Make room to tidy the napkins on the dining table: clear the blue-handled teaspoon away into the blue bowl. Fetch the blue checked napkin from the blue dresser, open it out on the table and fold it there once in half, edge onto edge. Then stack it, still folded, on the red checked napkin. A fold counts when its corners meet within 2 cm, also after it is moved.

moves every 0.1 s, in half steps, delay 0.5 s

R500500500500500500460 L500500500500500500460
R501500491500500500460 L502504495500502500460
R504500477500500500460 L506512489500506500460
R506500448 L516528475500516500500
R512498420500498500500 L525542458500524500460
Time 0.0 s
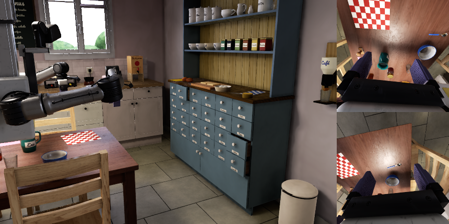C514 R422583626500600500545500411094e436548546 L329580682500600500545500411094e255564699

R514498398500496500460 L532554445500530500460
R515498389500496500460 L530546454500526500466
R511500412 L517526476
R505500457 L505506496499504498500
R499500492
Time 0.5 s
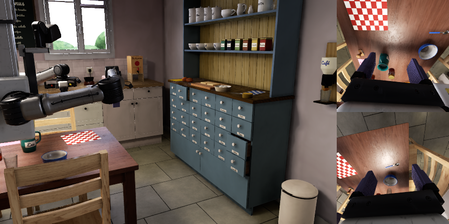C514 R423583619500600500545500411081e438548542 L331584678500600500538500407073e256563699

hold
L500500500498500501500
R502496499 L500496500
R500486500e500486500 L500486500e502484499
R500472500e500470500 L501470502e502468499
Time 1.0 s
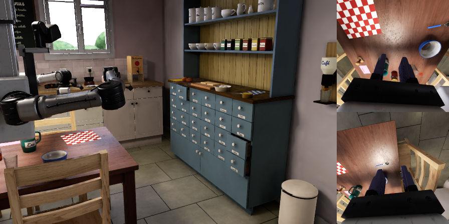C514 R426582600500600501547500412036e443550521 L336591671500600500524500403034e262560702

R500456500e500456500 L501456502e503456501
R500448500e499452503 L500446500e503454501
R500446500e499450503 L500446500e503452501
R501450502e499452503 L500450500e503452501
R500454500e500454500 L500456500e500454500
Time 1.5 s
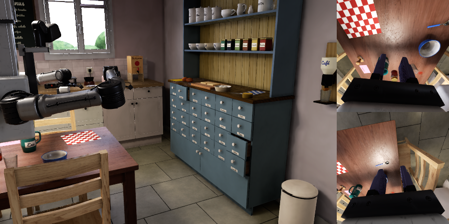C514 R426580600500600500547500412036e443549521 L336589671500600499524499403034e261560701

R500454500e500454500 L500454500e500454500
R500456500e500456500 L500456500e500454500
R500456500e500456500 L500456500e500454500
R500456500e500454500 L500456500e500454500
R500454500e500454500 L500454500e500454500
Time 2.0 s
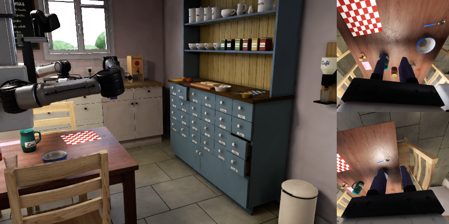C514 R426567600500600500547500412036e443537521 L336576671500600499524499403034e262548702

R500458500e500456500 L500456500e500456500
R500466500e500462500 L500466500e497460499
R500482500e502474499 L500482500e497472499
R500494500
hold
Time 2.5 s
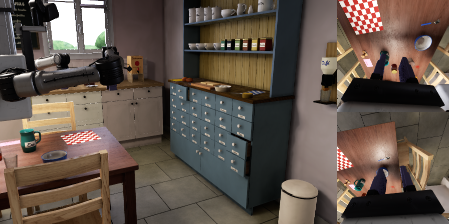C514 R426557600500600500547500412036e443525521 L336566671500600499524499403034e262536702

hold
hold
L500498500
hold
L498500501
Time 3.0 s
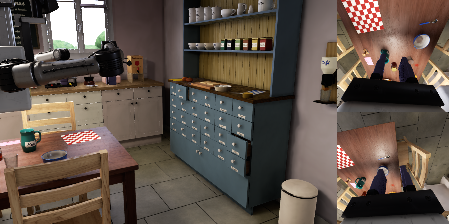C514 R426550600500600500547500412036e443517521 L336559671500600499524499403034e261528702

L499502503
L500506504500498500500
L498510507498496501500
L497512508498496501500
L497514510497496499500
L496518512497494499500
L496522512497494499500
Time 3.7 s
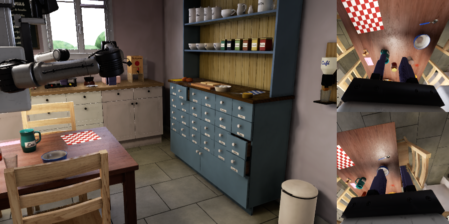C514 R426550600500600500547500412036e443517521 L336559671500600499524499403034e261528701

Re501500502 L496524512496494500500e486524492
L496528512496494500500e486530492
L496532512495494498500e487530490
L496538512493494498500e485532489
L497540510493494498500e483538489
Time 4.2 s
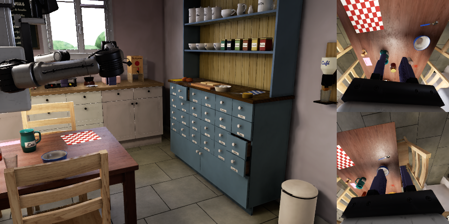C514 R426550600500600500547500412036e443517521 L335562674500600497528497404034e259530700

L499544509493494498500e489540489
L500550506491496499500e489542489
L503554501490496497500e495546487
L507556497490498497500e496548489
L510560492490498497500e499554487
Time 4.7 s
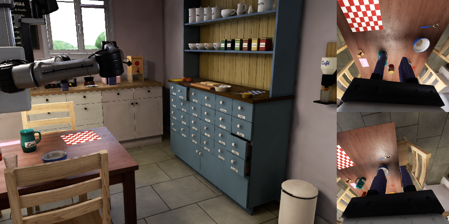C514 R426550600500600500547500412036e443517521 L334570677501600493533493406034e255537698

L512564487490500497500e506558487
L515566479488502496500e509560486
L522568474488506496500e516560487
L526568468490508495500e523560487
L532568460490510497500e530562488
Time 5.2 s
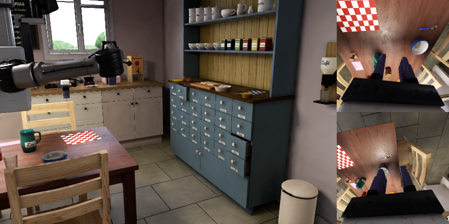C514 R426550600500600500547500412036e443517521 L335583678504599485536485408034e253548695

L533568453490512497500e536562488
L537566447490514495500e541558489
L542562441492516495500e545556489
L544558436493520494500e552552491
L544556431493524494500e558548490
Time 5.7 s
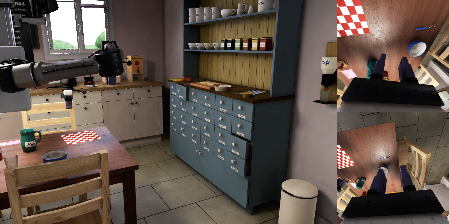C514 R426550600500600500547500412036e443517521 L340601672506597475533475409034e256563692

L545552427496524495500e563544491
L543548423498526494500e567540491
L541544422500528494500e570534492
L539542423500530494500e571528494
L536538426502532493500e575524495
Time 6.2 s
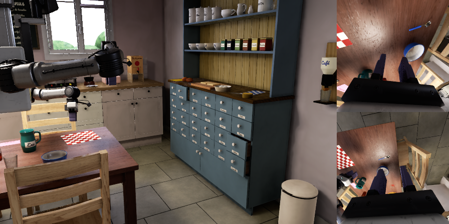C514 R426550600500600500547500412036e443517521 L350617658505594467519467408034e267578689

L532534428503532492500e575518495
L528532433506532493500e575512495
L523530438508534493500e575506495
L521528443508534493500e573504493
L517526449510532494500e571500494
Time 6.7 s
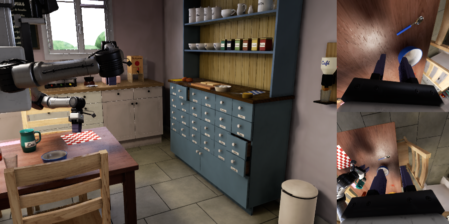C514 R426550600500600500547500412036e443517521 L360630639501594465495465407034e284588687

L513526456510532494500e569494495
L509524462512532493500e565490496
L507524469512530493500e561488496
L506522476512528493500e558486495
L504522483512526493500e554484496
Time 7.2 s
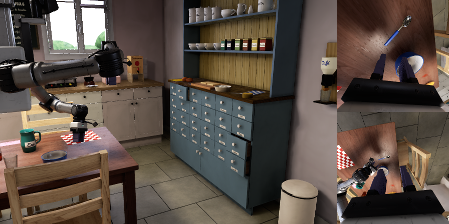C514 R426550600500600500547500412036e443517521 L368638622497595470465471411034e304591685

L504518488513524495500e550484496
L503518490513524495500e545484495
L502516495511522496500e539482496
L502514499509520496500e535482497
L501512502509516496500e531484497
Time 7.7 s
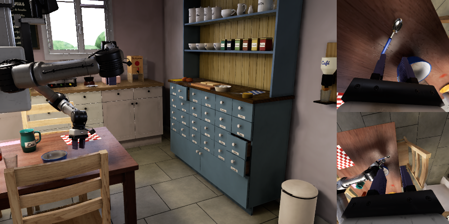C514 R426550600500600500547500412036e443517521 L370645613496598482441483421034e320589684

L501510502509514496500e526488496
L501508502507512497500e520490497
L501506504506510498500e516492498
L501506504504506499500
hold
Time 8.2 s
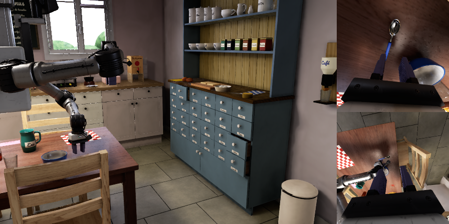C514 R426550600500600500547500412036e443517521 L371649611498600493425494434034e331585683

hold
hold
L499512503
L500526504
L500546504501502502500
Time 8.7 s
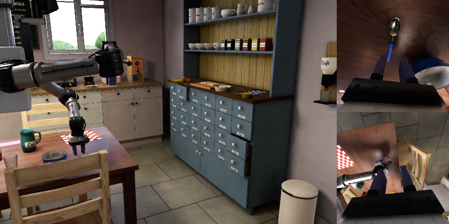C514 R426550600500600500547500412036e443517521 L371651612500600500419500441034e336582682

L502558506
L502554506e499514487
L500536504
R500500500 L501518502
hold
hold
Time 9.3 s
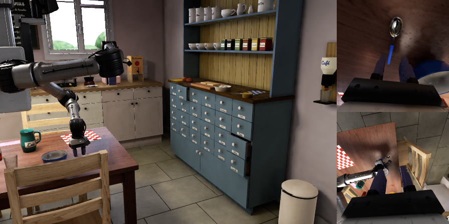C514 R426550600500600500547500412036e443517521 L371656613500600500419500442034e336584681

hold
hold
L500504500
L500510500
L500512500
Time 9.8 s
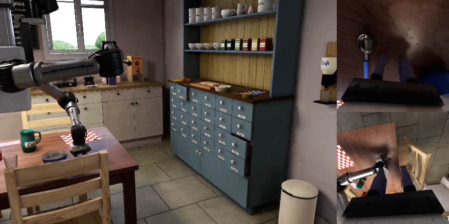C514 R426550600500600500547500412036e443517521 L371665613499600500419499442034e335587679

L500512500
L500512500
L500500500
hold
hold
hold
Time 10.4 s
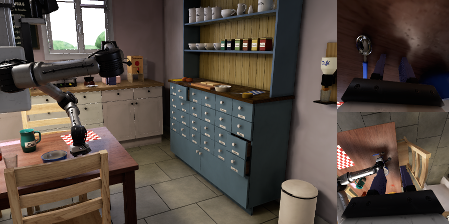C514 R426550600500600500547500412036e443517521 L371666613499600500419500442034e335587679

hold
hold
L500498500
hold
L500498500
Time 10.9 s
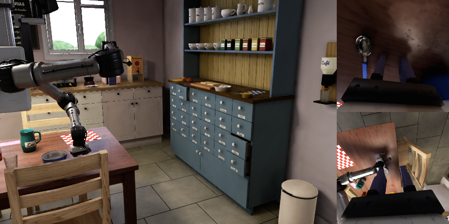C514 R426550600500600500547500412036e443517521 L371667613500600500419500442034e335587679

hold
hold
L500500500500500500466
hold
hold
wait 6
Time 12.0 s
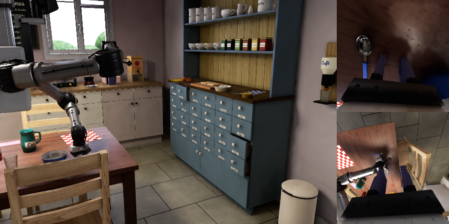C514 R426550600500600500547500412036e443517521 L371666613499600500419500442034e335587679

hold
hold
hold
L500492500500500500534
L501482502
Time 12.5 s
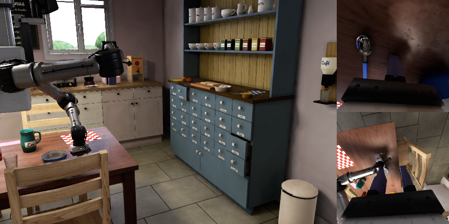C514 R426550600500600500547500412036e443517521 L371666613499600500419500442000e335587679

L502470506
L505466513502502499500
L512474525502504499500
L519484538500506500500
L523494549500508500500
L526498552499508498500
L524504546499506498500
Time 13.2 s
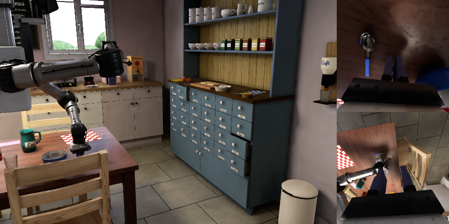C514 R426550600500600500547500412036e443517521 L372662614500600500419500442011e335586680

L520508540500506500500
L512512525
L506512515500502500500
L501508504
L500504500
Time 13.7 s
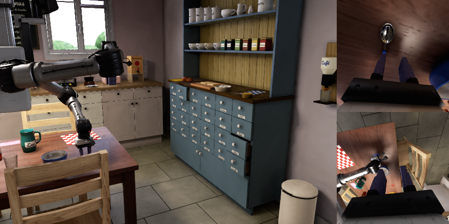C514 R426550600500600500547500412036e443517521 L377659625500600500415501447034e334580685

hold
hold
L500508500
L498518501
L498524501
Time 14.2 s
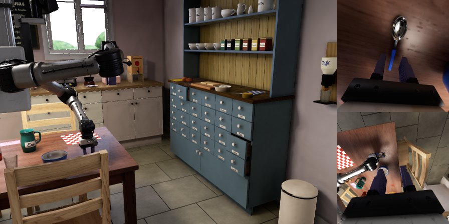C514 R426550600500600500547500412036e443517521 L379661630500600500414500449034e333578687

L500522500
L500514500
hold
hold
hold
L500500500500500500466
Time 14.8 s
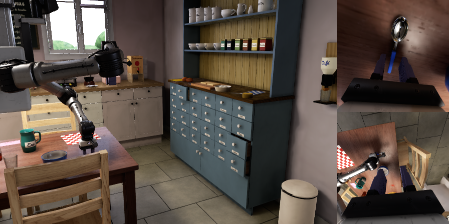C514 R426550600500600500547500412036e443517521 L379664630500600500414500449034e333580686

hold
hold
hold
hold
hold
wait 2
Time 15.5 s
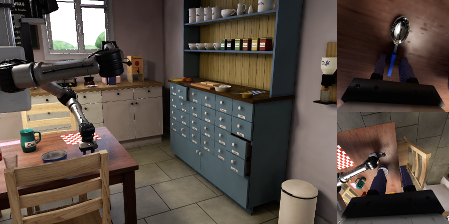C514 R426550600500600500547500412036e443517521 L379666629500600500414500449034e333581685

hold
hold
L500488500
L500474500e505482509
L498454501
L496436500501500502500
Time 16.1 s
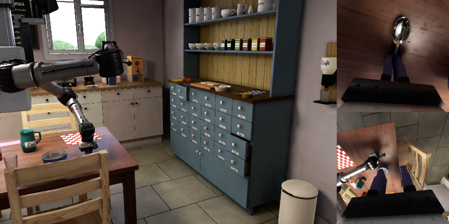C514 R426550600500600500547500412036e443517521 L379666630500600500414500449009e333581685

L483416496504500505500
L472404489508500505500
L459408484514500508500
L447422480517500511500
L437440475523500515500e529490493
L430456474526500518500e539502479
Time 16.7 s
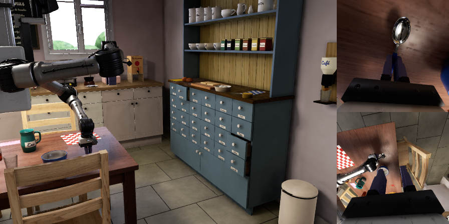C514 R426550600500600500547500412036e443517521 L378658629500600500414500449009e333576688

L425472471531500520500e543518466
L420484471532500522500e554518456
L419490469534500521500e572510447
L422492470533500519500e581502439
L427502472531500518500e577504432
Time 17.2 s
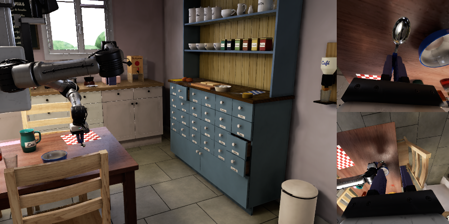C514 R426550600500600500547500412036e443517521 L367637625493599513414500449009e336570690

L435516476525500516500e566506432
L445538480518500512500e547514439
L459554484512500508500e520530452
L472564487e496540467
L479564491e488538479
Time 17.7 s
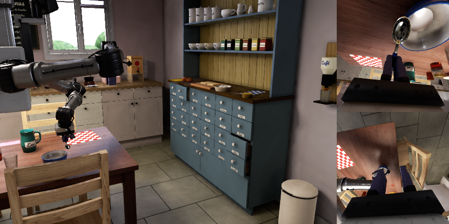C514 R426550600500600500547500412036e443517521 L348632618477589539414500449009e351572679

L489554494
L495538498
L499524498
L500512500
L500506500
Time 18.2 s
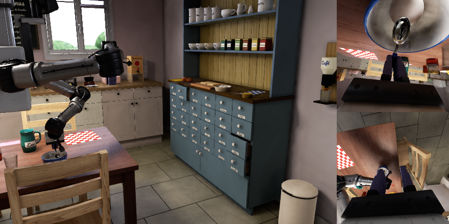C514 R426550600500600500547500412036e443517521 L335642613469580552414500449009e360578666

hold
hold
hold
L500498500500500500517
hold
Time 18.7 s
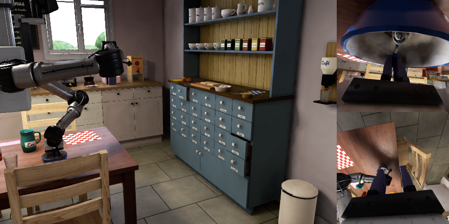C514 R426550600500600500547500412036e443517521 L334651613469580552414500449009e358583663

hold
hold
hold
hold
hold
hold
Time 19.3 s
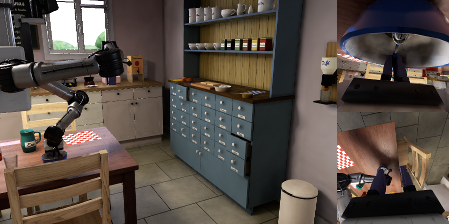C514 R426550600500600500547500412036e443517521 L334651612469580552414500449010e358583663

R502502484 L505488492
R504506466 L511474483
R509510434 L520454473
R512514410 L527442470497500499500
R516516391 L529446487495500498500
R515516385500498500500 L528458506494500496500
R514518385 L523468527492500497500
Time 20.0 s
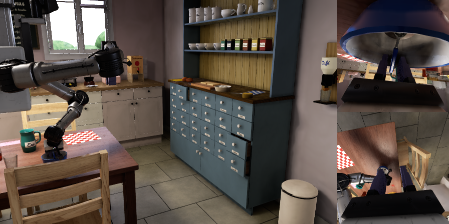C514 R426550599500600500547500412036e443517520 L334650612469580552414500449026e358583663

R515518383498496501500 L523474536490502495500
R517518382498496501500e463510377 L524478540489502494500
R515518383 L524480540491502493500
R515518383500498500500 L524478540492500495500
R515518383498496501500 L522478541490500495500
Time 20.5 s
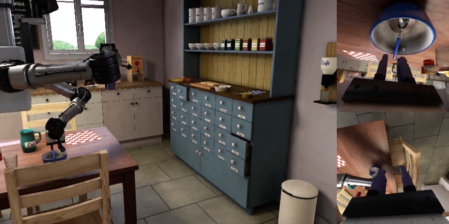C514 R429553576501600501548500412036e443521497 L340638608471582549414500449026e363577663

R515516383 L524478540490502495500
R517516382500498500500 L524478540489502494500
R517518382500498500500 L523478538491502493500
R515518383498496501500 L521478539491500493500
R515518383 L524478540490500495500
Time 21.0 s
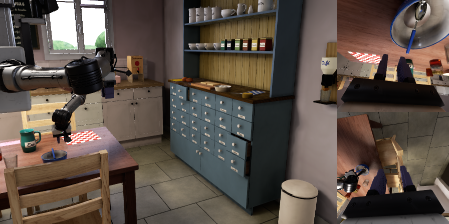C514 R433558546500600501550500413036e433525465 L346632618475587542413500450026e359566676

R515516385500498500500 L524478540490502495500e463454538
R517516384500498500500 L522478541490502495500
R517518382499496498500 L521478539491502493500
R515518383e415500458 L520478540491500493500
R515518383498498501500e422504466 L519478538489500494500
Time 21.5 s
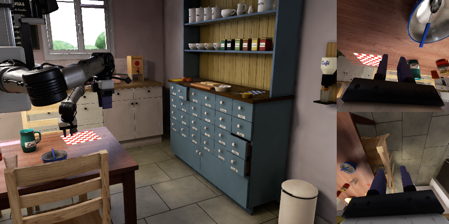C514 R437563516500600500552500415036e412528439 L352626628481592534413500451026e351555688

R515516385500498500500e430504474 L514478537490500495500
R515518385500496500500 L513476538492502495500
R515518383 L510478537492502495500
R517518382497498499500 L509478535489502494500
R517516384497498499500e462498491 L507478536489500494500
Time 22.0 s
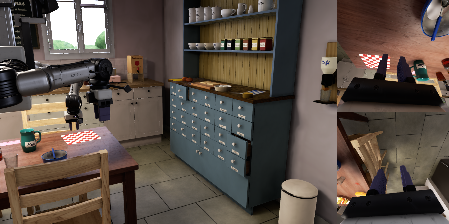C514 R441567486500600500555500416036e388528424 L358621638486596525412500452026e340545697

R515518383498496501500e472504494 L506476536489500494500
R515518383500496500500e479506495 L505476535490500495500
R515516385 L504476533492502495500
R517516384499498498500 L504478533492502495500
R518518386 L502478533489500494500
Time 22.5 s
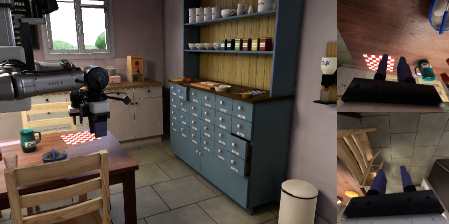C514 R445571456500600501556500417036e372527419 L361615647491598517412499453026e326538704

R518518390498496501500 L502478533490500495500
R517516399 L503480531492502495500
R513510422e519510504 L504484522494502496500
R509506451499498498500e514508503 L501490515495500498500
R507504478
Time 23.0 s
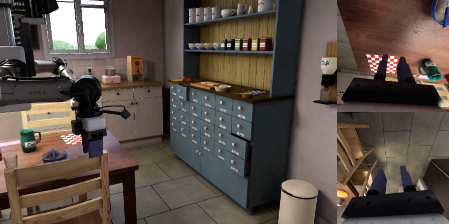C514 R448576426500600501559500419036e367528418 L362609656496600508411500454026e312533708

hold
hold
L500500500
hold
hold
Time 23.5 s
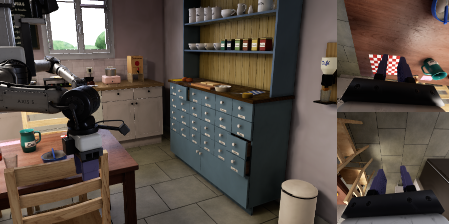C514 R451579403500600500560500420036e371529419 L363604663500600500411500455026e301531709

B501500501
B503500504
B506500509
B510500514
B513500519
B517499523
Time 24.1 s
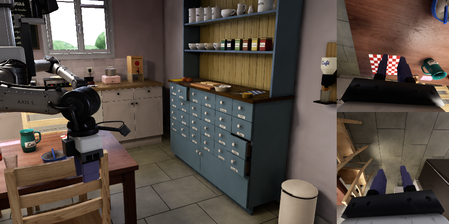C514 R452580403500600500561500421036e372528419 L363604663500600500411500454026e301530709

B521498528
B525498532
B529498537
B533497541
B536495545
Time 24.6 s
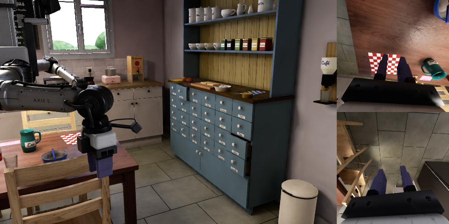C514 R460580409500600500564500423036e380528423 L362604666500600500413500451026e298530710

B540493549
B544490553
B549488557
B552485560
B555482562
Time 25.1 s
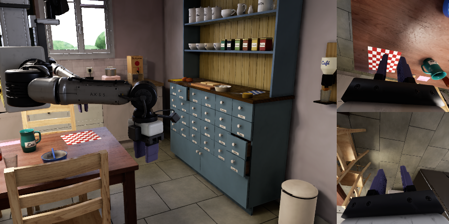C514 R489580433500600500572500431036e408528437 L361604677500600500419500441026e293530712

B558478565
B560474567
B562470570
B563465571
B563461573
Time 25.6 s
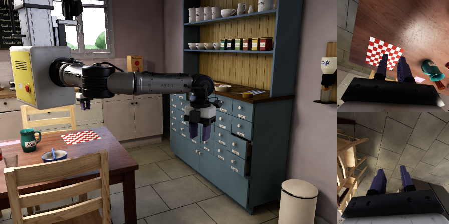C514 R533580476500600500584500446036e452528464 L360604691500600500432500427026e287530713

B563456575
B562452576
B560448576
B558445576
B555441577
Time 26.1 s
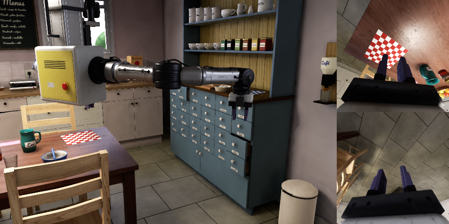C514 R582580538500600500595500468036e507528506 L363604704500600500451500413026e286530708

B551439576
B547437576
B542436575
B537436573
B533437571
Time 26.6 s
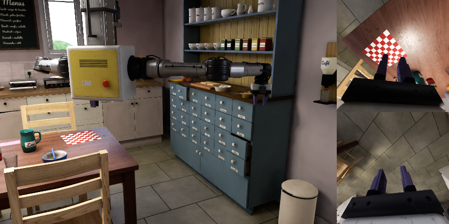C514 R625580610500600500600500494036e561528560 L370604713500600500476500403026e295530696

B529437570
L499500501 B524439569
B520441566
B516444563
B512448559
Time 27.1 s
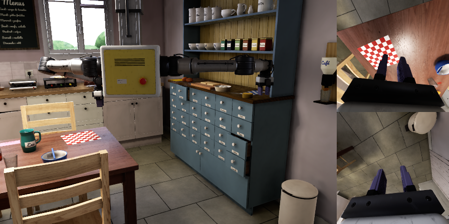C514 R653579682500600500598500521036e604528617 L380604713500600500503500400026e312530677

B509452556
B507455553
B504458550
B502463546
B501467542
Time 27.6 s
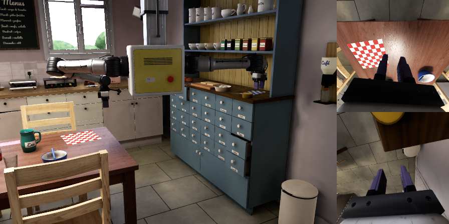C514 R663579743500600500590500544036e632528668 L390604708500600500527500404026e333530656

B500471538
B499475533
B499479528
B499483524
B499487520
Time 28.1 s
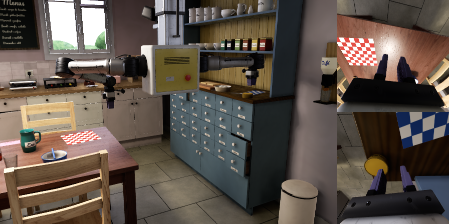C514 R662579784500600500580500559036e645528704 L400604699500600500544500410026e354530638

B499490515
B499493509
B499496504
hold
hold
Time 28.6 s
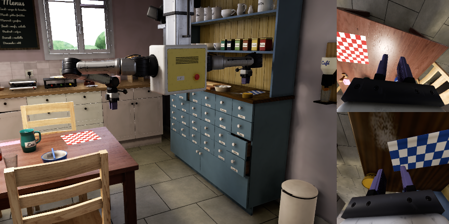C514 R657579807500600500573500568036e648528725 L406604692500600500554500416026e367530626

hold
hold
hold
R513512503
R531524509500502500500
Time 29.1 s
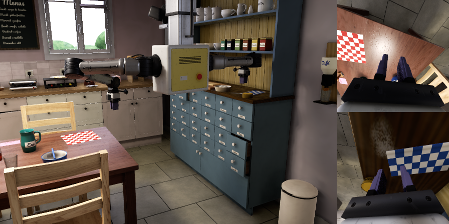C514 R655579812500600500571500570036e649528731 L408604690500600500557500418026e371530623

R551540514500504500500
R564552519500504500500
R568558518500504500500
R562556516
R540550511500502498500
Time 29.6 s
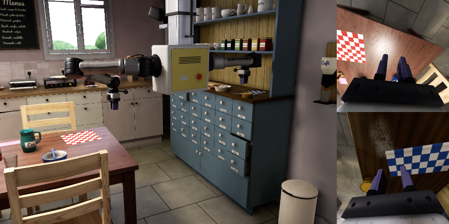C514 R656581813500600500571500570036e649528731 L408604690500600500557500418026e371530623

R520546505
R507536502
R502526500
R500512500
hold
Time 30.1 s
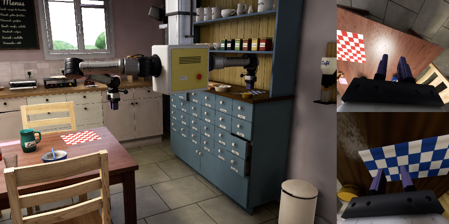C514 R671594817499600500573501568036e645530741 L408604690500600500557500418026e371530623

hold
hold
R500504500
R500506500
R500506500
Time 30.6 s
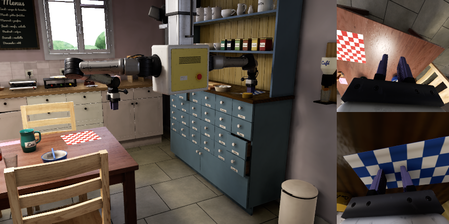C514 R673601817500600500573500568036e642532745 L408604690500600500557500418026e371530623

R500504500
R500506500
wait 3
R495506497500502500500
R488506493
R474506488500504500500
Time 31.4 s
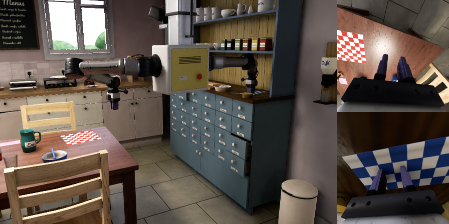C514 R673602817500600500573500568036e642532745 L408604690500600500557500418026e371530623

R460506481500508500500
R451508477500510500500
R449508475500510500500
R446508474500510502500
R446508474500510502500
R446508474498510500500
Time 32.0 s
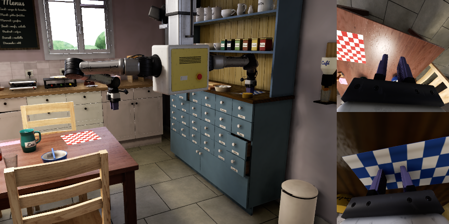C514 R670602816500600500575500566036e643531743 L408604690500600500557500418026e371530623

R446508474498510500500
R444508474500510500500
R446508474500510500500
R446508474500510500500
R449508475500510500500
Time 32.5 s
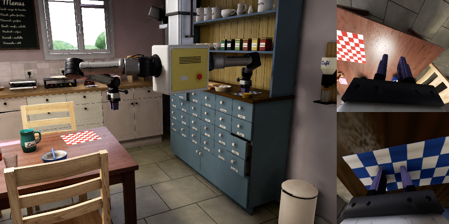C514 R658602811500600501581500559036e648529734 L408604690500600500557500418026e371530623

R454508478500510502500
R465508482
R476508487498504500500
hold
hold
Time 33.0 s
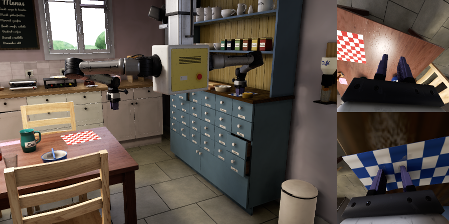C514 R646602805501600501586499551036e650527729 L408604690500600500557500418026e371530623

hold
hold
R498502499
R498502499500500500500e496482509
Re493468514
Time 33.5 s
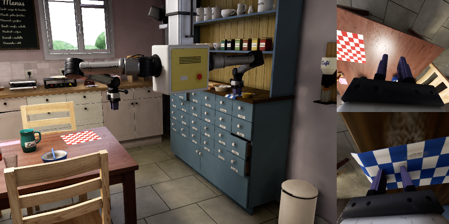C514 R640602802500600500588500547036e650525727 L408604690500600500557500418026e371530623

Re492466516
Re491468514
Re491470514
Re490470517
Re488466517
Re488470517
Re487470515
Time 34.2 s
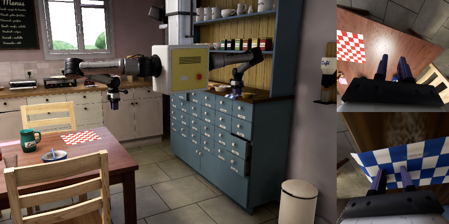C514 R640602802500600500588500547036e649521729 L408604690500600500557500418026e371531623

Re487474515
Re486474518
Re486474518
Re484472518
Re482474521
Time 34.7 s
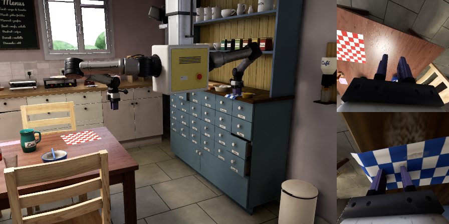C514 R640602802500600500588500547036e647513733 L408604690500600500557500418026e371530623

Re482476521
Re482476519
Re480476521
Re479476522
R500502500e479478522
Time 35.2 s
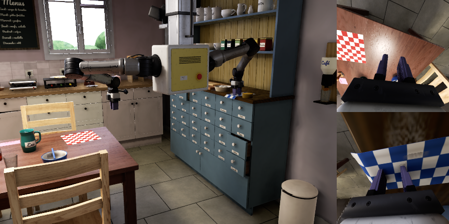C514 R640602802500600500588500547036e643506737 L408604690500600500557500418026e371530623

Re479480522
R500498498e478478520
R498486499e483476508
R495476497501500498500
R488470493507500488500
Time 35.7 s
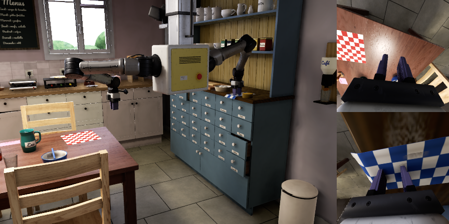C514 R640602802500600500588500547036e638499742 L408604690500600500557500418026e371530623

R479476489511500479500
R470486485515500470500
R467494483517500467500e408436555
R469496483516500471500e405450558
R472496486513500476500e419468548
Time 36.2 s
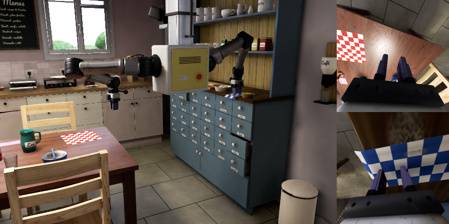C514 R639598802502600501588498547036e634494746 L408604690500600500557500418026e371530623

R476498485511502479500e444482532
R473498484513502476500e493498504
R469496481518500471500e529510485
R465494482521500466500
R463494482520500464500
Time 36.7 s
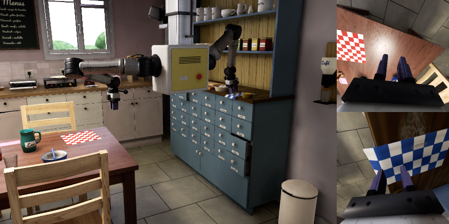C514 R632596797526595514584470546036e616478755 L408604690500600500557500418026e371530623

R463496484520500464500
R467498483520500464500
R476506485520502462500
R486518491520500462500
R491528496518500465500e510596543
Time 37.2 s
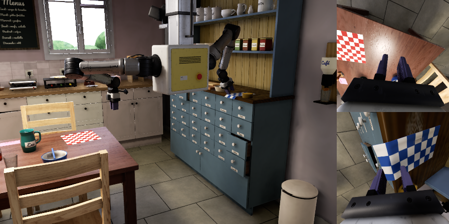C514 R624595793549583526573445539036e613478757 L408604690500600500557500418026e371530623

R493530496518500465500e513604536
R491528496520500464500e520614524
R490528494520500464500e529622509
R497524497517500467500e525610500
R506518501514502472500e504574507
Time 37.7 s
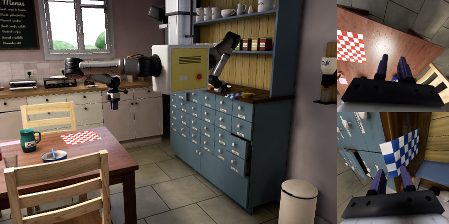C514 R617596790572558539551419527036e616492764 L408604690500600500557500418026e371530623

R516512508510500483500e496534507
R524506515
R533500517
R537496518
R533494519
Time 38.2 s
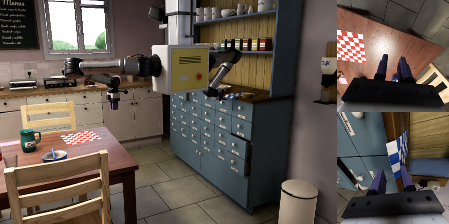C514 R615603789585528545525404513036e621521769 L408604690500600500557500418026e371530623

R526496514
R516498508
hold
hold
hold
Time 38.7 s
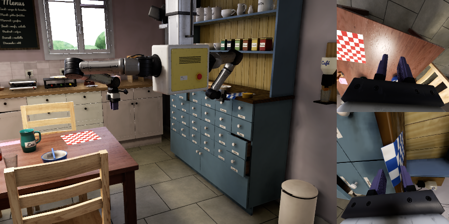C514 R623604792586522546520402510036e623523768 L408604690500600500557500418026e371530623

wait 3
R500498500500500500497
hold
hold
R500502500
R500502500500500500497
hold
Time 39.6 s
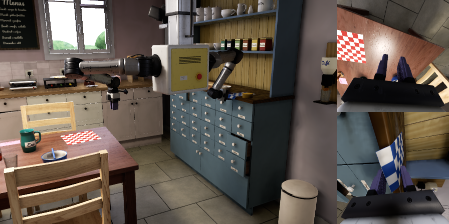C514 R626603794586522546520402510036e623521768 L408604690500600500557500418026e371530623

R500498500500500500497
hold
R500500500500500500497
hold
R500500500500500500497
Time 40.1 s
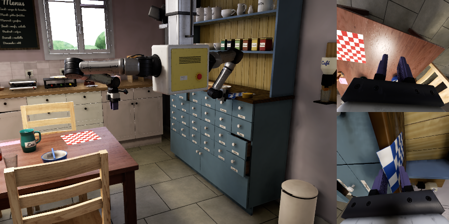C514 R626603794586522546520402510030e623521768 L408604690500600500557500418026e371530623

hold
R500500500500500500497
hold
R500500500500500500497
hold
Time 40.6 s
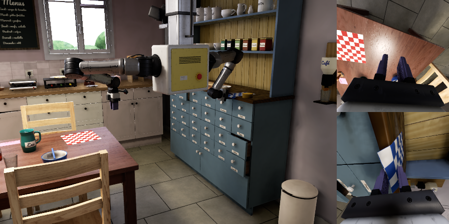C514 R626603794586522546520402510024e623521768 L408604690500600500557500418026e371530623

R500500500500500500497
R500500500
R500500500500500500497
hold
R500500500500500500497
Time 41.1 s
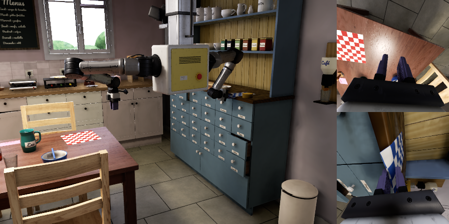C514 R626603794586522546520402510015e623521768 L408604690500600500557500418026e371530623

hold
R500500500500500500497
hold
hold
R500500500500500500507
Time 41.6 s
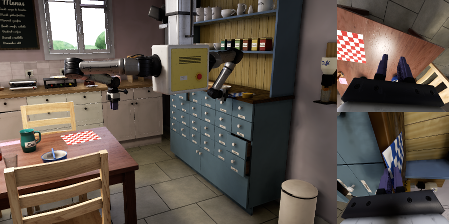C514 R626603794586522546520402510008e623521768 L408604690500600500557500418026e371530623

hold
hold
hold
hold
hold
hold
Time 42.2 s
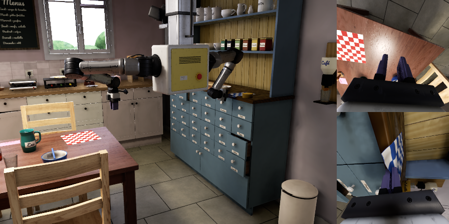C514 R626603794586522546520402510002e623521768 L408604690500600500557500418026e371530623

Re520512483
Re537526466
Re543532459
Re531528468
Re522522474
Re517520477
Re516518482 Le499498502
hold
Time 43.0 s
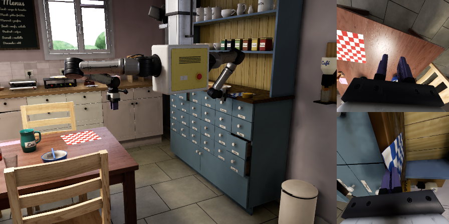C514 R626603794586522546520403510002e627523764 L408604690500600500557500418026e371530623

hold
hold
hold
hold
hold
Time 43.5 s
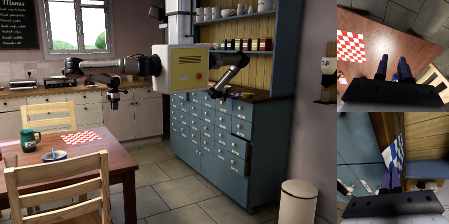C514 R626603794586522546520402510002e633528758 L408604690500600500557500418026e371530623

hold
hold
hold
Re521524474
hold
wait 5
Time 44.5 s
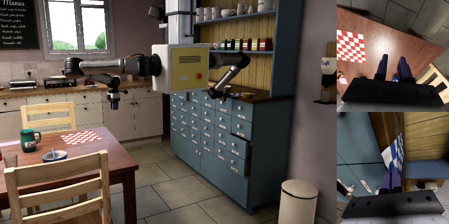C514 R626603794586522546519402510002e634529757 L408604690500600500557500418026e371530623

hold
hold
R500496500499500502500
R500490500496500507500
R502480501493500512500e513470485
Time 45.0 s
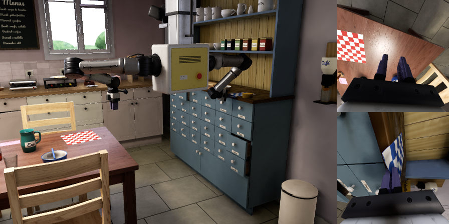C514 R626603794586522546520402510002e636532754 L408604690500600500557500418026e371530623

R505472503490500519500e524466465
R505462503486502526500e534458446
R507452502481502533500e534438438
R507448502480500538500
R507446502482500537500
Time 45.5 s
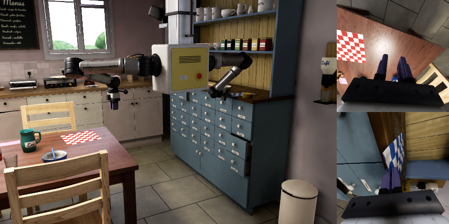C514 R626602794585526545523403512002e637530754 L408604690500600500557500418026e371530623

R503450503482500535500
R501450504482500535500
R502448501482500535500
R505446503482500535500
R505442503482500535500
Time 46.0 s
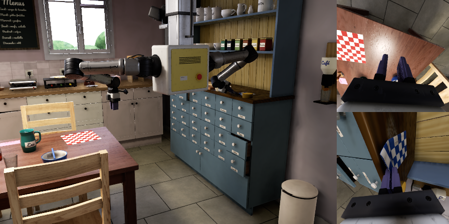C514 R627592795576551540545414524002e643517742 L408604690500600500557500418026e371531623

R507438504482500535500e510482448
R510434506482500535500
R510432506482500535500
R510430506482500535500
R510430506482500535500
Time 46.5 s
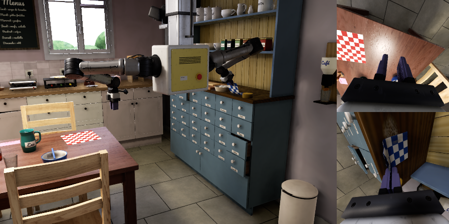C514 R628578795556578529569437536002e647505727 L408604690500600500557500418026e371531623

R504432501483500533500
R495438497484500529500
R474450488485500524500
R454464478489500521500
R430480466491498514500e503506497
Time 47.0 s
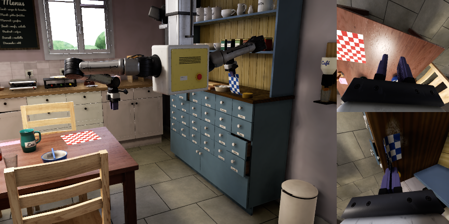C514 R630561797529595515584468544002e649501717 L408604690500600500557500418026e371531623

R413492457494498510500
R398500455496498507500
R395506456496500507500
R390514463497498505500
R391520473
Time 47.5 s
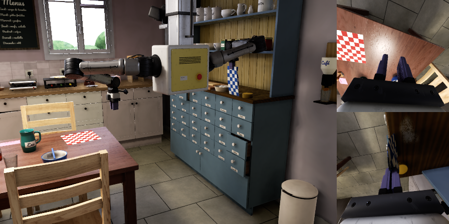C514 R624548794506600504588493546002e649501715 L408604690500600500557500418026e371531623

R389528484499500502500
R388532490499500502500e482538587
R387536494e475554601
R386536497e467572611
R388538496e456590616
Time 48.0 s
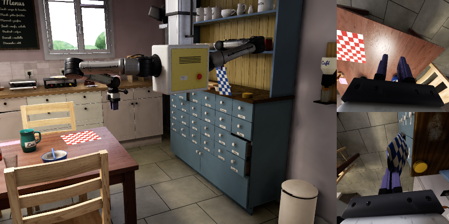C514 R598549783501600500588499548002e649502718 L408604690500600500557500418026e371530623

R387538494
R388536490
R388536488e408612605
R389536484500498500500e397600593
R391536477e394578579
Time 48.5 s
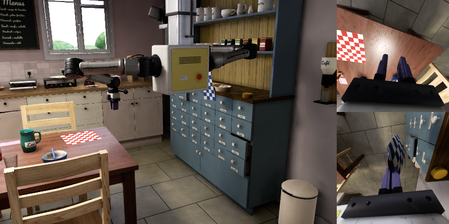C514 R570557781501600500588500548002e643513740 L408604690500600500557500418026e371531623

R394536470e397550568
R394536464e397524560
R399536457e404512552
R403536447e400508545
R409534440e398504539
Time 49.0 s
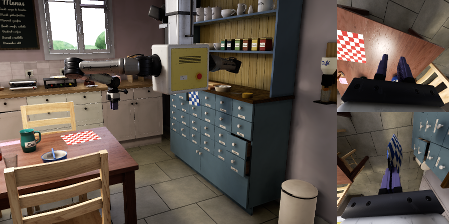C514 R542566778501600500587500549002e622540768 L408604690500600500557500418026e371530623

R412534435e395508532
R415536430e391516525
R416536426e387510519
R418536425500498502500e383512510
R420534425e383524500
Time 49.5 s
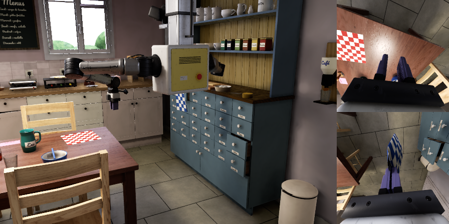C514 R516575767501600500587499549002e595548783 L408604690500600500557500418026e371531623

R419534423e380534488
R419536421
R419536423e385520476
R420536425e386502472
R420534425e391504465
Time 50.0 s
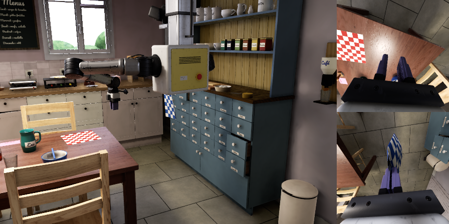C514 R494585749500600500587499550002e566550789 L408604690500600500557500418026e371531623

R419534423e394518454
R422534424498498500500
R425534428
R434528440
R446522449
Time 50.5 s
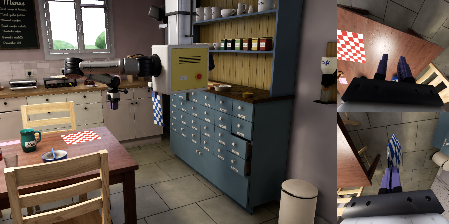C514 R473594729501600501587499550002e536556784 L408604690500600500557500418026e371531623

R463516466
R478510479
R489506490
R497502497
hold
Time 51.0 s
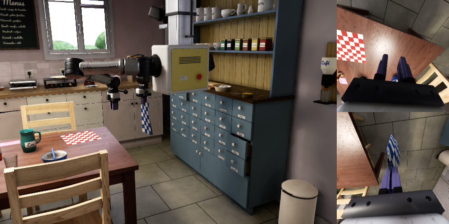C514 R455602711501600500586499550002e512561771 L408604690500600500557500418026e371531623

hold
hold
hold
hold
hold
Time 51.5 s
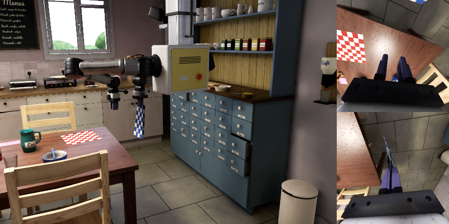C514 R450604707500600500586500550002e506563766 L408604690500600500557500418026e371531623

hold
B501504500
B502512499
B503522499
B504531499
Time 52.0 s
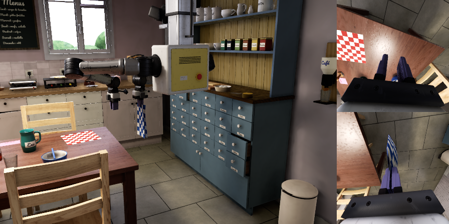C514 R450604707500600500586500550002e506563766 L408604690500600500557500418026e371531623

B506539499
B507546498
B508553497
B508560497
B509565497
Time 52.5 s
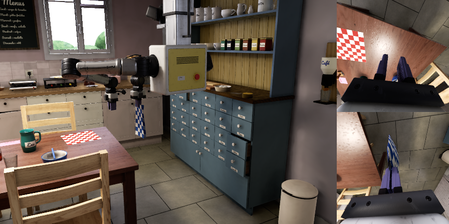C514 R446604705500600500586500550002e503563765 L403604688500600500557500418026e367531621

B510569497
B510571497
B509573497
B509574497
B510573497
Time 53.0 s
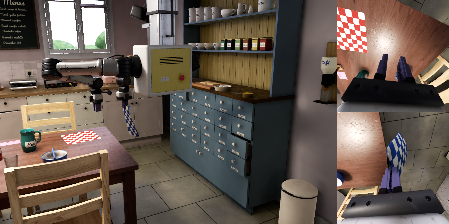C514 R422604694500600500587500550002e481563754 L379604677500600500556500417026e344531612

B510572497
B508568497
B507565497
B507559497
B507554498
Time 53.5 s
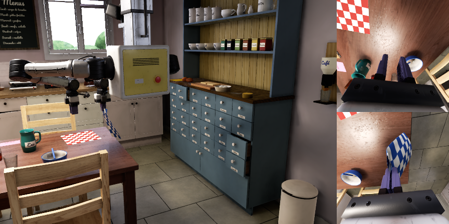C514 R389604678500600500587500549002e449563738 L346604662500600500555500416026e311531597

B506547498
B504539498
B503530498
B503522499
B502513500
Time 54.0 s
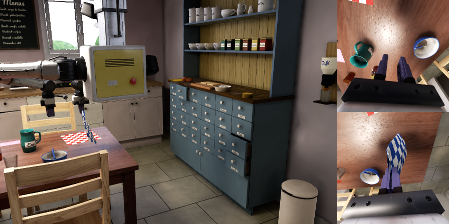C514 R359604664500600500588500548002e419563723 L316604648500600500554500416026e279531583

hold
hold
hold
hold
hold
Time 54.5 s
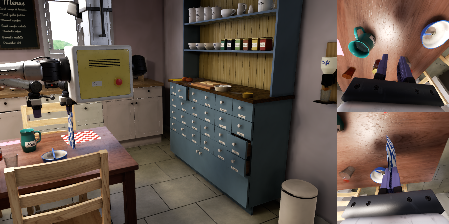C514 R344604657500600500588500547002e403563715 L301604642500600500554500416026e262531576

hold
hold
hold
hold
hold
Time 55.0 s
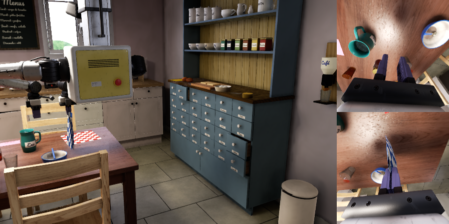C514 R344604657500600500588500547002e402563714 L301604642500600500554500416026e261531576

hold
hold
hold
hold
hold
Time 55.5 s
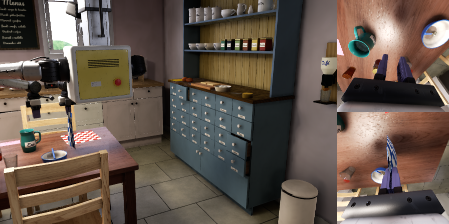C514 R344604657500600500588500547002e402563714 L300604641500600500554500416026e261531576

hold
hold
R500502500
R504512499
R508524500501500502500
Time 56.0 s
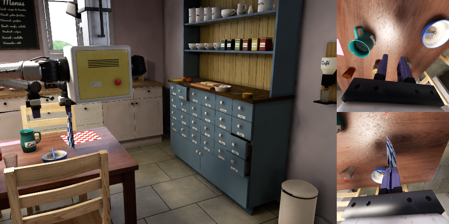C514 R344604657500600500588500547002e402563714 L300604641500600500554500416026e261531576

R522538504497500505500
R535546513494500510500
R552550523492498517500
R563548532489498522500
R568550535486500525500
R566554535485500527500
R561560533483500530500e640532519
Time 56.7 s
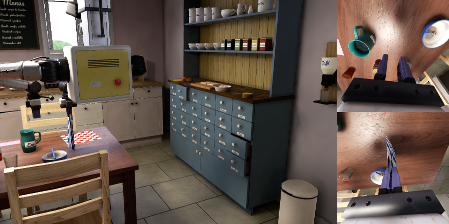C514 R345608657499600499588501547002e404566715 L300604641500600500554500416026e261531575

R559562531482500532500e643526507
R556564530483500534500e643522497
R556564530483500534500
R556564530483500534500
R557564532482500532500
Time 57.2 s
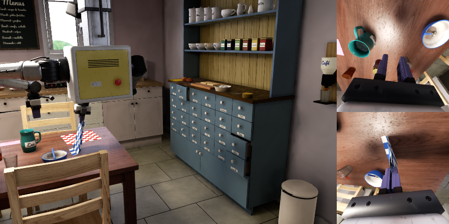C514 R360621664480597489586523547002e432576722 L300604642500600500554500416026e261531575

R554564530482500532500
R554564530483500530500
R556564530485500527500e540474503
R554562530486500525500e503460524
R550556532488502522500
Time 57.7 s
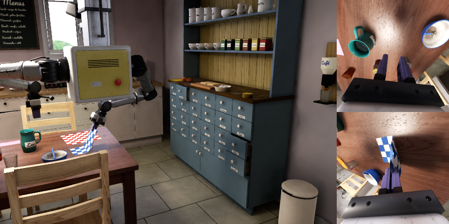C514 R375638672453585475574553541002e467581721 L300604641500600500554500416026e261531575

R544546529490502517500
R533530522494500510500
R522516511497498505500
R511508503
hold
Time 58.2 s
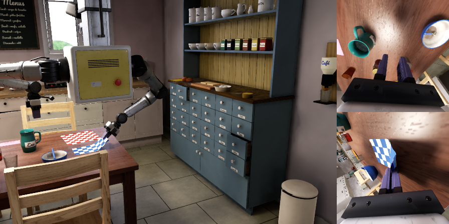C514 R390654680434566464558575532002e482576721 L301604641500600500554500416026e261531575

hold
hold
hold
R499500498500500500518
hold
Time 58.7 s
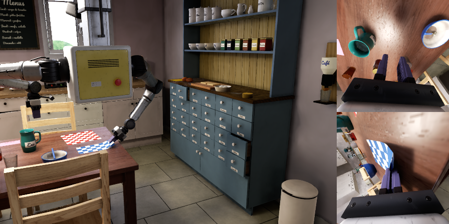C514 R398662684429558461551581528002e474569726 L300604641500600500554500416026e261531576

hold
hold
hold
hold
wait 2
R507494504 L506504500500500500494
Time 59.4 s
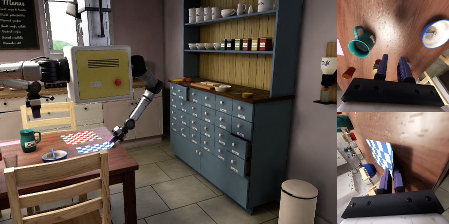C514 R397662684429558461551581528013e474570726 L300604641500600500554500416026e261531575

R515486508 L513508503
R525478514502498499500 L523512506
R529474513504494499500 L531518508
R528472511510488497500 L540522508
R525474508513482496500 L544524508
R517478501517474495500 L544526508500502500500
R507484494519470495500 L542526509
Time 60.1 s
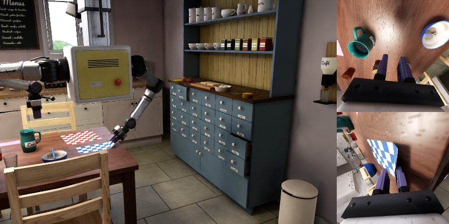C514 R399660685429558461551581528020e475568727 L302605642500600500554500416025e261531577

R499486490521468494500 L540524509500502500500
R499490488521468492500 L542522509
R499488490523468492500 L542524509
R497488490523468493500 L542524509500502500500e510518549
R499488490523468493500e471480508 L540524508
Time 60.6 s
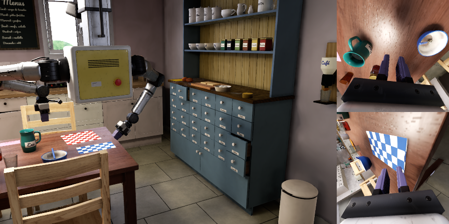C514 R405654687437565458548576544020e476558730 L312611644500600500553500415020e261535586

R499490490521468494500 L541524507
R499488490521468494500 L542524509499502498500
R500488492521468494500e487490504 L542522509
R500488492523468493500e496498501 L542522509502502499500
R502488491523470492500e499506498 L542524509
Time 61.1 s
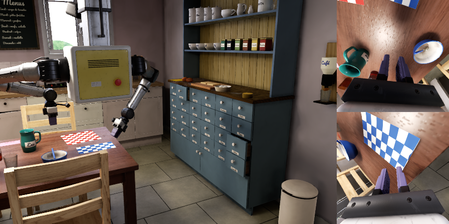C514 R405651684453577456536562570020e467550734 L323617646500600500552500415020e263540598

R500488492523470492500e499510498 L540524508500502500500
R498488492521468494500e503514497 L540524508
R498488492521468494500e501518496 L540524509
R498488492523468493500e501522496 L542524509
R498488492523468493500e496524495 L542524509500502500500
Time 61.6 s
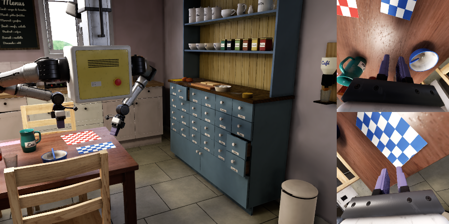C514 R405648682470587461516544588020e462547735 L334623648500600500551500414020e267547610

R498488494521470494500e498524494 L541524507
R498486494521470494500e496526493 L542524509
R500488494523468492500e486524496 L542524509500502500500
R498486492523468493500e476518496 L541522507
R496486495521470494500e476516496 L538522508
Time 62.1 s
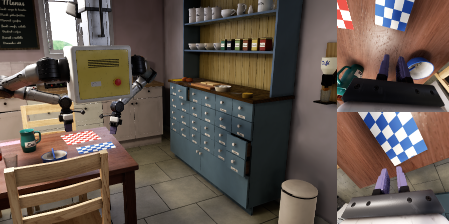C514 R405644680485595474492526596020e462551735 L344630651500600500550500413020e273554620

R497488497517474495500 L533520507
R499492496515478494500 L529516506502502499500
R499494496512486497500 L519510503
R497496497508492498500 L511506503
R499498498502496499500 L504504501
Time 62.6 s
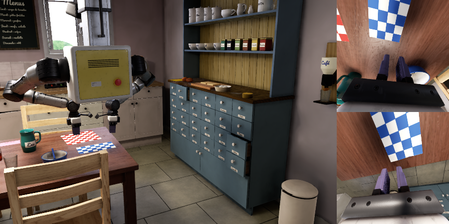C514 R404641679495599490466508594020e460557733 L355636653500600500548500413020e281562629

hold
R501500502500500500500 L500500500
hold
R500504500 L500502500
R493516496 L503514503
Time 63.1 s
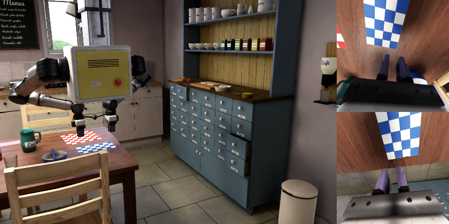C514 R404639678500600500453500588020e453558733 L360639654500600500548500412020e286567633

R483532492 L508532508
R471558487 L516558514498502501500
R463578486500502500500 L521578517
R464582483 L521582517500502500500
R471574485 L516574514e533536507
R483560492 L508560508500502500500
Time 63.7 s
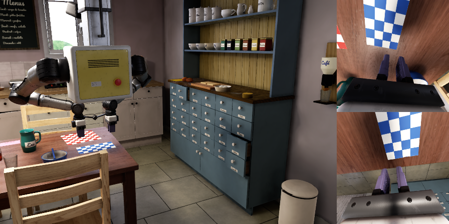C514 R404640678500600500453500588020e453559733 L360640654500600501548500412020e286567633

R494548500e484522486 L504546505
R498534501e491514490 L502532501
R498522501 L502522499
hold
hold
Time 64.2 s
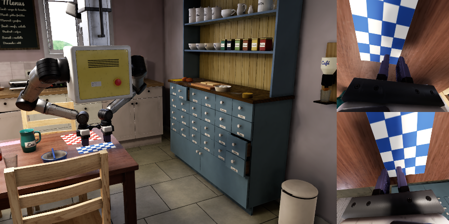C514 R396658674500600500454500589020e443571727 L365658658500600500547500412020e294578635

hold
L498500501
hold
hold
hold
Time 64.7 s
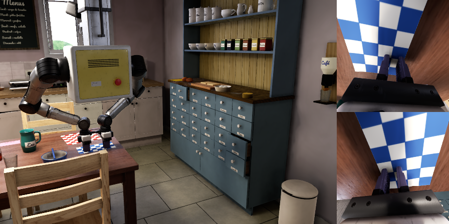C514 R394666674500600500453500589020e441575724 L365666659500600499546500411020e298581635

R500502500
L500502500
R502502499
R500502500
R500504500
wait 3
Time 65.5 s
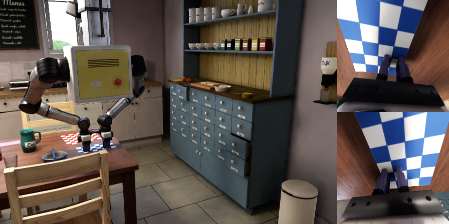C514 R394666674500600500454500589020e441576724 L365666659500600500546500411020e298581635

hold
hold
hold
R500502500 L500502500
hold
hold
L499500498
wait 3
L500500500
hold
hold
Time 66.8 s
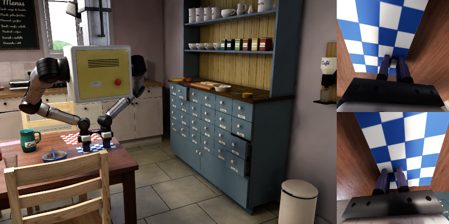C514 R395666674500600500453500589020e442576724 L365666659500600500546500411020e298581635

L500502500
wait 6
R500502500502500499490 L500500500500500500490
R500502500502500499490 L500502500500500500490
R500502500500500500490 L500502500499500498490
R500502500500500500492 L500500500499500498493
R502502499500502500495 L499500498500500500495
R502502499500500500495 L501502498500500500495
R500502500500500500495 L502502499500500500495
hold
R500502500 L500500500
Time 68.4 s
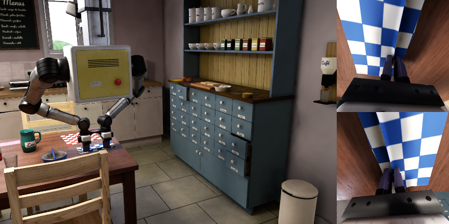C514 R394666674500600500453500588010e441576724 L365666659500600499546499411010e298581635

hold
L500502500
hold
hold
R500500500
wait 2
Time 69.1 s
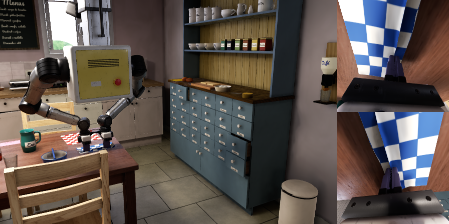C514 R395666674500600500454500589002e441576724 L365666659500600500546500411000e298582634

R500502500 L500500500
hold
hold
L500502500
hold
hold
hold
R500500500
hold
R500502500
hold
hold
hold
L500500500
hold
L500502500
R500500500
hold
hold
R500502500
hold
hold
hold
L500500500
hold
L500502500
hold
hold
hold
R500500500
hold
R500502500
L500500500
hold
hold
L500502500
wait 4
R500492500 L498492501
R501482502 L499482502
R499476502 L497476503
R499478502 L497478505
R499486502 L499486502
R498494501498500501500 L500494500
hold
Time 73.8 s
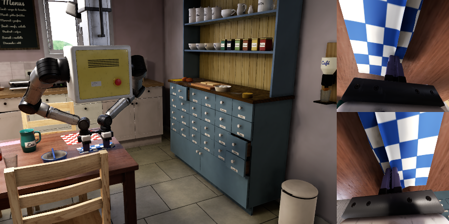C514 R395665674500600500454500589002e442576724 L365665659500600500546500411000e297581634

L500500500
hold
hold
hold
hold
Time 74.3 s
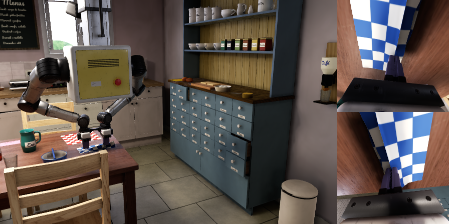C514 R394662675500600500454500589002e442573726 L365661659500600500546499411000e296579635

L502502499501500502520
hold
L504504499
L504506501
L504506501502500499500
L504506501
L504510499
L502514499
L502516499
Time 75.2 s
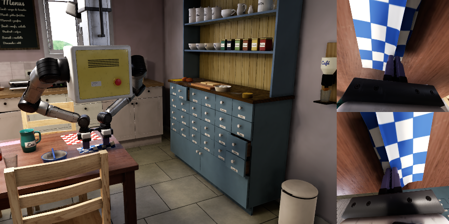C514 R394662675500600500454500589002e442573726 L365662659499600500546500411007e296580635

L500514500
hold
hold
hold
hold
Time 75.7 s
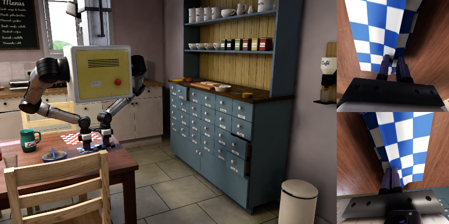C514 R394662675500600500454500589002e442573726 L366664659500600501546501411020e298581635

hold
hold
L500502500
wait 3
L500500500
hold
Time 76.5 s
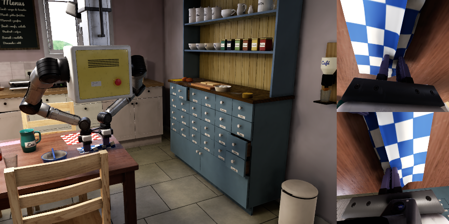C514 R394662675500600500454500589002e442573726 L366666659500600501546501411020e298582635

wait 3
L500502500500498500490
L500502500500498500490
L500500500500500500490
hold
L500502500
hold
hold
L500500500500500500494
L500500500500500500495
L500502500
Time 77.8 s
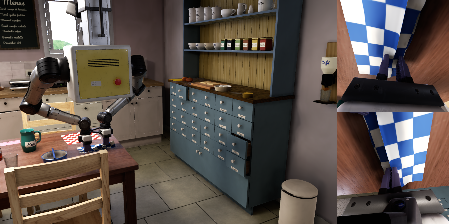C514 R394662675500600500454500589002e442573726 L366666659500600501546501411020e298582634

hold
hold
hold
hold
L500500500
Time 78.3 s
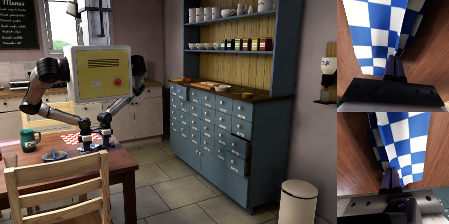C514 R394662675500600500454500589002e442573726 L366666659500600501546501411002e298582634

hold
L500502500
hold
hold
hold
hold
hold
L500500500
hold
L500502500
hold
hold
hold
hold
hold
hold
L500500500
hold
L500502500
hold
hold
hold
hold
hold
L500500500
hold
L500502500
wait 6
L500500500
hold
hold
hold
R499492504 L499490502
R496484507 L496478507
R492474515 L490458517
R490468517 L489448522
R490470517502500499500 L490452517498500499500
R494480510 L493466512
R497490505 L497482505
hold
L500500500
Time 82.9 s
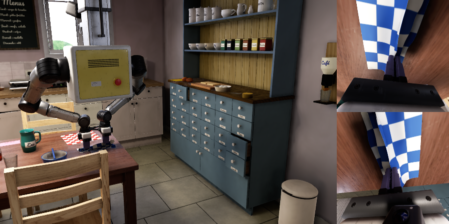C514 R393658676500600500454500589002e443571727 L365660661500600501546501411002e297580635

hold
hold
hold
hold
R497492505 L497492505
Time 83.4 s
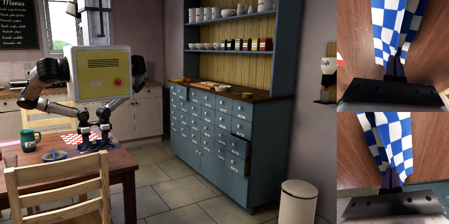C514 R392654679500600500454500589002e443567729 L364654664500600500546499411002e294575637

R493482512 L494482514
R485464527 L485464527
R478448539e498448521 L478448539
R471432552 L472430549
R469422559500498500500 L471422558502500501500e481438520
R469418561 L469418561e483434519
R470418563 L469418561500498500500e486436516
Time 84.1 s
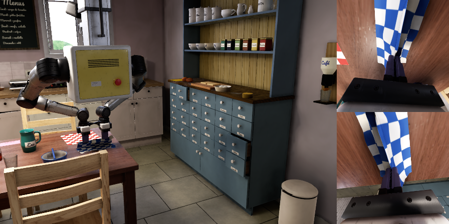C514 R391652680500600500454500589002e443566729 L363652665500600500546499411002e294574637

R470420563 L469420561
R470420563 L470420563
R474430555 L475428557
R478440548 L480440547
R484458533499498498500 L486458531
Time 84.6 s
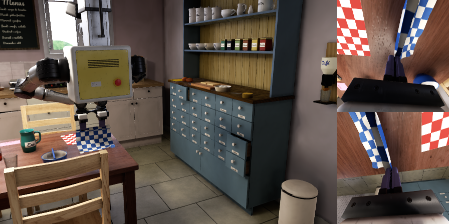C514 R384633694500600500453500588002e443551735 L356633679500600501547501411002e289561641

R489472522 L491472519
R494488510 L494488510
hold
hold
hold
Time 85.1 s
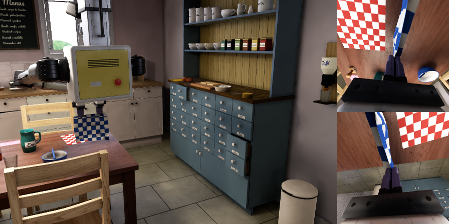C514 R378615708500600500453500588002e446536737 L349615693500600500547500412002e287548644

hold
hold
hold
hold
hold
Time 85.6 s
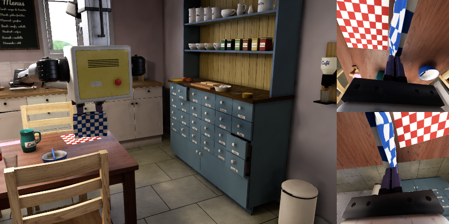C514 R377613710501600500452500588002e446534737 L348613694500600500547500412002e287546644

hold
R504506493 L505506495
R508514485501500502500 L508514485501498502500
R517526470 L517528470
R524536458 L524536458
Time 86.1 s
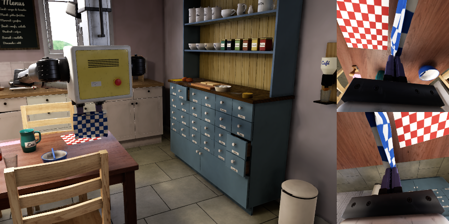C514 R377613710501600500452500588002e446534737 L348613694500600500547500412002e287546644

R528540446e498524499 L528540446
R531538441 L531538441
R533538439 L531540439e505528495
R533542439 L533542441e507530496
R533550439498500501500 L533550439
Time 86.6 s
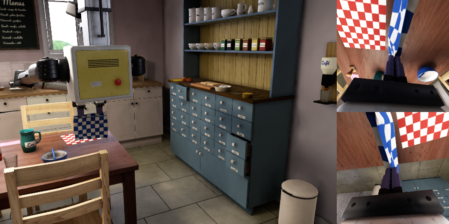C514 R379616706500600500452500588002e446536737 L351616691499600501548501412002e287548644

R533558439 L533556439
R533564439 L535562438
R532566437 L535566438
R533566439 L535568438499500498500
R533568439e491566476 L533568439
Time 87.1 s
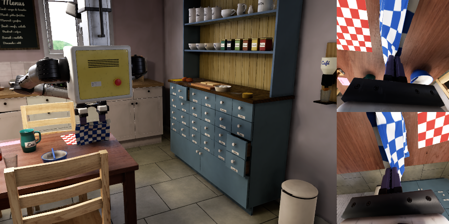C514 R387627691500600500452500588002e445544736 L359627676499600501548501412002e288555642

R533568439e492568471 L533568439
R533568439e495568468 L533566441
R533566439e514580461 L533566441
R532564443e527582455 L533564441
R529556448 L530556446
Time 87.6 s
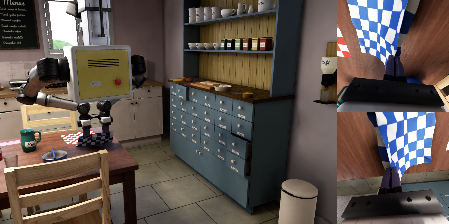C514 R395643675500600500452500588002e444561732 L367644660500600500548500412002e293569639

R527548455 L524546454
R517532466 L516532468
R511518478 L509518481e512514497
L506508492
R502502499
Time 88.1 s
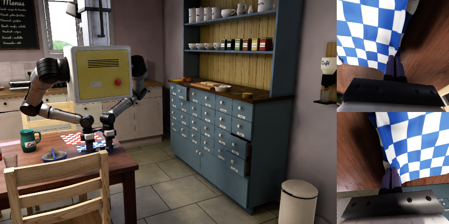C514 R403660660500600499452500588002e445580723 L376661645500600500548500412002e299584634

hold
hold
hold
hold
hold
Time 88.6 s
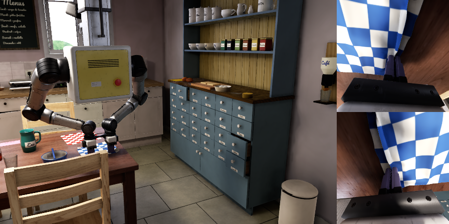C514 R407666653500600500452500588002e447588717 L379666639500600500548500412002e303591631

R500502500
R500504500 L500502500
hold
hold
R501504498500500500520 L501502498500500500520
R504504493 L504502491
R507504488 L506502486
R510504483 L508502483
R509504487 L507502488
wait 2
R501504498
hold
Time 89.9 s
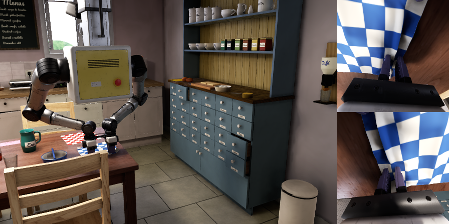C514 R407666652500600500452500588018e447589717 L380666637500600500548501412020e304591631

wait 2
R501488498 L501488498
R502470501 L498468499
R500444515 L488442510
R495426535 L474426524
R490424561e513432546 L454424542
R489432580e520418550 L438432553
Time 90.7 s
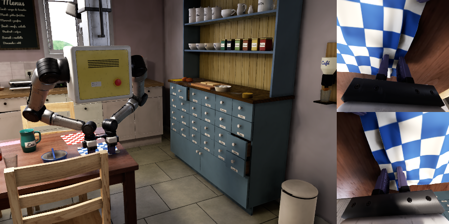C514 R408666651500600500452500588022e447589716 L380666636500600500548501412022e304592630

R488438591e530414546 L431438559
R489444586e532420539 L435446558
R492458567 L450458545
R494474545 L466474528
R497488519 L485488513
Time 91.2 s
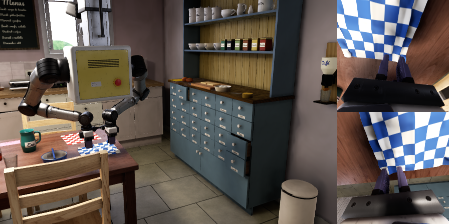C514 R407651659500600500452500588022e449580723 L374651641500600500548500412022e297584633

R500496506502502499500 L495496504
L500500500
hold
hold
hold
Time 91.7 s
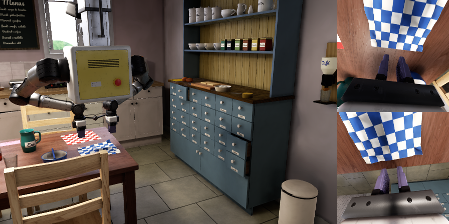C514 R405640676500600500452500588022e456563732 L361640653500600500548500412022e286568633

L498512507
L494524514500498500500e505502503
L487544529500496500500
L483560542500494500500
L480570547498494501500
L481570545500494500500
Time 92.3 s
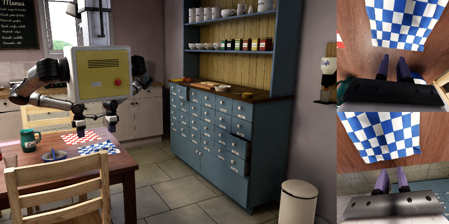C514 R405639677500600500453500588022e457562732 L361639653500600500548500412022e286568633

L486562533
L493552519500498500500
L498542507
L501536502
L500526500
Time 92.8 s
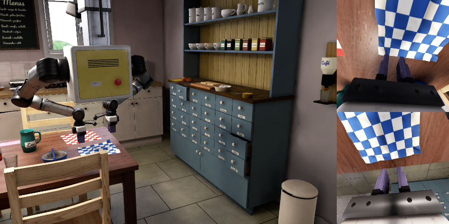C514 R405640677500600500453500588022e457562732 L357653662500600499551499414022e289571633

L500518500
hold
hold
hold
hold
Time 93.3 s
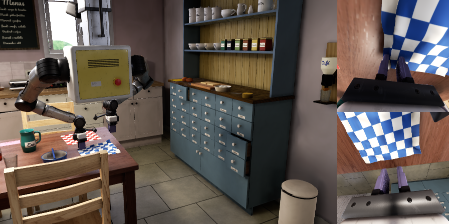C514 R405639677500600500453500588022e457562732 L356665665500600499553499415022e293578633

L499502502500500500524
L496502507
L493502510
R500500500 L489502513
L491502511
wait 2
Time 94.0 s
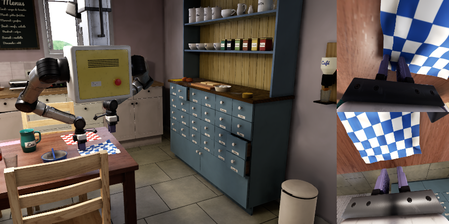C514 R405640676500600500453500588022e457562732 L355666666500600500552500415022e294579633

hold
hold
hold
R500502500 L500488500
R499504498 L499474498
R496508495500498500500 L504452491
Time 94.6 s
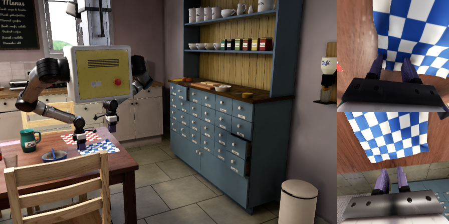C514 R405640676500600500453500588022e457562732 L354666668500600500552500415046e293578633

R493510491 L511438478
R493512491500496500500 L522436461
R493512491500494500500 L532444443499498498500
R493512491500492500500 L538450435e490494494
R493512491500494500500 L536456436
R496508495499494498500 L526466453
R499504498 L518480468500500500500
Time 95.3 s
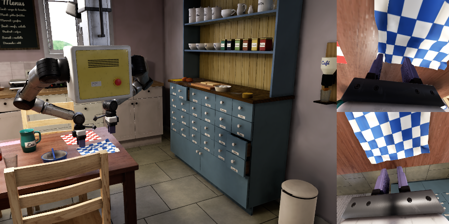C514 R404641675500600500452500588022e455563731 L355658666500600500553500415046e290574633

R498502499 L510490485
R498502501
L500500500
hold
R500502500 L501502502500500500476
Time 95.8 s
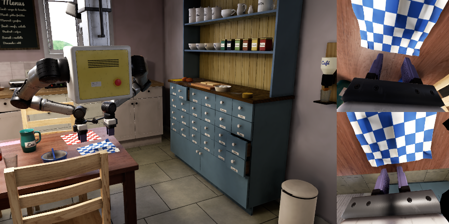C514 R403644674500600500447500585022e452566730 L363645652501600500553500415046e288573631

R494512502 L502512506
R488526501 L506526513
R476546505499498502500 L510548522500498500500
R471564506 L513566530
R473568508501498502500e472530483 L511570526500498500500
R480562503 L507562519
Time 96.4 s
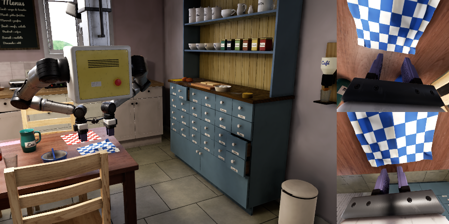C514 R403644674501600500447500585022e452566730 L364644650500600500553500415046e288573631

R488552501500498500500 L503552510
R496542501 L503542503
R500528500 L502528501
R500518500 L500518500
R500508500 L498508501
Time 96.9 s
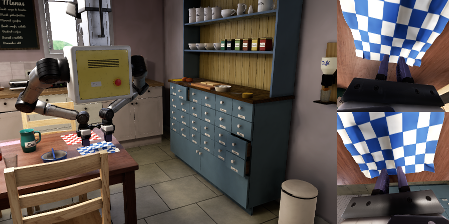C514 R397657675500600500446500584022e447572727 L367657655500600500554500416022e294580633

hold
hold
hold
hold
R500504500
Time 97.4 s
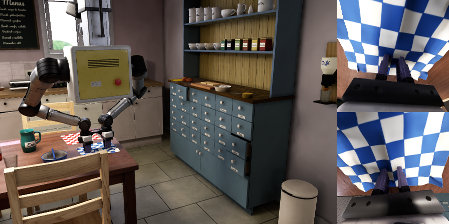C514 R396666675500600500445500584022e445577724 L367666656501600500554500416022e298585632

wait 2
R500504500500500500490 L498502501498498501490
R500504500500500500490 L498502501498498501490
R500504500500500500490 L498502499500500500490
R500506500 L499502498500500500490
L499502498500500500494
R502506499500500500493 L499504498500500500494
R502504499500500500494 L499504498500500500494
L499502498500500500495
R502506499500500500495
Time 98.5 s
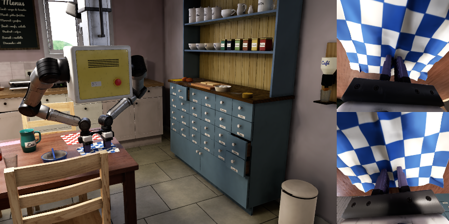C514 R396666675500600500445500584019e445577724 L367666657500600500555500416012e298585632

L499502498500500500495
L499504498
hold
hold
hold
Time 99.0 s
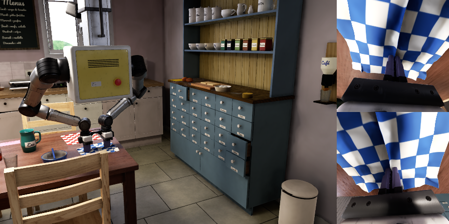C514 R395666675500600500445500584003e445577724 L367666657500600500555500416002e298585632

R502494499 L499492498
R502480499 L499478498
R502454499 L500454500
R501434502 L500434500
R501420502 L500420500
R500416500500502500500 L500416500
R500418500e500452521 L500416500e482456518
R500426500 L500424500498500501500e485458519
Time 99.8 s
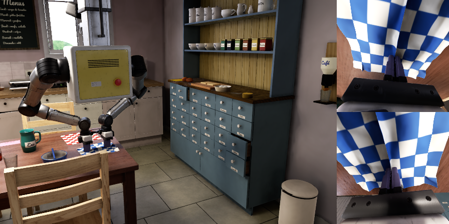C514 R396665675500600500445500584002e445576725 L367665656500600500555500416002e297584632

R500444500 L498444501
R501462498 L500464500
R501482498 L501484498
hold
hold
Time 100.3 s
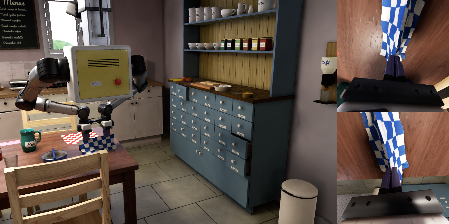C514 R396645675499600500446500584002e447566730 L367645656500600500555500416002e292575634

hold
hold
hold
hold
hold
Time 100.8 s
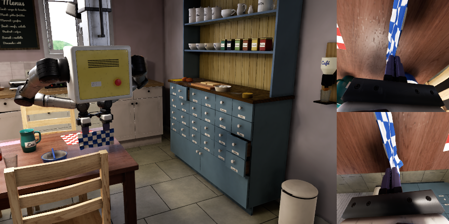C514 R396637675500600500446500584002e447561732 L367636656500600500555500416002e291571636

hold
R505500495497500497500 L504500493497500497500
R510500485492500494500 L510500485492500494500
R517502472485500490500 L517502472485500490500
R525502462477500486500 L525502464477500486500
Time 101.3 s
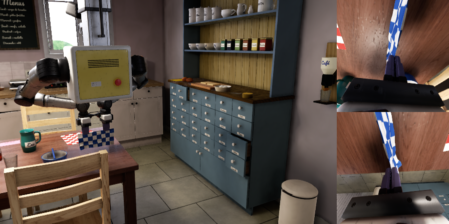C514 R396637675500600500446500584002e447561732 L367636656500600500555500416002e291571636

R525504462472498483500 L525504462474500482500
R519504470472498481500 L519506470474500480500
R502510493474500482500 L504510493474500482500
R488514516477500486500 L488514518477500486500
R477518538480500487500 L477520536480502487500
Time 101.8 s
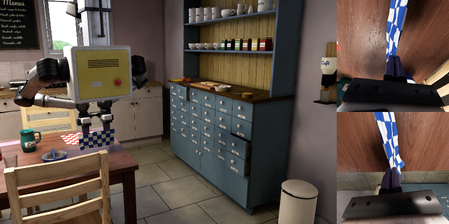C514 R398637672503600495446506584002e447562732 L369637653504600494555493417002e291572635

R471522545480500487500 L473524543480502487500
R469526546482500486500 L469526546482500486500
R469530546482500488500 L470530548482500488500
R470534548485500492500 L469536546485500492500
R470540548488500493500e472518489 L470540548488500493500
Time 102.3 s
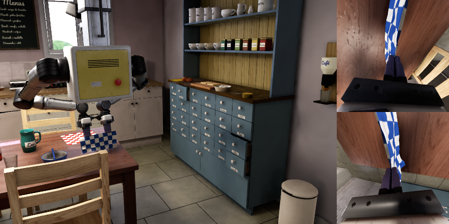C514 R400639667518594472448533579002e447563731 L372639649518594472552467421002e290574633

R470546548492500494500 L470544548490500494500
R467550547495500495500 L468550549493500496500
R469552546497500497500 L469552546
R471552545498500499500 L471552544499500498500e533514520
R473546543 L474546541
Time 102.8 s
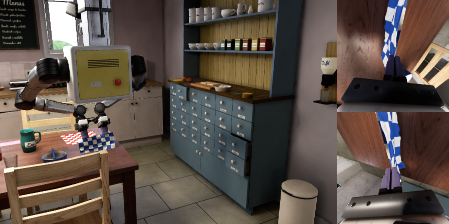C514 R393646679528586457453551572002e444565730 L364646661528586457547449428002e292576633

R475536538 L475538538
R483524528 L483524528
R488514516 L488514518
R494506508
hold
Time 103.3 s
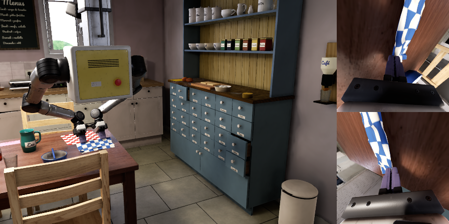C514 R385658691531582453455557569002e435572725 L357658673531582453544443431002e300581637

hold
hold
R503488495505500503500 L503488495503500503500
R506474492510500506500 L504474493508500506500
R511456487515500510500e527458530 L509456487516500512500
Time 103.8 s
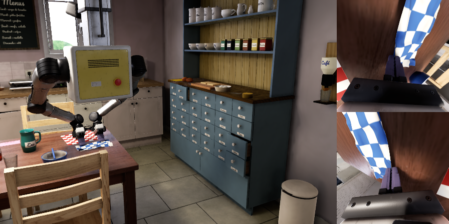C514 R381664698531583453455556569002e431576722 L352664679531583453544443430002e305583640

R515442479520500513500e531444535 L514444482521498515500
R518436474526500518500 L517436472526498518500
R520438469528500519500 L519438470528500517500
R523442464530500519500 L521440465530500519500
R523444462530500519500 L523442464530500519500
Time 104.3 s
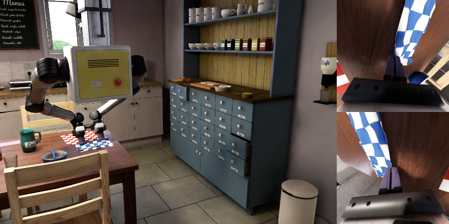C514 R382661697529586457453552572002e433573724 L353661678528585456546448428002e302581639

R523444462531500520500 L525444464531500520500
R523446464528500519500 L524446466528500519500e493472510
R519456472523500514500 L519456472523500514500
R512470482515500510500 L513470480515500510500
R506486490508500506500 L506486490508500506500
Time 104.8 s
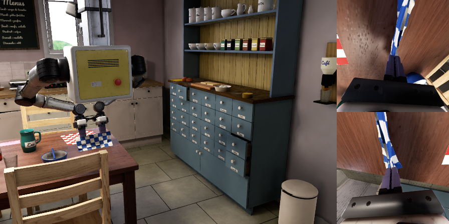C514 R387645689514597480447525581002e441560732 L358645671514597479553475419002e291571636

hold
R500500500
hold
L500500500
hold
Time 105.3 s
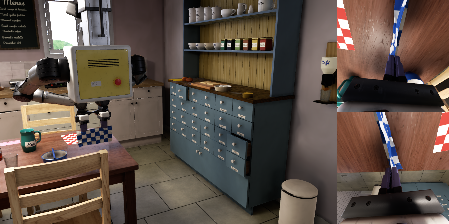C514 R391634682501600499445501584002e445555734 L363634664501600499555499416002e288565637

hold
hold
hold
R505500503500498500500 L506500498500496500500
R510502506499492498500 L516502498498492501500
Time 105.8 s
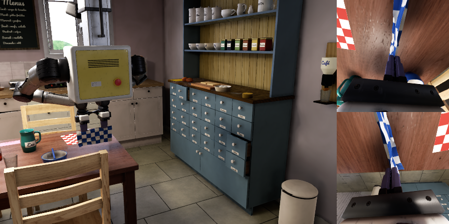C514 R391634682500600500445500584002e445555734 L363634664500600500555499416002e289565638

R518504512497484497500 L530504496498484499500
R523506514496476495500 L542506494495476495500
R526504520495470495500 L552506492494470493500
R529504521494468493500 L557504490494466493500
R533502522493466491500 L562502491494464493500
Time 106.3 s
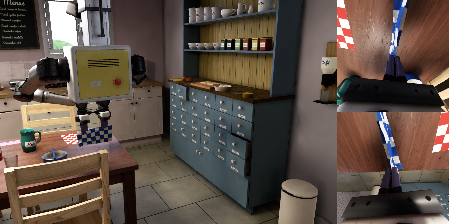C514 R392634682500600499444501583002e445555734 L363634663500600499556499417002e289565638

R533500520493464491500e520482505 L563500495494464493500
R530500519493464491500e528490504 L563500495493466491500
R530500519495466491500e521496500 L565500496495466491500
R529500515495466491500e523500500 L565500496495466491500
R527500515495464491500e525504499 L566500498495464491500
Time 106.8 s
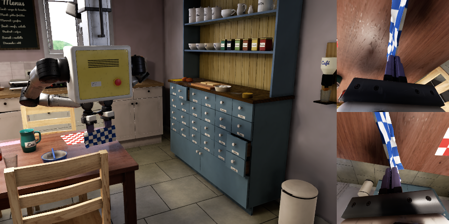C514 R398635687506600496427507568002e449550735 L375635662505600495574493433002e295573640

R529500515495464491500e516500500 L566500498497464490500
R527500513497464490500e504494501 L566500500497464490500
R526500511497466490500e511498501 L565500501497466490500
R526500509499466490500e514508498 L565500502497466490500
R527500509499464490500e512506499 L568500504499464490500
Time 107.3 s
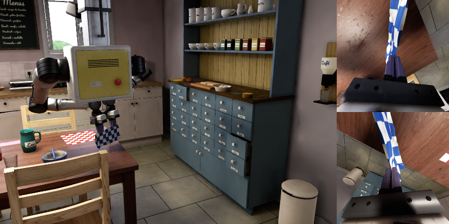C514 R406635691515599494410516541002e455548736 L392635660514599493590484459002e306582641

R527500507499464490500e508506498 L568500504499464490500
R527500507499464490500e512510497 L569500508501464489500
R526500505501466489500e512510499 L567500508502466491500
R526500503502466491500e510510497 L567500508502466491500
R526500503502466491500e512512497 L567500508502466491500
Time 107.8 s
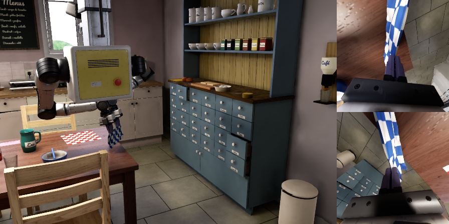C514 R413635694525597498404525512002e459548736 L409635661524597497596476489002e318592641

R527502501502466491500e507512496 L565502511504466491500
R525506501504468491500e509518495 L561506512504468491500
R521518500502474493500e512528490 L548518509502474493500
R514534498500480494500e504532491 L535532507502480493500
R508550500501488498500 L520550505503488495500
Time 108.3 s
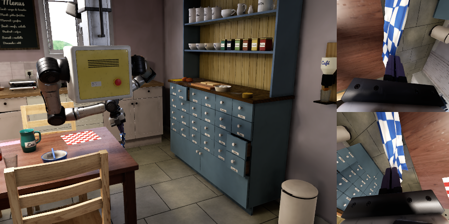C514 R419635696532594507407533482002e461551735 L426636663531595506593468519002e332600638

R502562499 L509564502e509514481
R500570500e503554481 L500572500e504510484
R500572500500500500500e506558477 L499570498500500500500e503510482
R500568500e498550480 L497568497e505512482
R495560497 L495560495
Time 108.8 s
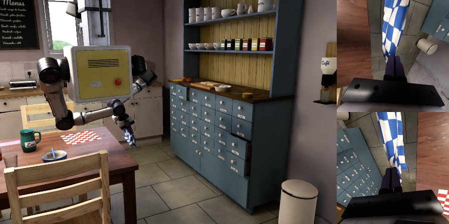C514 R425640696536592516417539461002e464556733 L439640665535592516584461539002e345606634

R486546496 L486546496
R481532493 L481530493
R476516488 L476516488
R471506487 L471508485
R471500487 L473502487
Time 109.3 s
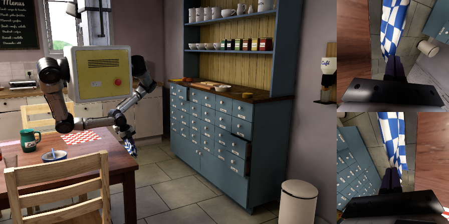C514 R425657696536592517417540461002e463568729 L439658665535592517583461540002e347610629

R474500489 L474500489
R483500492 L483498492
R490500494 L490500494
R495500497 L497500497
hold
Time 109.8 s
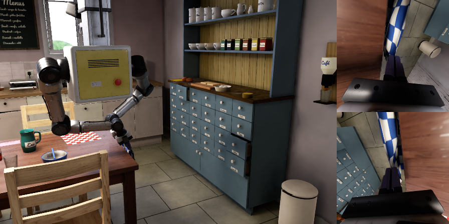C514 R419663693535592517417539461002e457574726 L434664662535592517583461540002e343612625

hold
hold
hold
hold
hold
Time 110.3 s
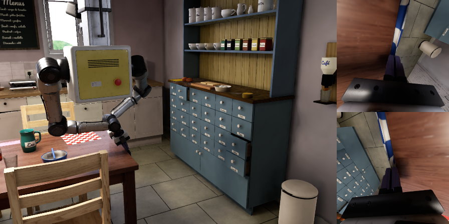C514 R416663691535592517417539461002e453575726 L431664661535592517583461540002e339612623

hold
hold
hold
hold
R498500499 L498498499
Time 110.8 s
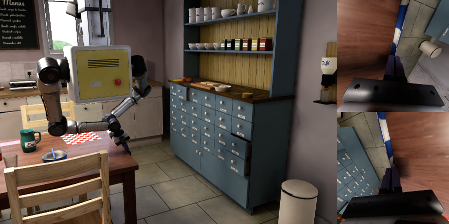C514 R416663691535592517417539461002e453575726 L431664661535592517583461540002e339612623

R495498497 L493496498e491496505
R490494493500498500500 L486494496
R483490492 L483490492
R478486489498498501500 L481486491
R478484489 L479484491
R479482491 L479482491
R479482491 L481480491
R478482489 L480482489
R480484489 L478484489
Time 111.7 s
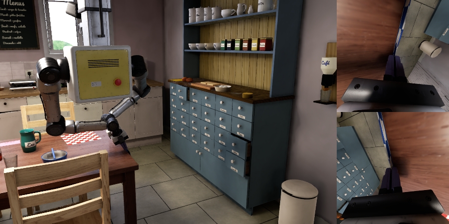C514 R413662690535592517417539460002e451575726 L428662659535592517583461540002e336611623

R478486488 L476486488
R473490487 L474490489e472492496
R469496486 L471496485e469492494
R467500486 L467500484
R466504483 L466504483
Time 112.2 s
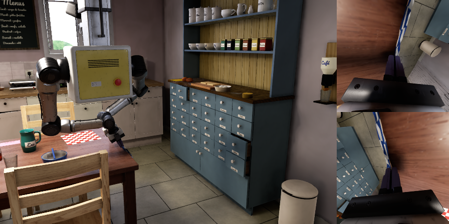C514 R408657687535592517417539460002e447575726 L423657657535592517583461540002e330611622

R466504483 L466504483
R466504483 L466506483
R465506485 L467506484
R467510484 L467510484
R468514484 L468512484
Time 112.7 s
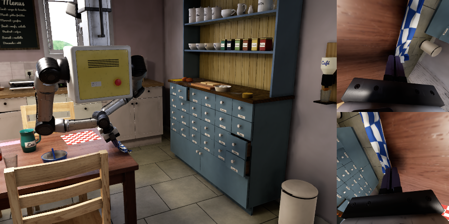C514 R401656684535592517417539460002e441576724 L415656653535592517583461540002e323609620

R471514485 L471514485e475492484
R473512487 L473514487
R479510491 L479510491
R488508495 L488508493
R495504497
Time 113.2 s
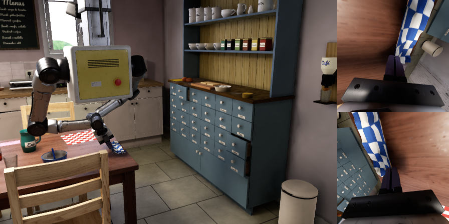C514 R392658680535592517417539460002e432579721 L406658649535592517583461540002e315608614

L500500500
hold
hold
hold
R499500498500504500500 L493500498500504500500
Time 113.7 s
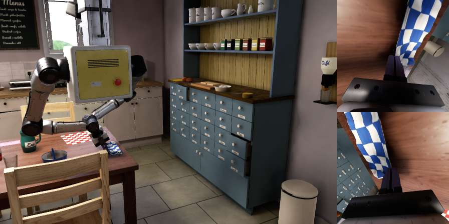C514 R387660677535592517417539460002e427582717 L401660646535592517583461540002e310607610

R496500499500510500500 L486502496500508500500
R491500498500518500500 L471502492500516500500
R487500497500526500500 L459500487500524500500
R484498496502532499500 L448500486499532498500
R482498495501536498500 L442500485499536498500e443448518
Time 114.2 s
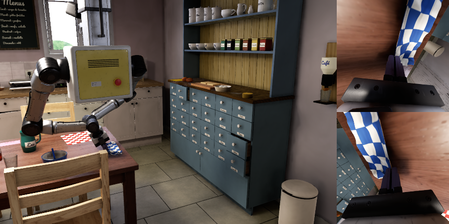C514 R387660677535592517417539460002e427582717 L401660647535592517583461540002e309607610

R480500495501538496500 L439500488499538496500
R481500497501538496500 L438500493500538494500
R482500501501538496500 L437500497500538494500
R484500500500538494500 L438500501500538494500
R482500503498538494500 L439500505498538494500
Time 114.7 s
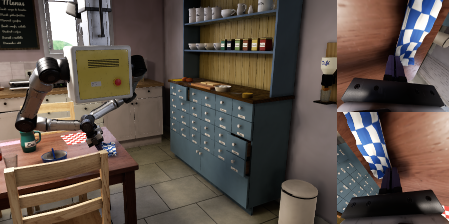C514 R384660676538592510411539478002e427583716 L392660644538592509589461522002e301601611

R482500503498536494500 L438502509498538494500
R482500503498536494500e495504495 L439500513498538494500
R482500503498538494500 L440500517498538494500
R483500507498538494500 L441500521498538494500
R484500509498538494500 L442500525498538494500
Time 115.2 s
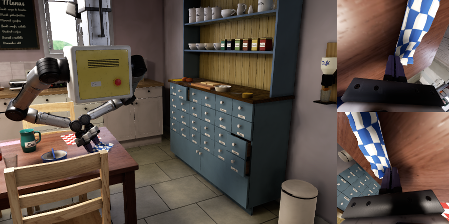C514 R379660676544590496411544509002e426587713 L376660643544590496590456492002e288586615

R484500509498538494500 L446502528496538495500
R484500509496538495500 L447502532496540495500
R487500512496538495500 L450500537496540495500
R487500512496538495500 L453500538496538495500
R487500512495536497500 L456500542496538495500e519494532
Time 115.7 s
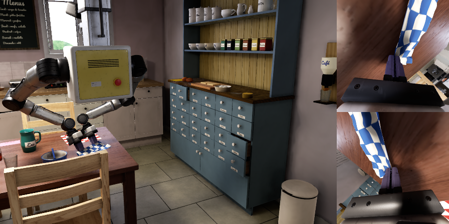C514 R375660677544587480421549536002e426588711 L360660647544587480580451465002e283573623

R487502514495534497500 L458502543496536495500e523496537
R488506516497530497500 L462506544497532497500
R486510518497524497500 L469510538498524499500
R486512518498516499500 L475512530498516499500
R486514518 L482516524
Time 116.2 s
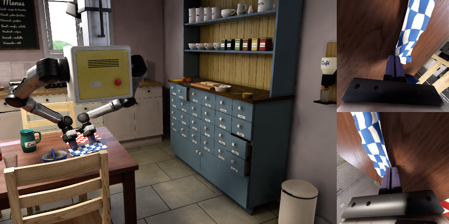C514 R371660680539585463439553559002e427590710 L347660656539584463562446442002e284570628

R489512513 L488514516
R492508508 L494510508
L497504503
hold
hold
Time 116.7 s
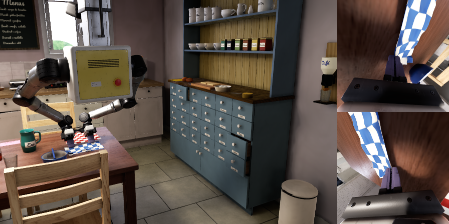C514 R367662684531582453454557569002e428592709 L339662665532582453546443432002e290571635

R501500502500502500520 L500500500500502500520
hold
L500500500500500500500
hold
hold
hold
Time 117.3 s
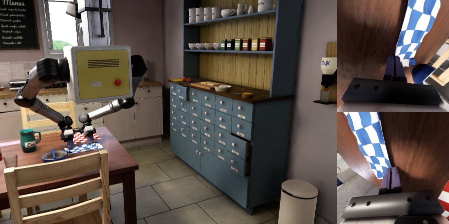C514 R366664686531583453454556569002e426592708 L338664667532582453546443432002e291572636

hold
hold
hold
R495490505500498500500 L491494513
R491478513 L485482521503498503500
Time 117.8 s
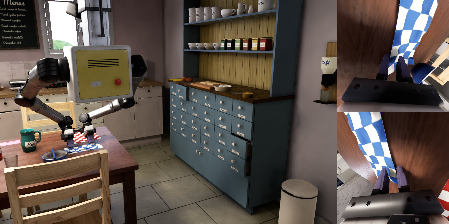C514 R366664686531583453455556569021e426592708 L338663666532582452545443432020e291572636

R486468518 L482472524
R488470518 L486472518
R494482508 L494484510
hold
L500500500
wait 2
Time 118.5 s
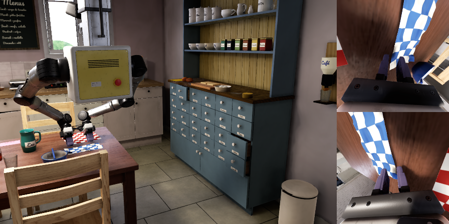C514 R364659689531583453454556569022e426590710 L335660670531583453547444432022e290570637

L500498494503500503500
L504496484508500506500e486482494
L506492471516500512500e473470487
L509488460523500516500e465462481
L513488449530500519500e465462479
L515490444531500520500e466476466
L517496441533502520500e471500456
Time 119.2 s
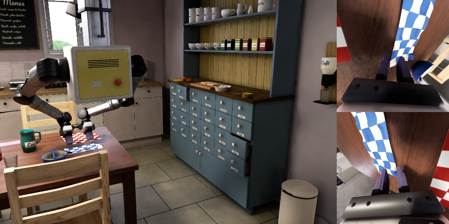C514 R364658689531583453454556569022e425589711 L335658671531583454547445431022e289568637

R500500500 L517502443533502520500e477514457
L516506446531500520500e485528454
L512506455528500519500e490538451
L509506466520500513500e494534458
L505504480513500509500
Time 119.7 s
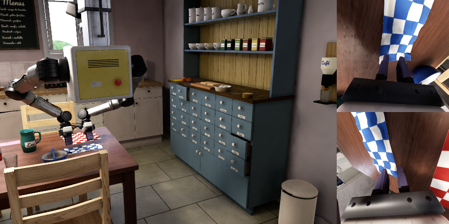C514 R364658689531583453454556569022e425589710 L337656660517595473553468422022e282560631

L502502491507500504500
hold
hold
hold
L501506502
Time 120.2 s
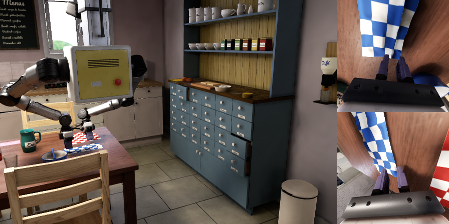C514 R364658689531583453454556569022e425589710 L341657647502600497555496417022e278567620

L501512502
L502520499
L501524496
L503526495
L504524493
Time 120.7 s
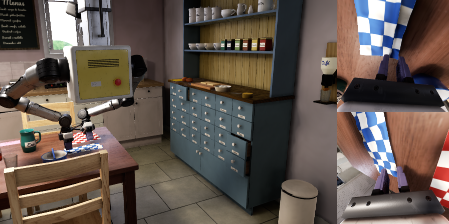C514 R364658689531583453454556569022e425589710 L341657646500600500555500417022e278568618

L505522495
L504520493
L503516495
L501510498
hold
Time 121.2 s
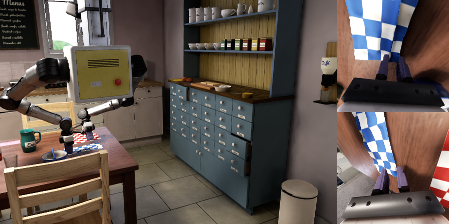C514 R364658689531583453454556569022e425589710 L342663645500600500555500417022e279571618

L500502500498500501500
hold
hold
L500494500
L500482500
L500462500502500499500
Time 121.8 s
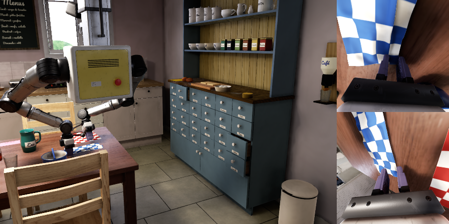C514 R364658689531583453454556569022e425589710 L343666644500600500555500417022e281574618

L502450499e484472500
L501456498e487474504
L501470498
L501486498
hold
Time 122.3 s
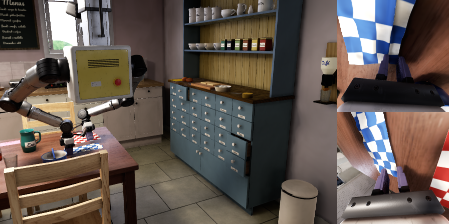C514 R364658689531583453454556569022e425589710 L343665644500600499555500417022e280574618

L500500500
hold
hold
L498500507497500497500
L496500514492500494500
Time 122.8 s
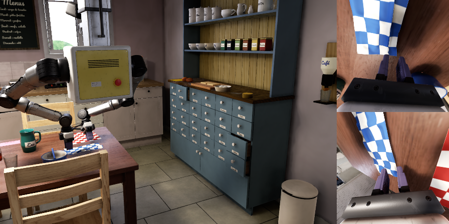C514 R364658689531583453454556569022e425589711 L343656644500600500555500417022e277569618

L493498527485500490500
L490496538478500488500
L487496551472500483500
L485498558469500480500
L484502561467500478500
L483508559467500478500
R502502499 L485514556469500478500
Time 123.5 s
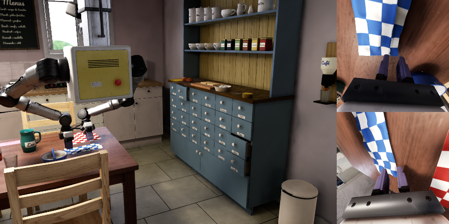C514 R364658689531583453454556569022e425589711 L342656646504600494555493417022e277567620

R501506498 L489518551472500481500
R504512493 L495522535479500485500
R507518488e499502496 L500526516485500490500
R511524487 L504528499492500494500
R511526487 L508526492
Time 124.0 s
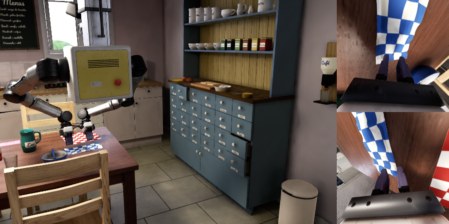C514 R364658689531583453454556569022e425589711 L338656661520593468552463423022e282564629

R509520489 L506520490
R506514492 L504512493
hold
hold
R506506492500500500495 L506506490500500500495
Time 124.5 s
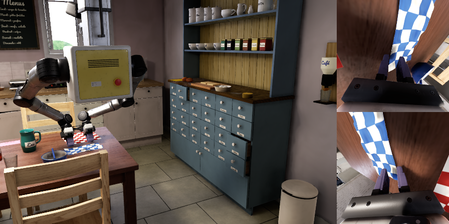C514 R365661687531583453454556569022e425590710 L337661668532582453546443431022e291572635

R509506487 L508508485
L510508483
R509508487 L508510485
R506506492499500498495
R504508493 L506508492498500499495
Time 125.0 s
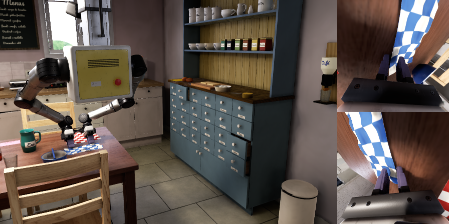C514 R366664686531583453454556569021e426591709 L338663667531583453546444431021e291574634

R503504495500500500497
L505506495499500498497
R503502497500500500497
L501502498500500500497
hold
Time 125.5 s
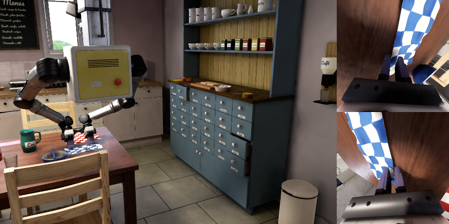C514 R367664685531583454454556569010e427592708 L338664667531583454546444431016e291574634

hold
hold
R500500500499500498505
L501502498500500500505
R499496504500500500500 L499498504
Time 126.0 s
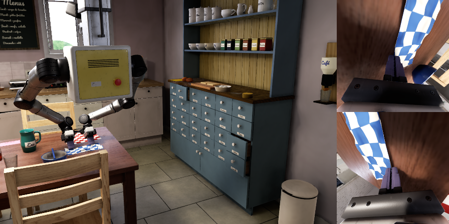C514 R367665684531583454454556569002e427592708 L339665666531583453546444431002e291575634

R496488514503500503500 L496490514502500501500
R492476529505500505500 L492476529505500505500e496476516
R486464546508500506500 L485462544508500506500e493464521
R482458555508500506500 L483458557510500506500
R479458560508500506500 L482460561510500507500
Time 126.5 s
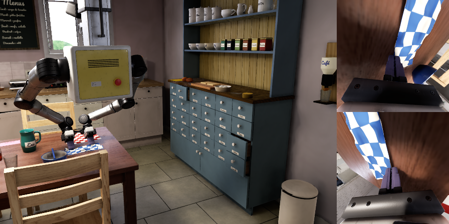C514 R367665685532582453455557569002e426592708 L339665666531583453546444431002e291575634

R481470566510500507500 L483470565510500507500
R484484577512500507500 L482484576511500509500
R485494585513500509500 L482494584513500509500
R481496588513500509500 L483498588515500508500e539492541
R479498581513500509500 L480498583513500509500
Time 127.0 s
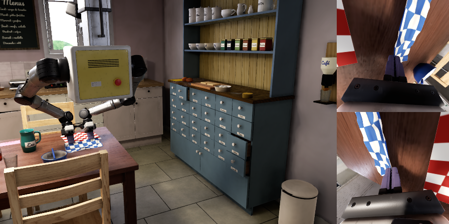C514 R364657694528586458452551572002e427588712 L336657675528586458548450428002e291569637

R474500572512500507500 L477498573511500509500
R473500560510500506500 L473500560510500506500
R470500550508500506500 L472502549509500504500
R474500541508500506500 L472502541507500504500
R480500531 L480500531505500505500
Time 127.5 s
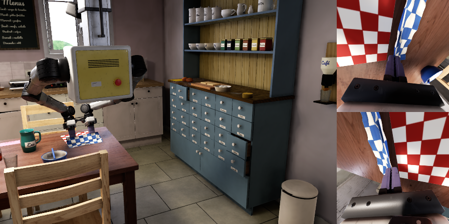C514 R360654714522592467449540576002e425582716 L332654695522592468551461423002e297566645

R489500520504500501500 L489500520
hold
R498502501
hold
hold
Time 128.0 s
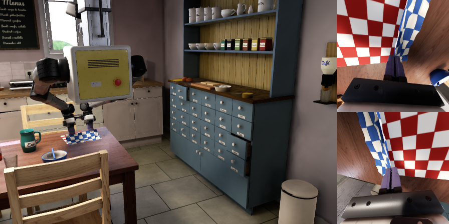C514 R353654728517595474447531579002e417578715 L325654709517595474553469421002e305567652

hold
hold
hold
hold
hold
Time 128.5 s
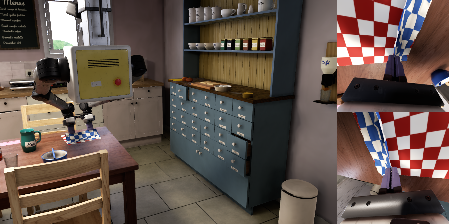C514 R352654730517595475447530579002e414578714 L324654711516595475553470421002e307568653

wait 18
R500498500
hold
Re505502511 L500498500e492500500
Re509508516 Le485502500
Re513514517 Le481506499
R500498500e513518515 L498498501e481508497
Re515520517 Le481510497
Re515522517 Le479512498
Re515524517 Le478514496
Re515526517 Le480514495
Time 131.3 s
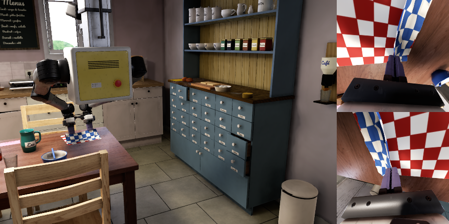C514 R352654730517595475447530579002e415578715 L324654711516596475553470420002e306568653

Re513526517 Le481516497
Re513526515 Le482516497
Re510526514 Le482516497
Re510524514 Le484516496
Re510524512 Le487516497
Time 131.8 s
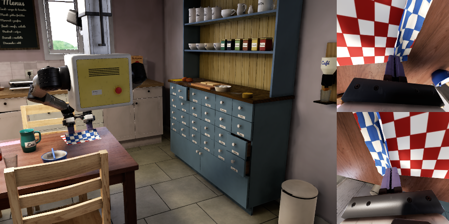C514 R352654730517595475447530579002e418584719 L324654711516596475553470421002e301571652

Re507522510 Le489514497
R500500500e505518509 Le491514498
R500502500e504516507 L500502500e493512498
R500502500e504514505 Le496510499
Re503510503
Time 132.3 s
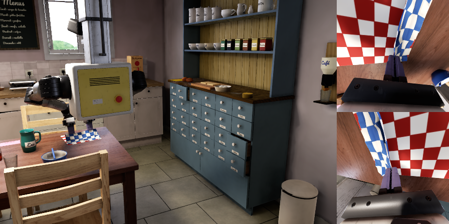C514 R352654730517595475447530579002e421590723 L324654711516596475553470421002e296575651

hold
hold
hold
hold
hold
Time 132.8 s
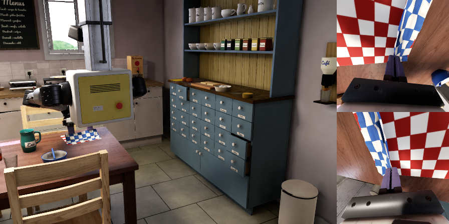C514 R352654730517595475447530579002e423595725 L324654711516595475553470421002e294578651

hold
R495504505 L495504505
R491506513501500502500 L491506513501500502500
R484510523 L484512523502500501500
R480514533503500503500 L478516533
R472520539 L474520541502500501500
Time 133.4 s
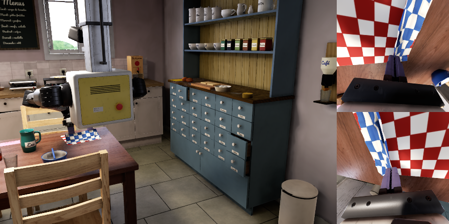C514 R352654730517595475447530579002e423596726 L324654711516595475553470421002e293578650

R469524544505500503500 L471524545503500503500
R469528544505500503500 L471528546505500505500
R473528543505500503500 L471528544
R477526536 L475526536
R479520529503500503500 L481520530502500501500
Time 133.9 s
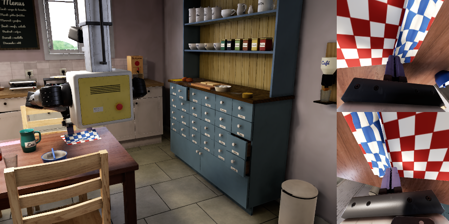C514 R348656735516596476447529580002e419596724 L320656716516596476553471420002e297581653

R485514521 L487514520
R491506513 L493508512
R497502505502500499500 L495504505
L499500502501500502500
hold
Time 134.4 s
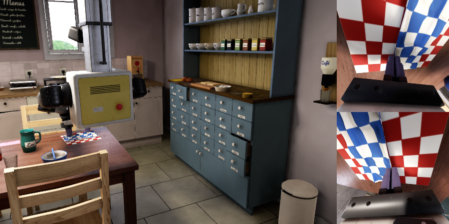C514 R341663745514597478446526580002e403595715 L313663727515597478554474420002e310588660

hold
hold
hold
hold
R500500500500500500516 L500500500500500500516
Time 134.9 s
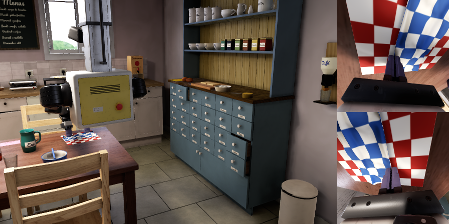C514 R340664748513597479446525581002e395594710 L312664729513597479554475419002e319591663

hold
hold
hold
hold
hold
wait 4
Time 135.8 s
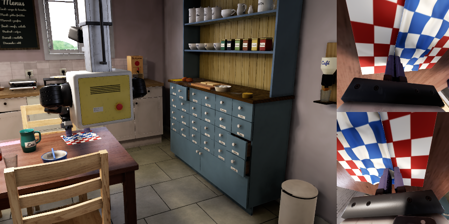C514 R340664748513597479446525581015e395594710 L312664729513597479554475419002e319591663

hold
R499494502 L498494501
R499486502 L498486501502500499500
R501470502502500501500 L498470499502500501500
R508460500505500503500 L498460494505500503500
R523452492507500504500 L503454481507500504500e414446466
R534452482507500504500e597488564 L504452463507500504500
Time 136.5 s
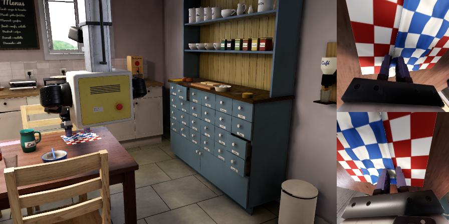C514 R340664748513597479446525581018e395594710 L312664729513597479554475419018e319591663

R548454472508500506500 L505452443510500506500
R562456462510500507500 L508454427510500507500
R574458454511500509500 L513456413512500507500
R583458448513500509500 L517458404512500507500
R582460450513500509500 L515460404512500507500e437444431
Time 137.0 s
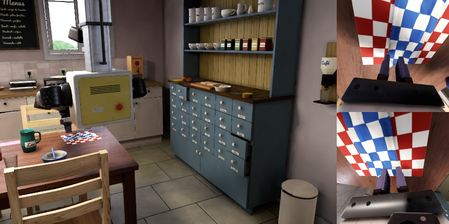C514 R342655747511598484446520582018e407593719 L312655727511598484554480418018e306583659

R572464455510500507500 L513464415510500507500e450452439
R557470465508500506500 L511470435508500506500
R539480477e545490506 L506480455505500505500
R521488486502500501500 L503486474
R507496496
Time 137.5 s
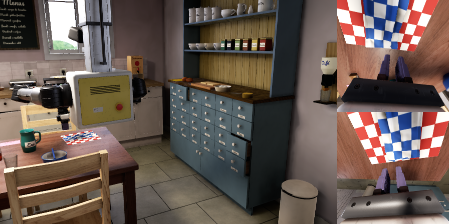C514 R360644736504600495445507583018e436590731 L315644706504600494555493417018e283569642

L499500498500500500500
hold
hold
R500500500500500500540 L501500502500500500540
R500500500500500500540 L501500502500500500540
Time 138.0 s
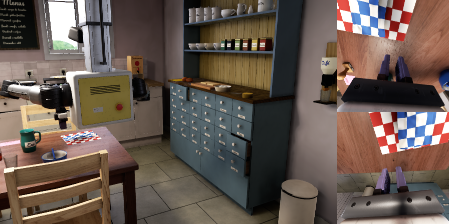C514 R371638729500600500445500583018e452587734 L317638693500600500555500417018e275560631

R500500500500500500540 L500500500500500500540
R500502500500500500540 L500500500500500500540
R500502500500500500540 L500500500500500500540
R500500500500500500540 L500500500500500500540
R500500500500500500540 L500500500500500500540
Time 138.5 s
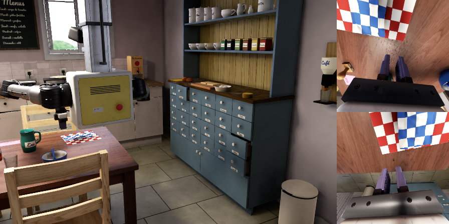C514 R371638729500600500445500583018e452587734 L317638693500600500555500417018e275560630

R500500500500500500540 L500500500500500500540
R500500500500500500540
R500500500500500500533
hold
hold
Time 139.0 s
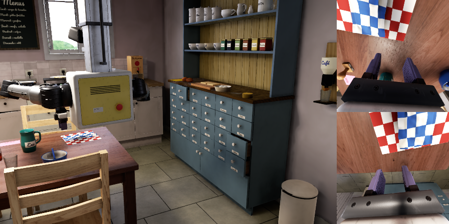C514 R371638729500600500445500583047e452587734 L317638693500600500555500417059e275560631

hold
hold
hold
hold
hold
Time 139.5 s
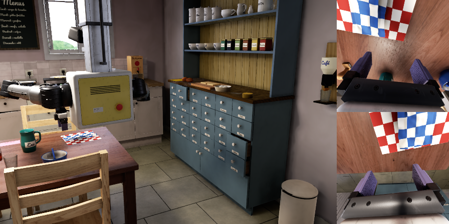C514 R371638729500600500445500583092e452587734 L317638693500600500555500417094e275560631

hold
hold
hold
hold
hold
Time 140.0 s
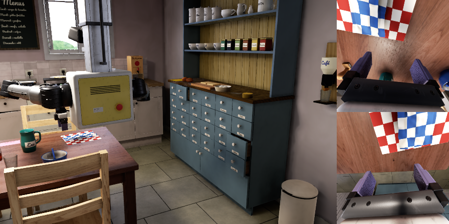C514 R371638729500600500445500583094e452587734 L317638693500600500555500417094e275560631

hold
hold
hold
hold
hold
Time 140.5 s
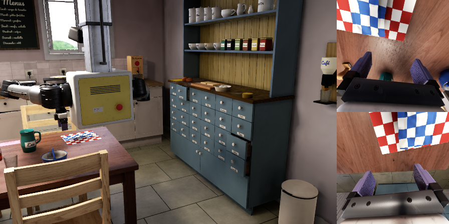C514 R371638729500600500445500583094e452587734 L317638693500600500555500417094e275560631

done
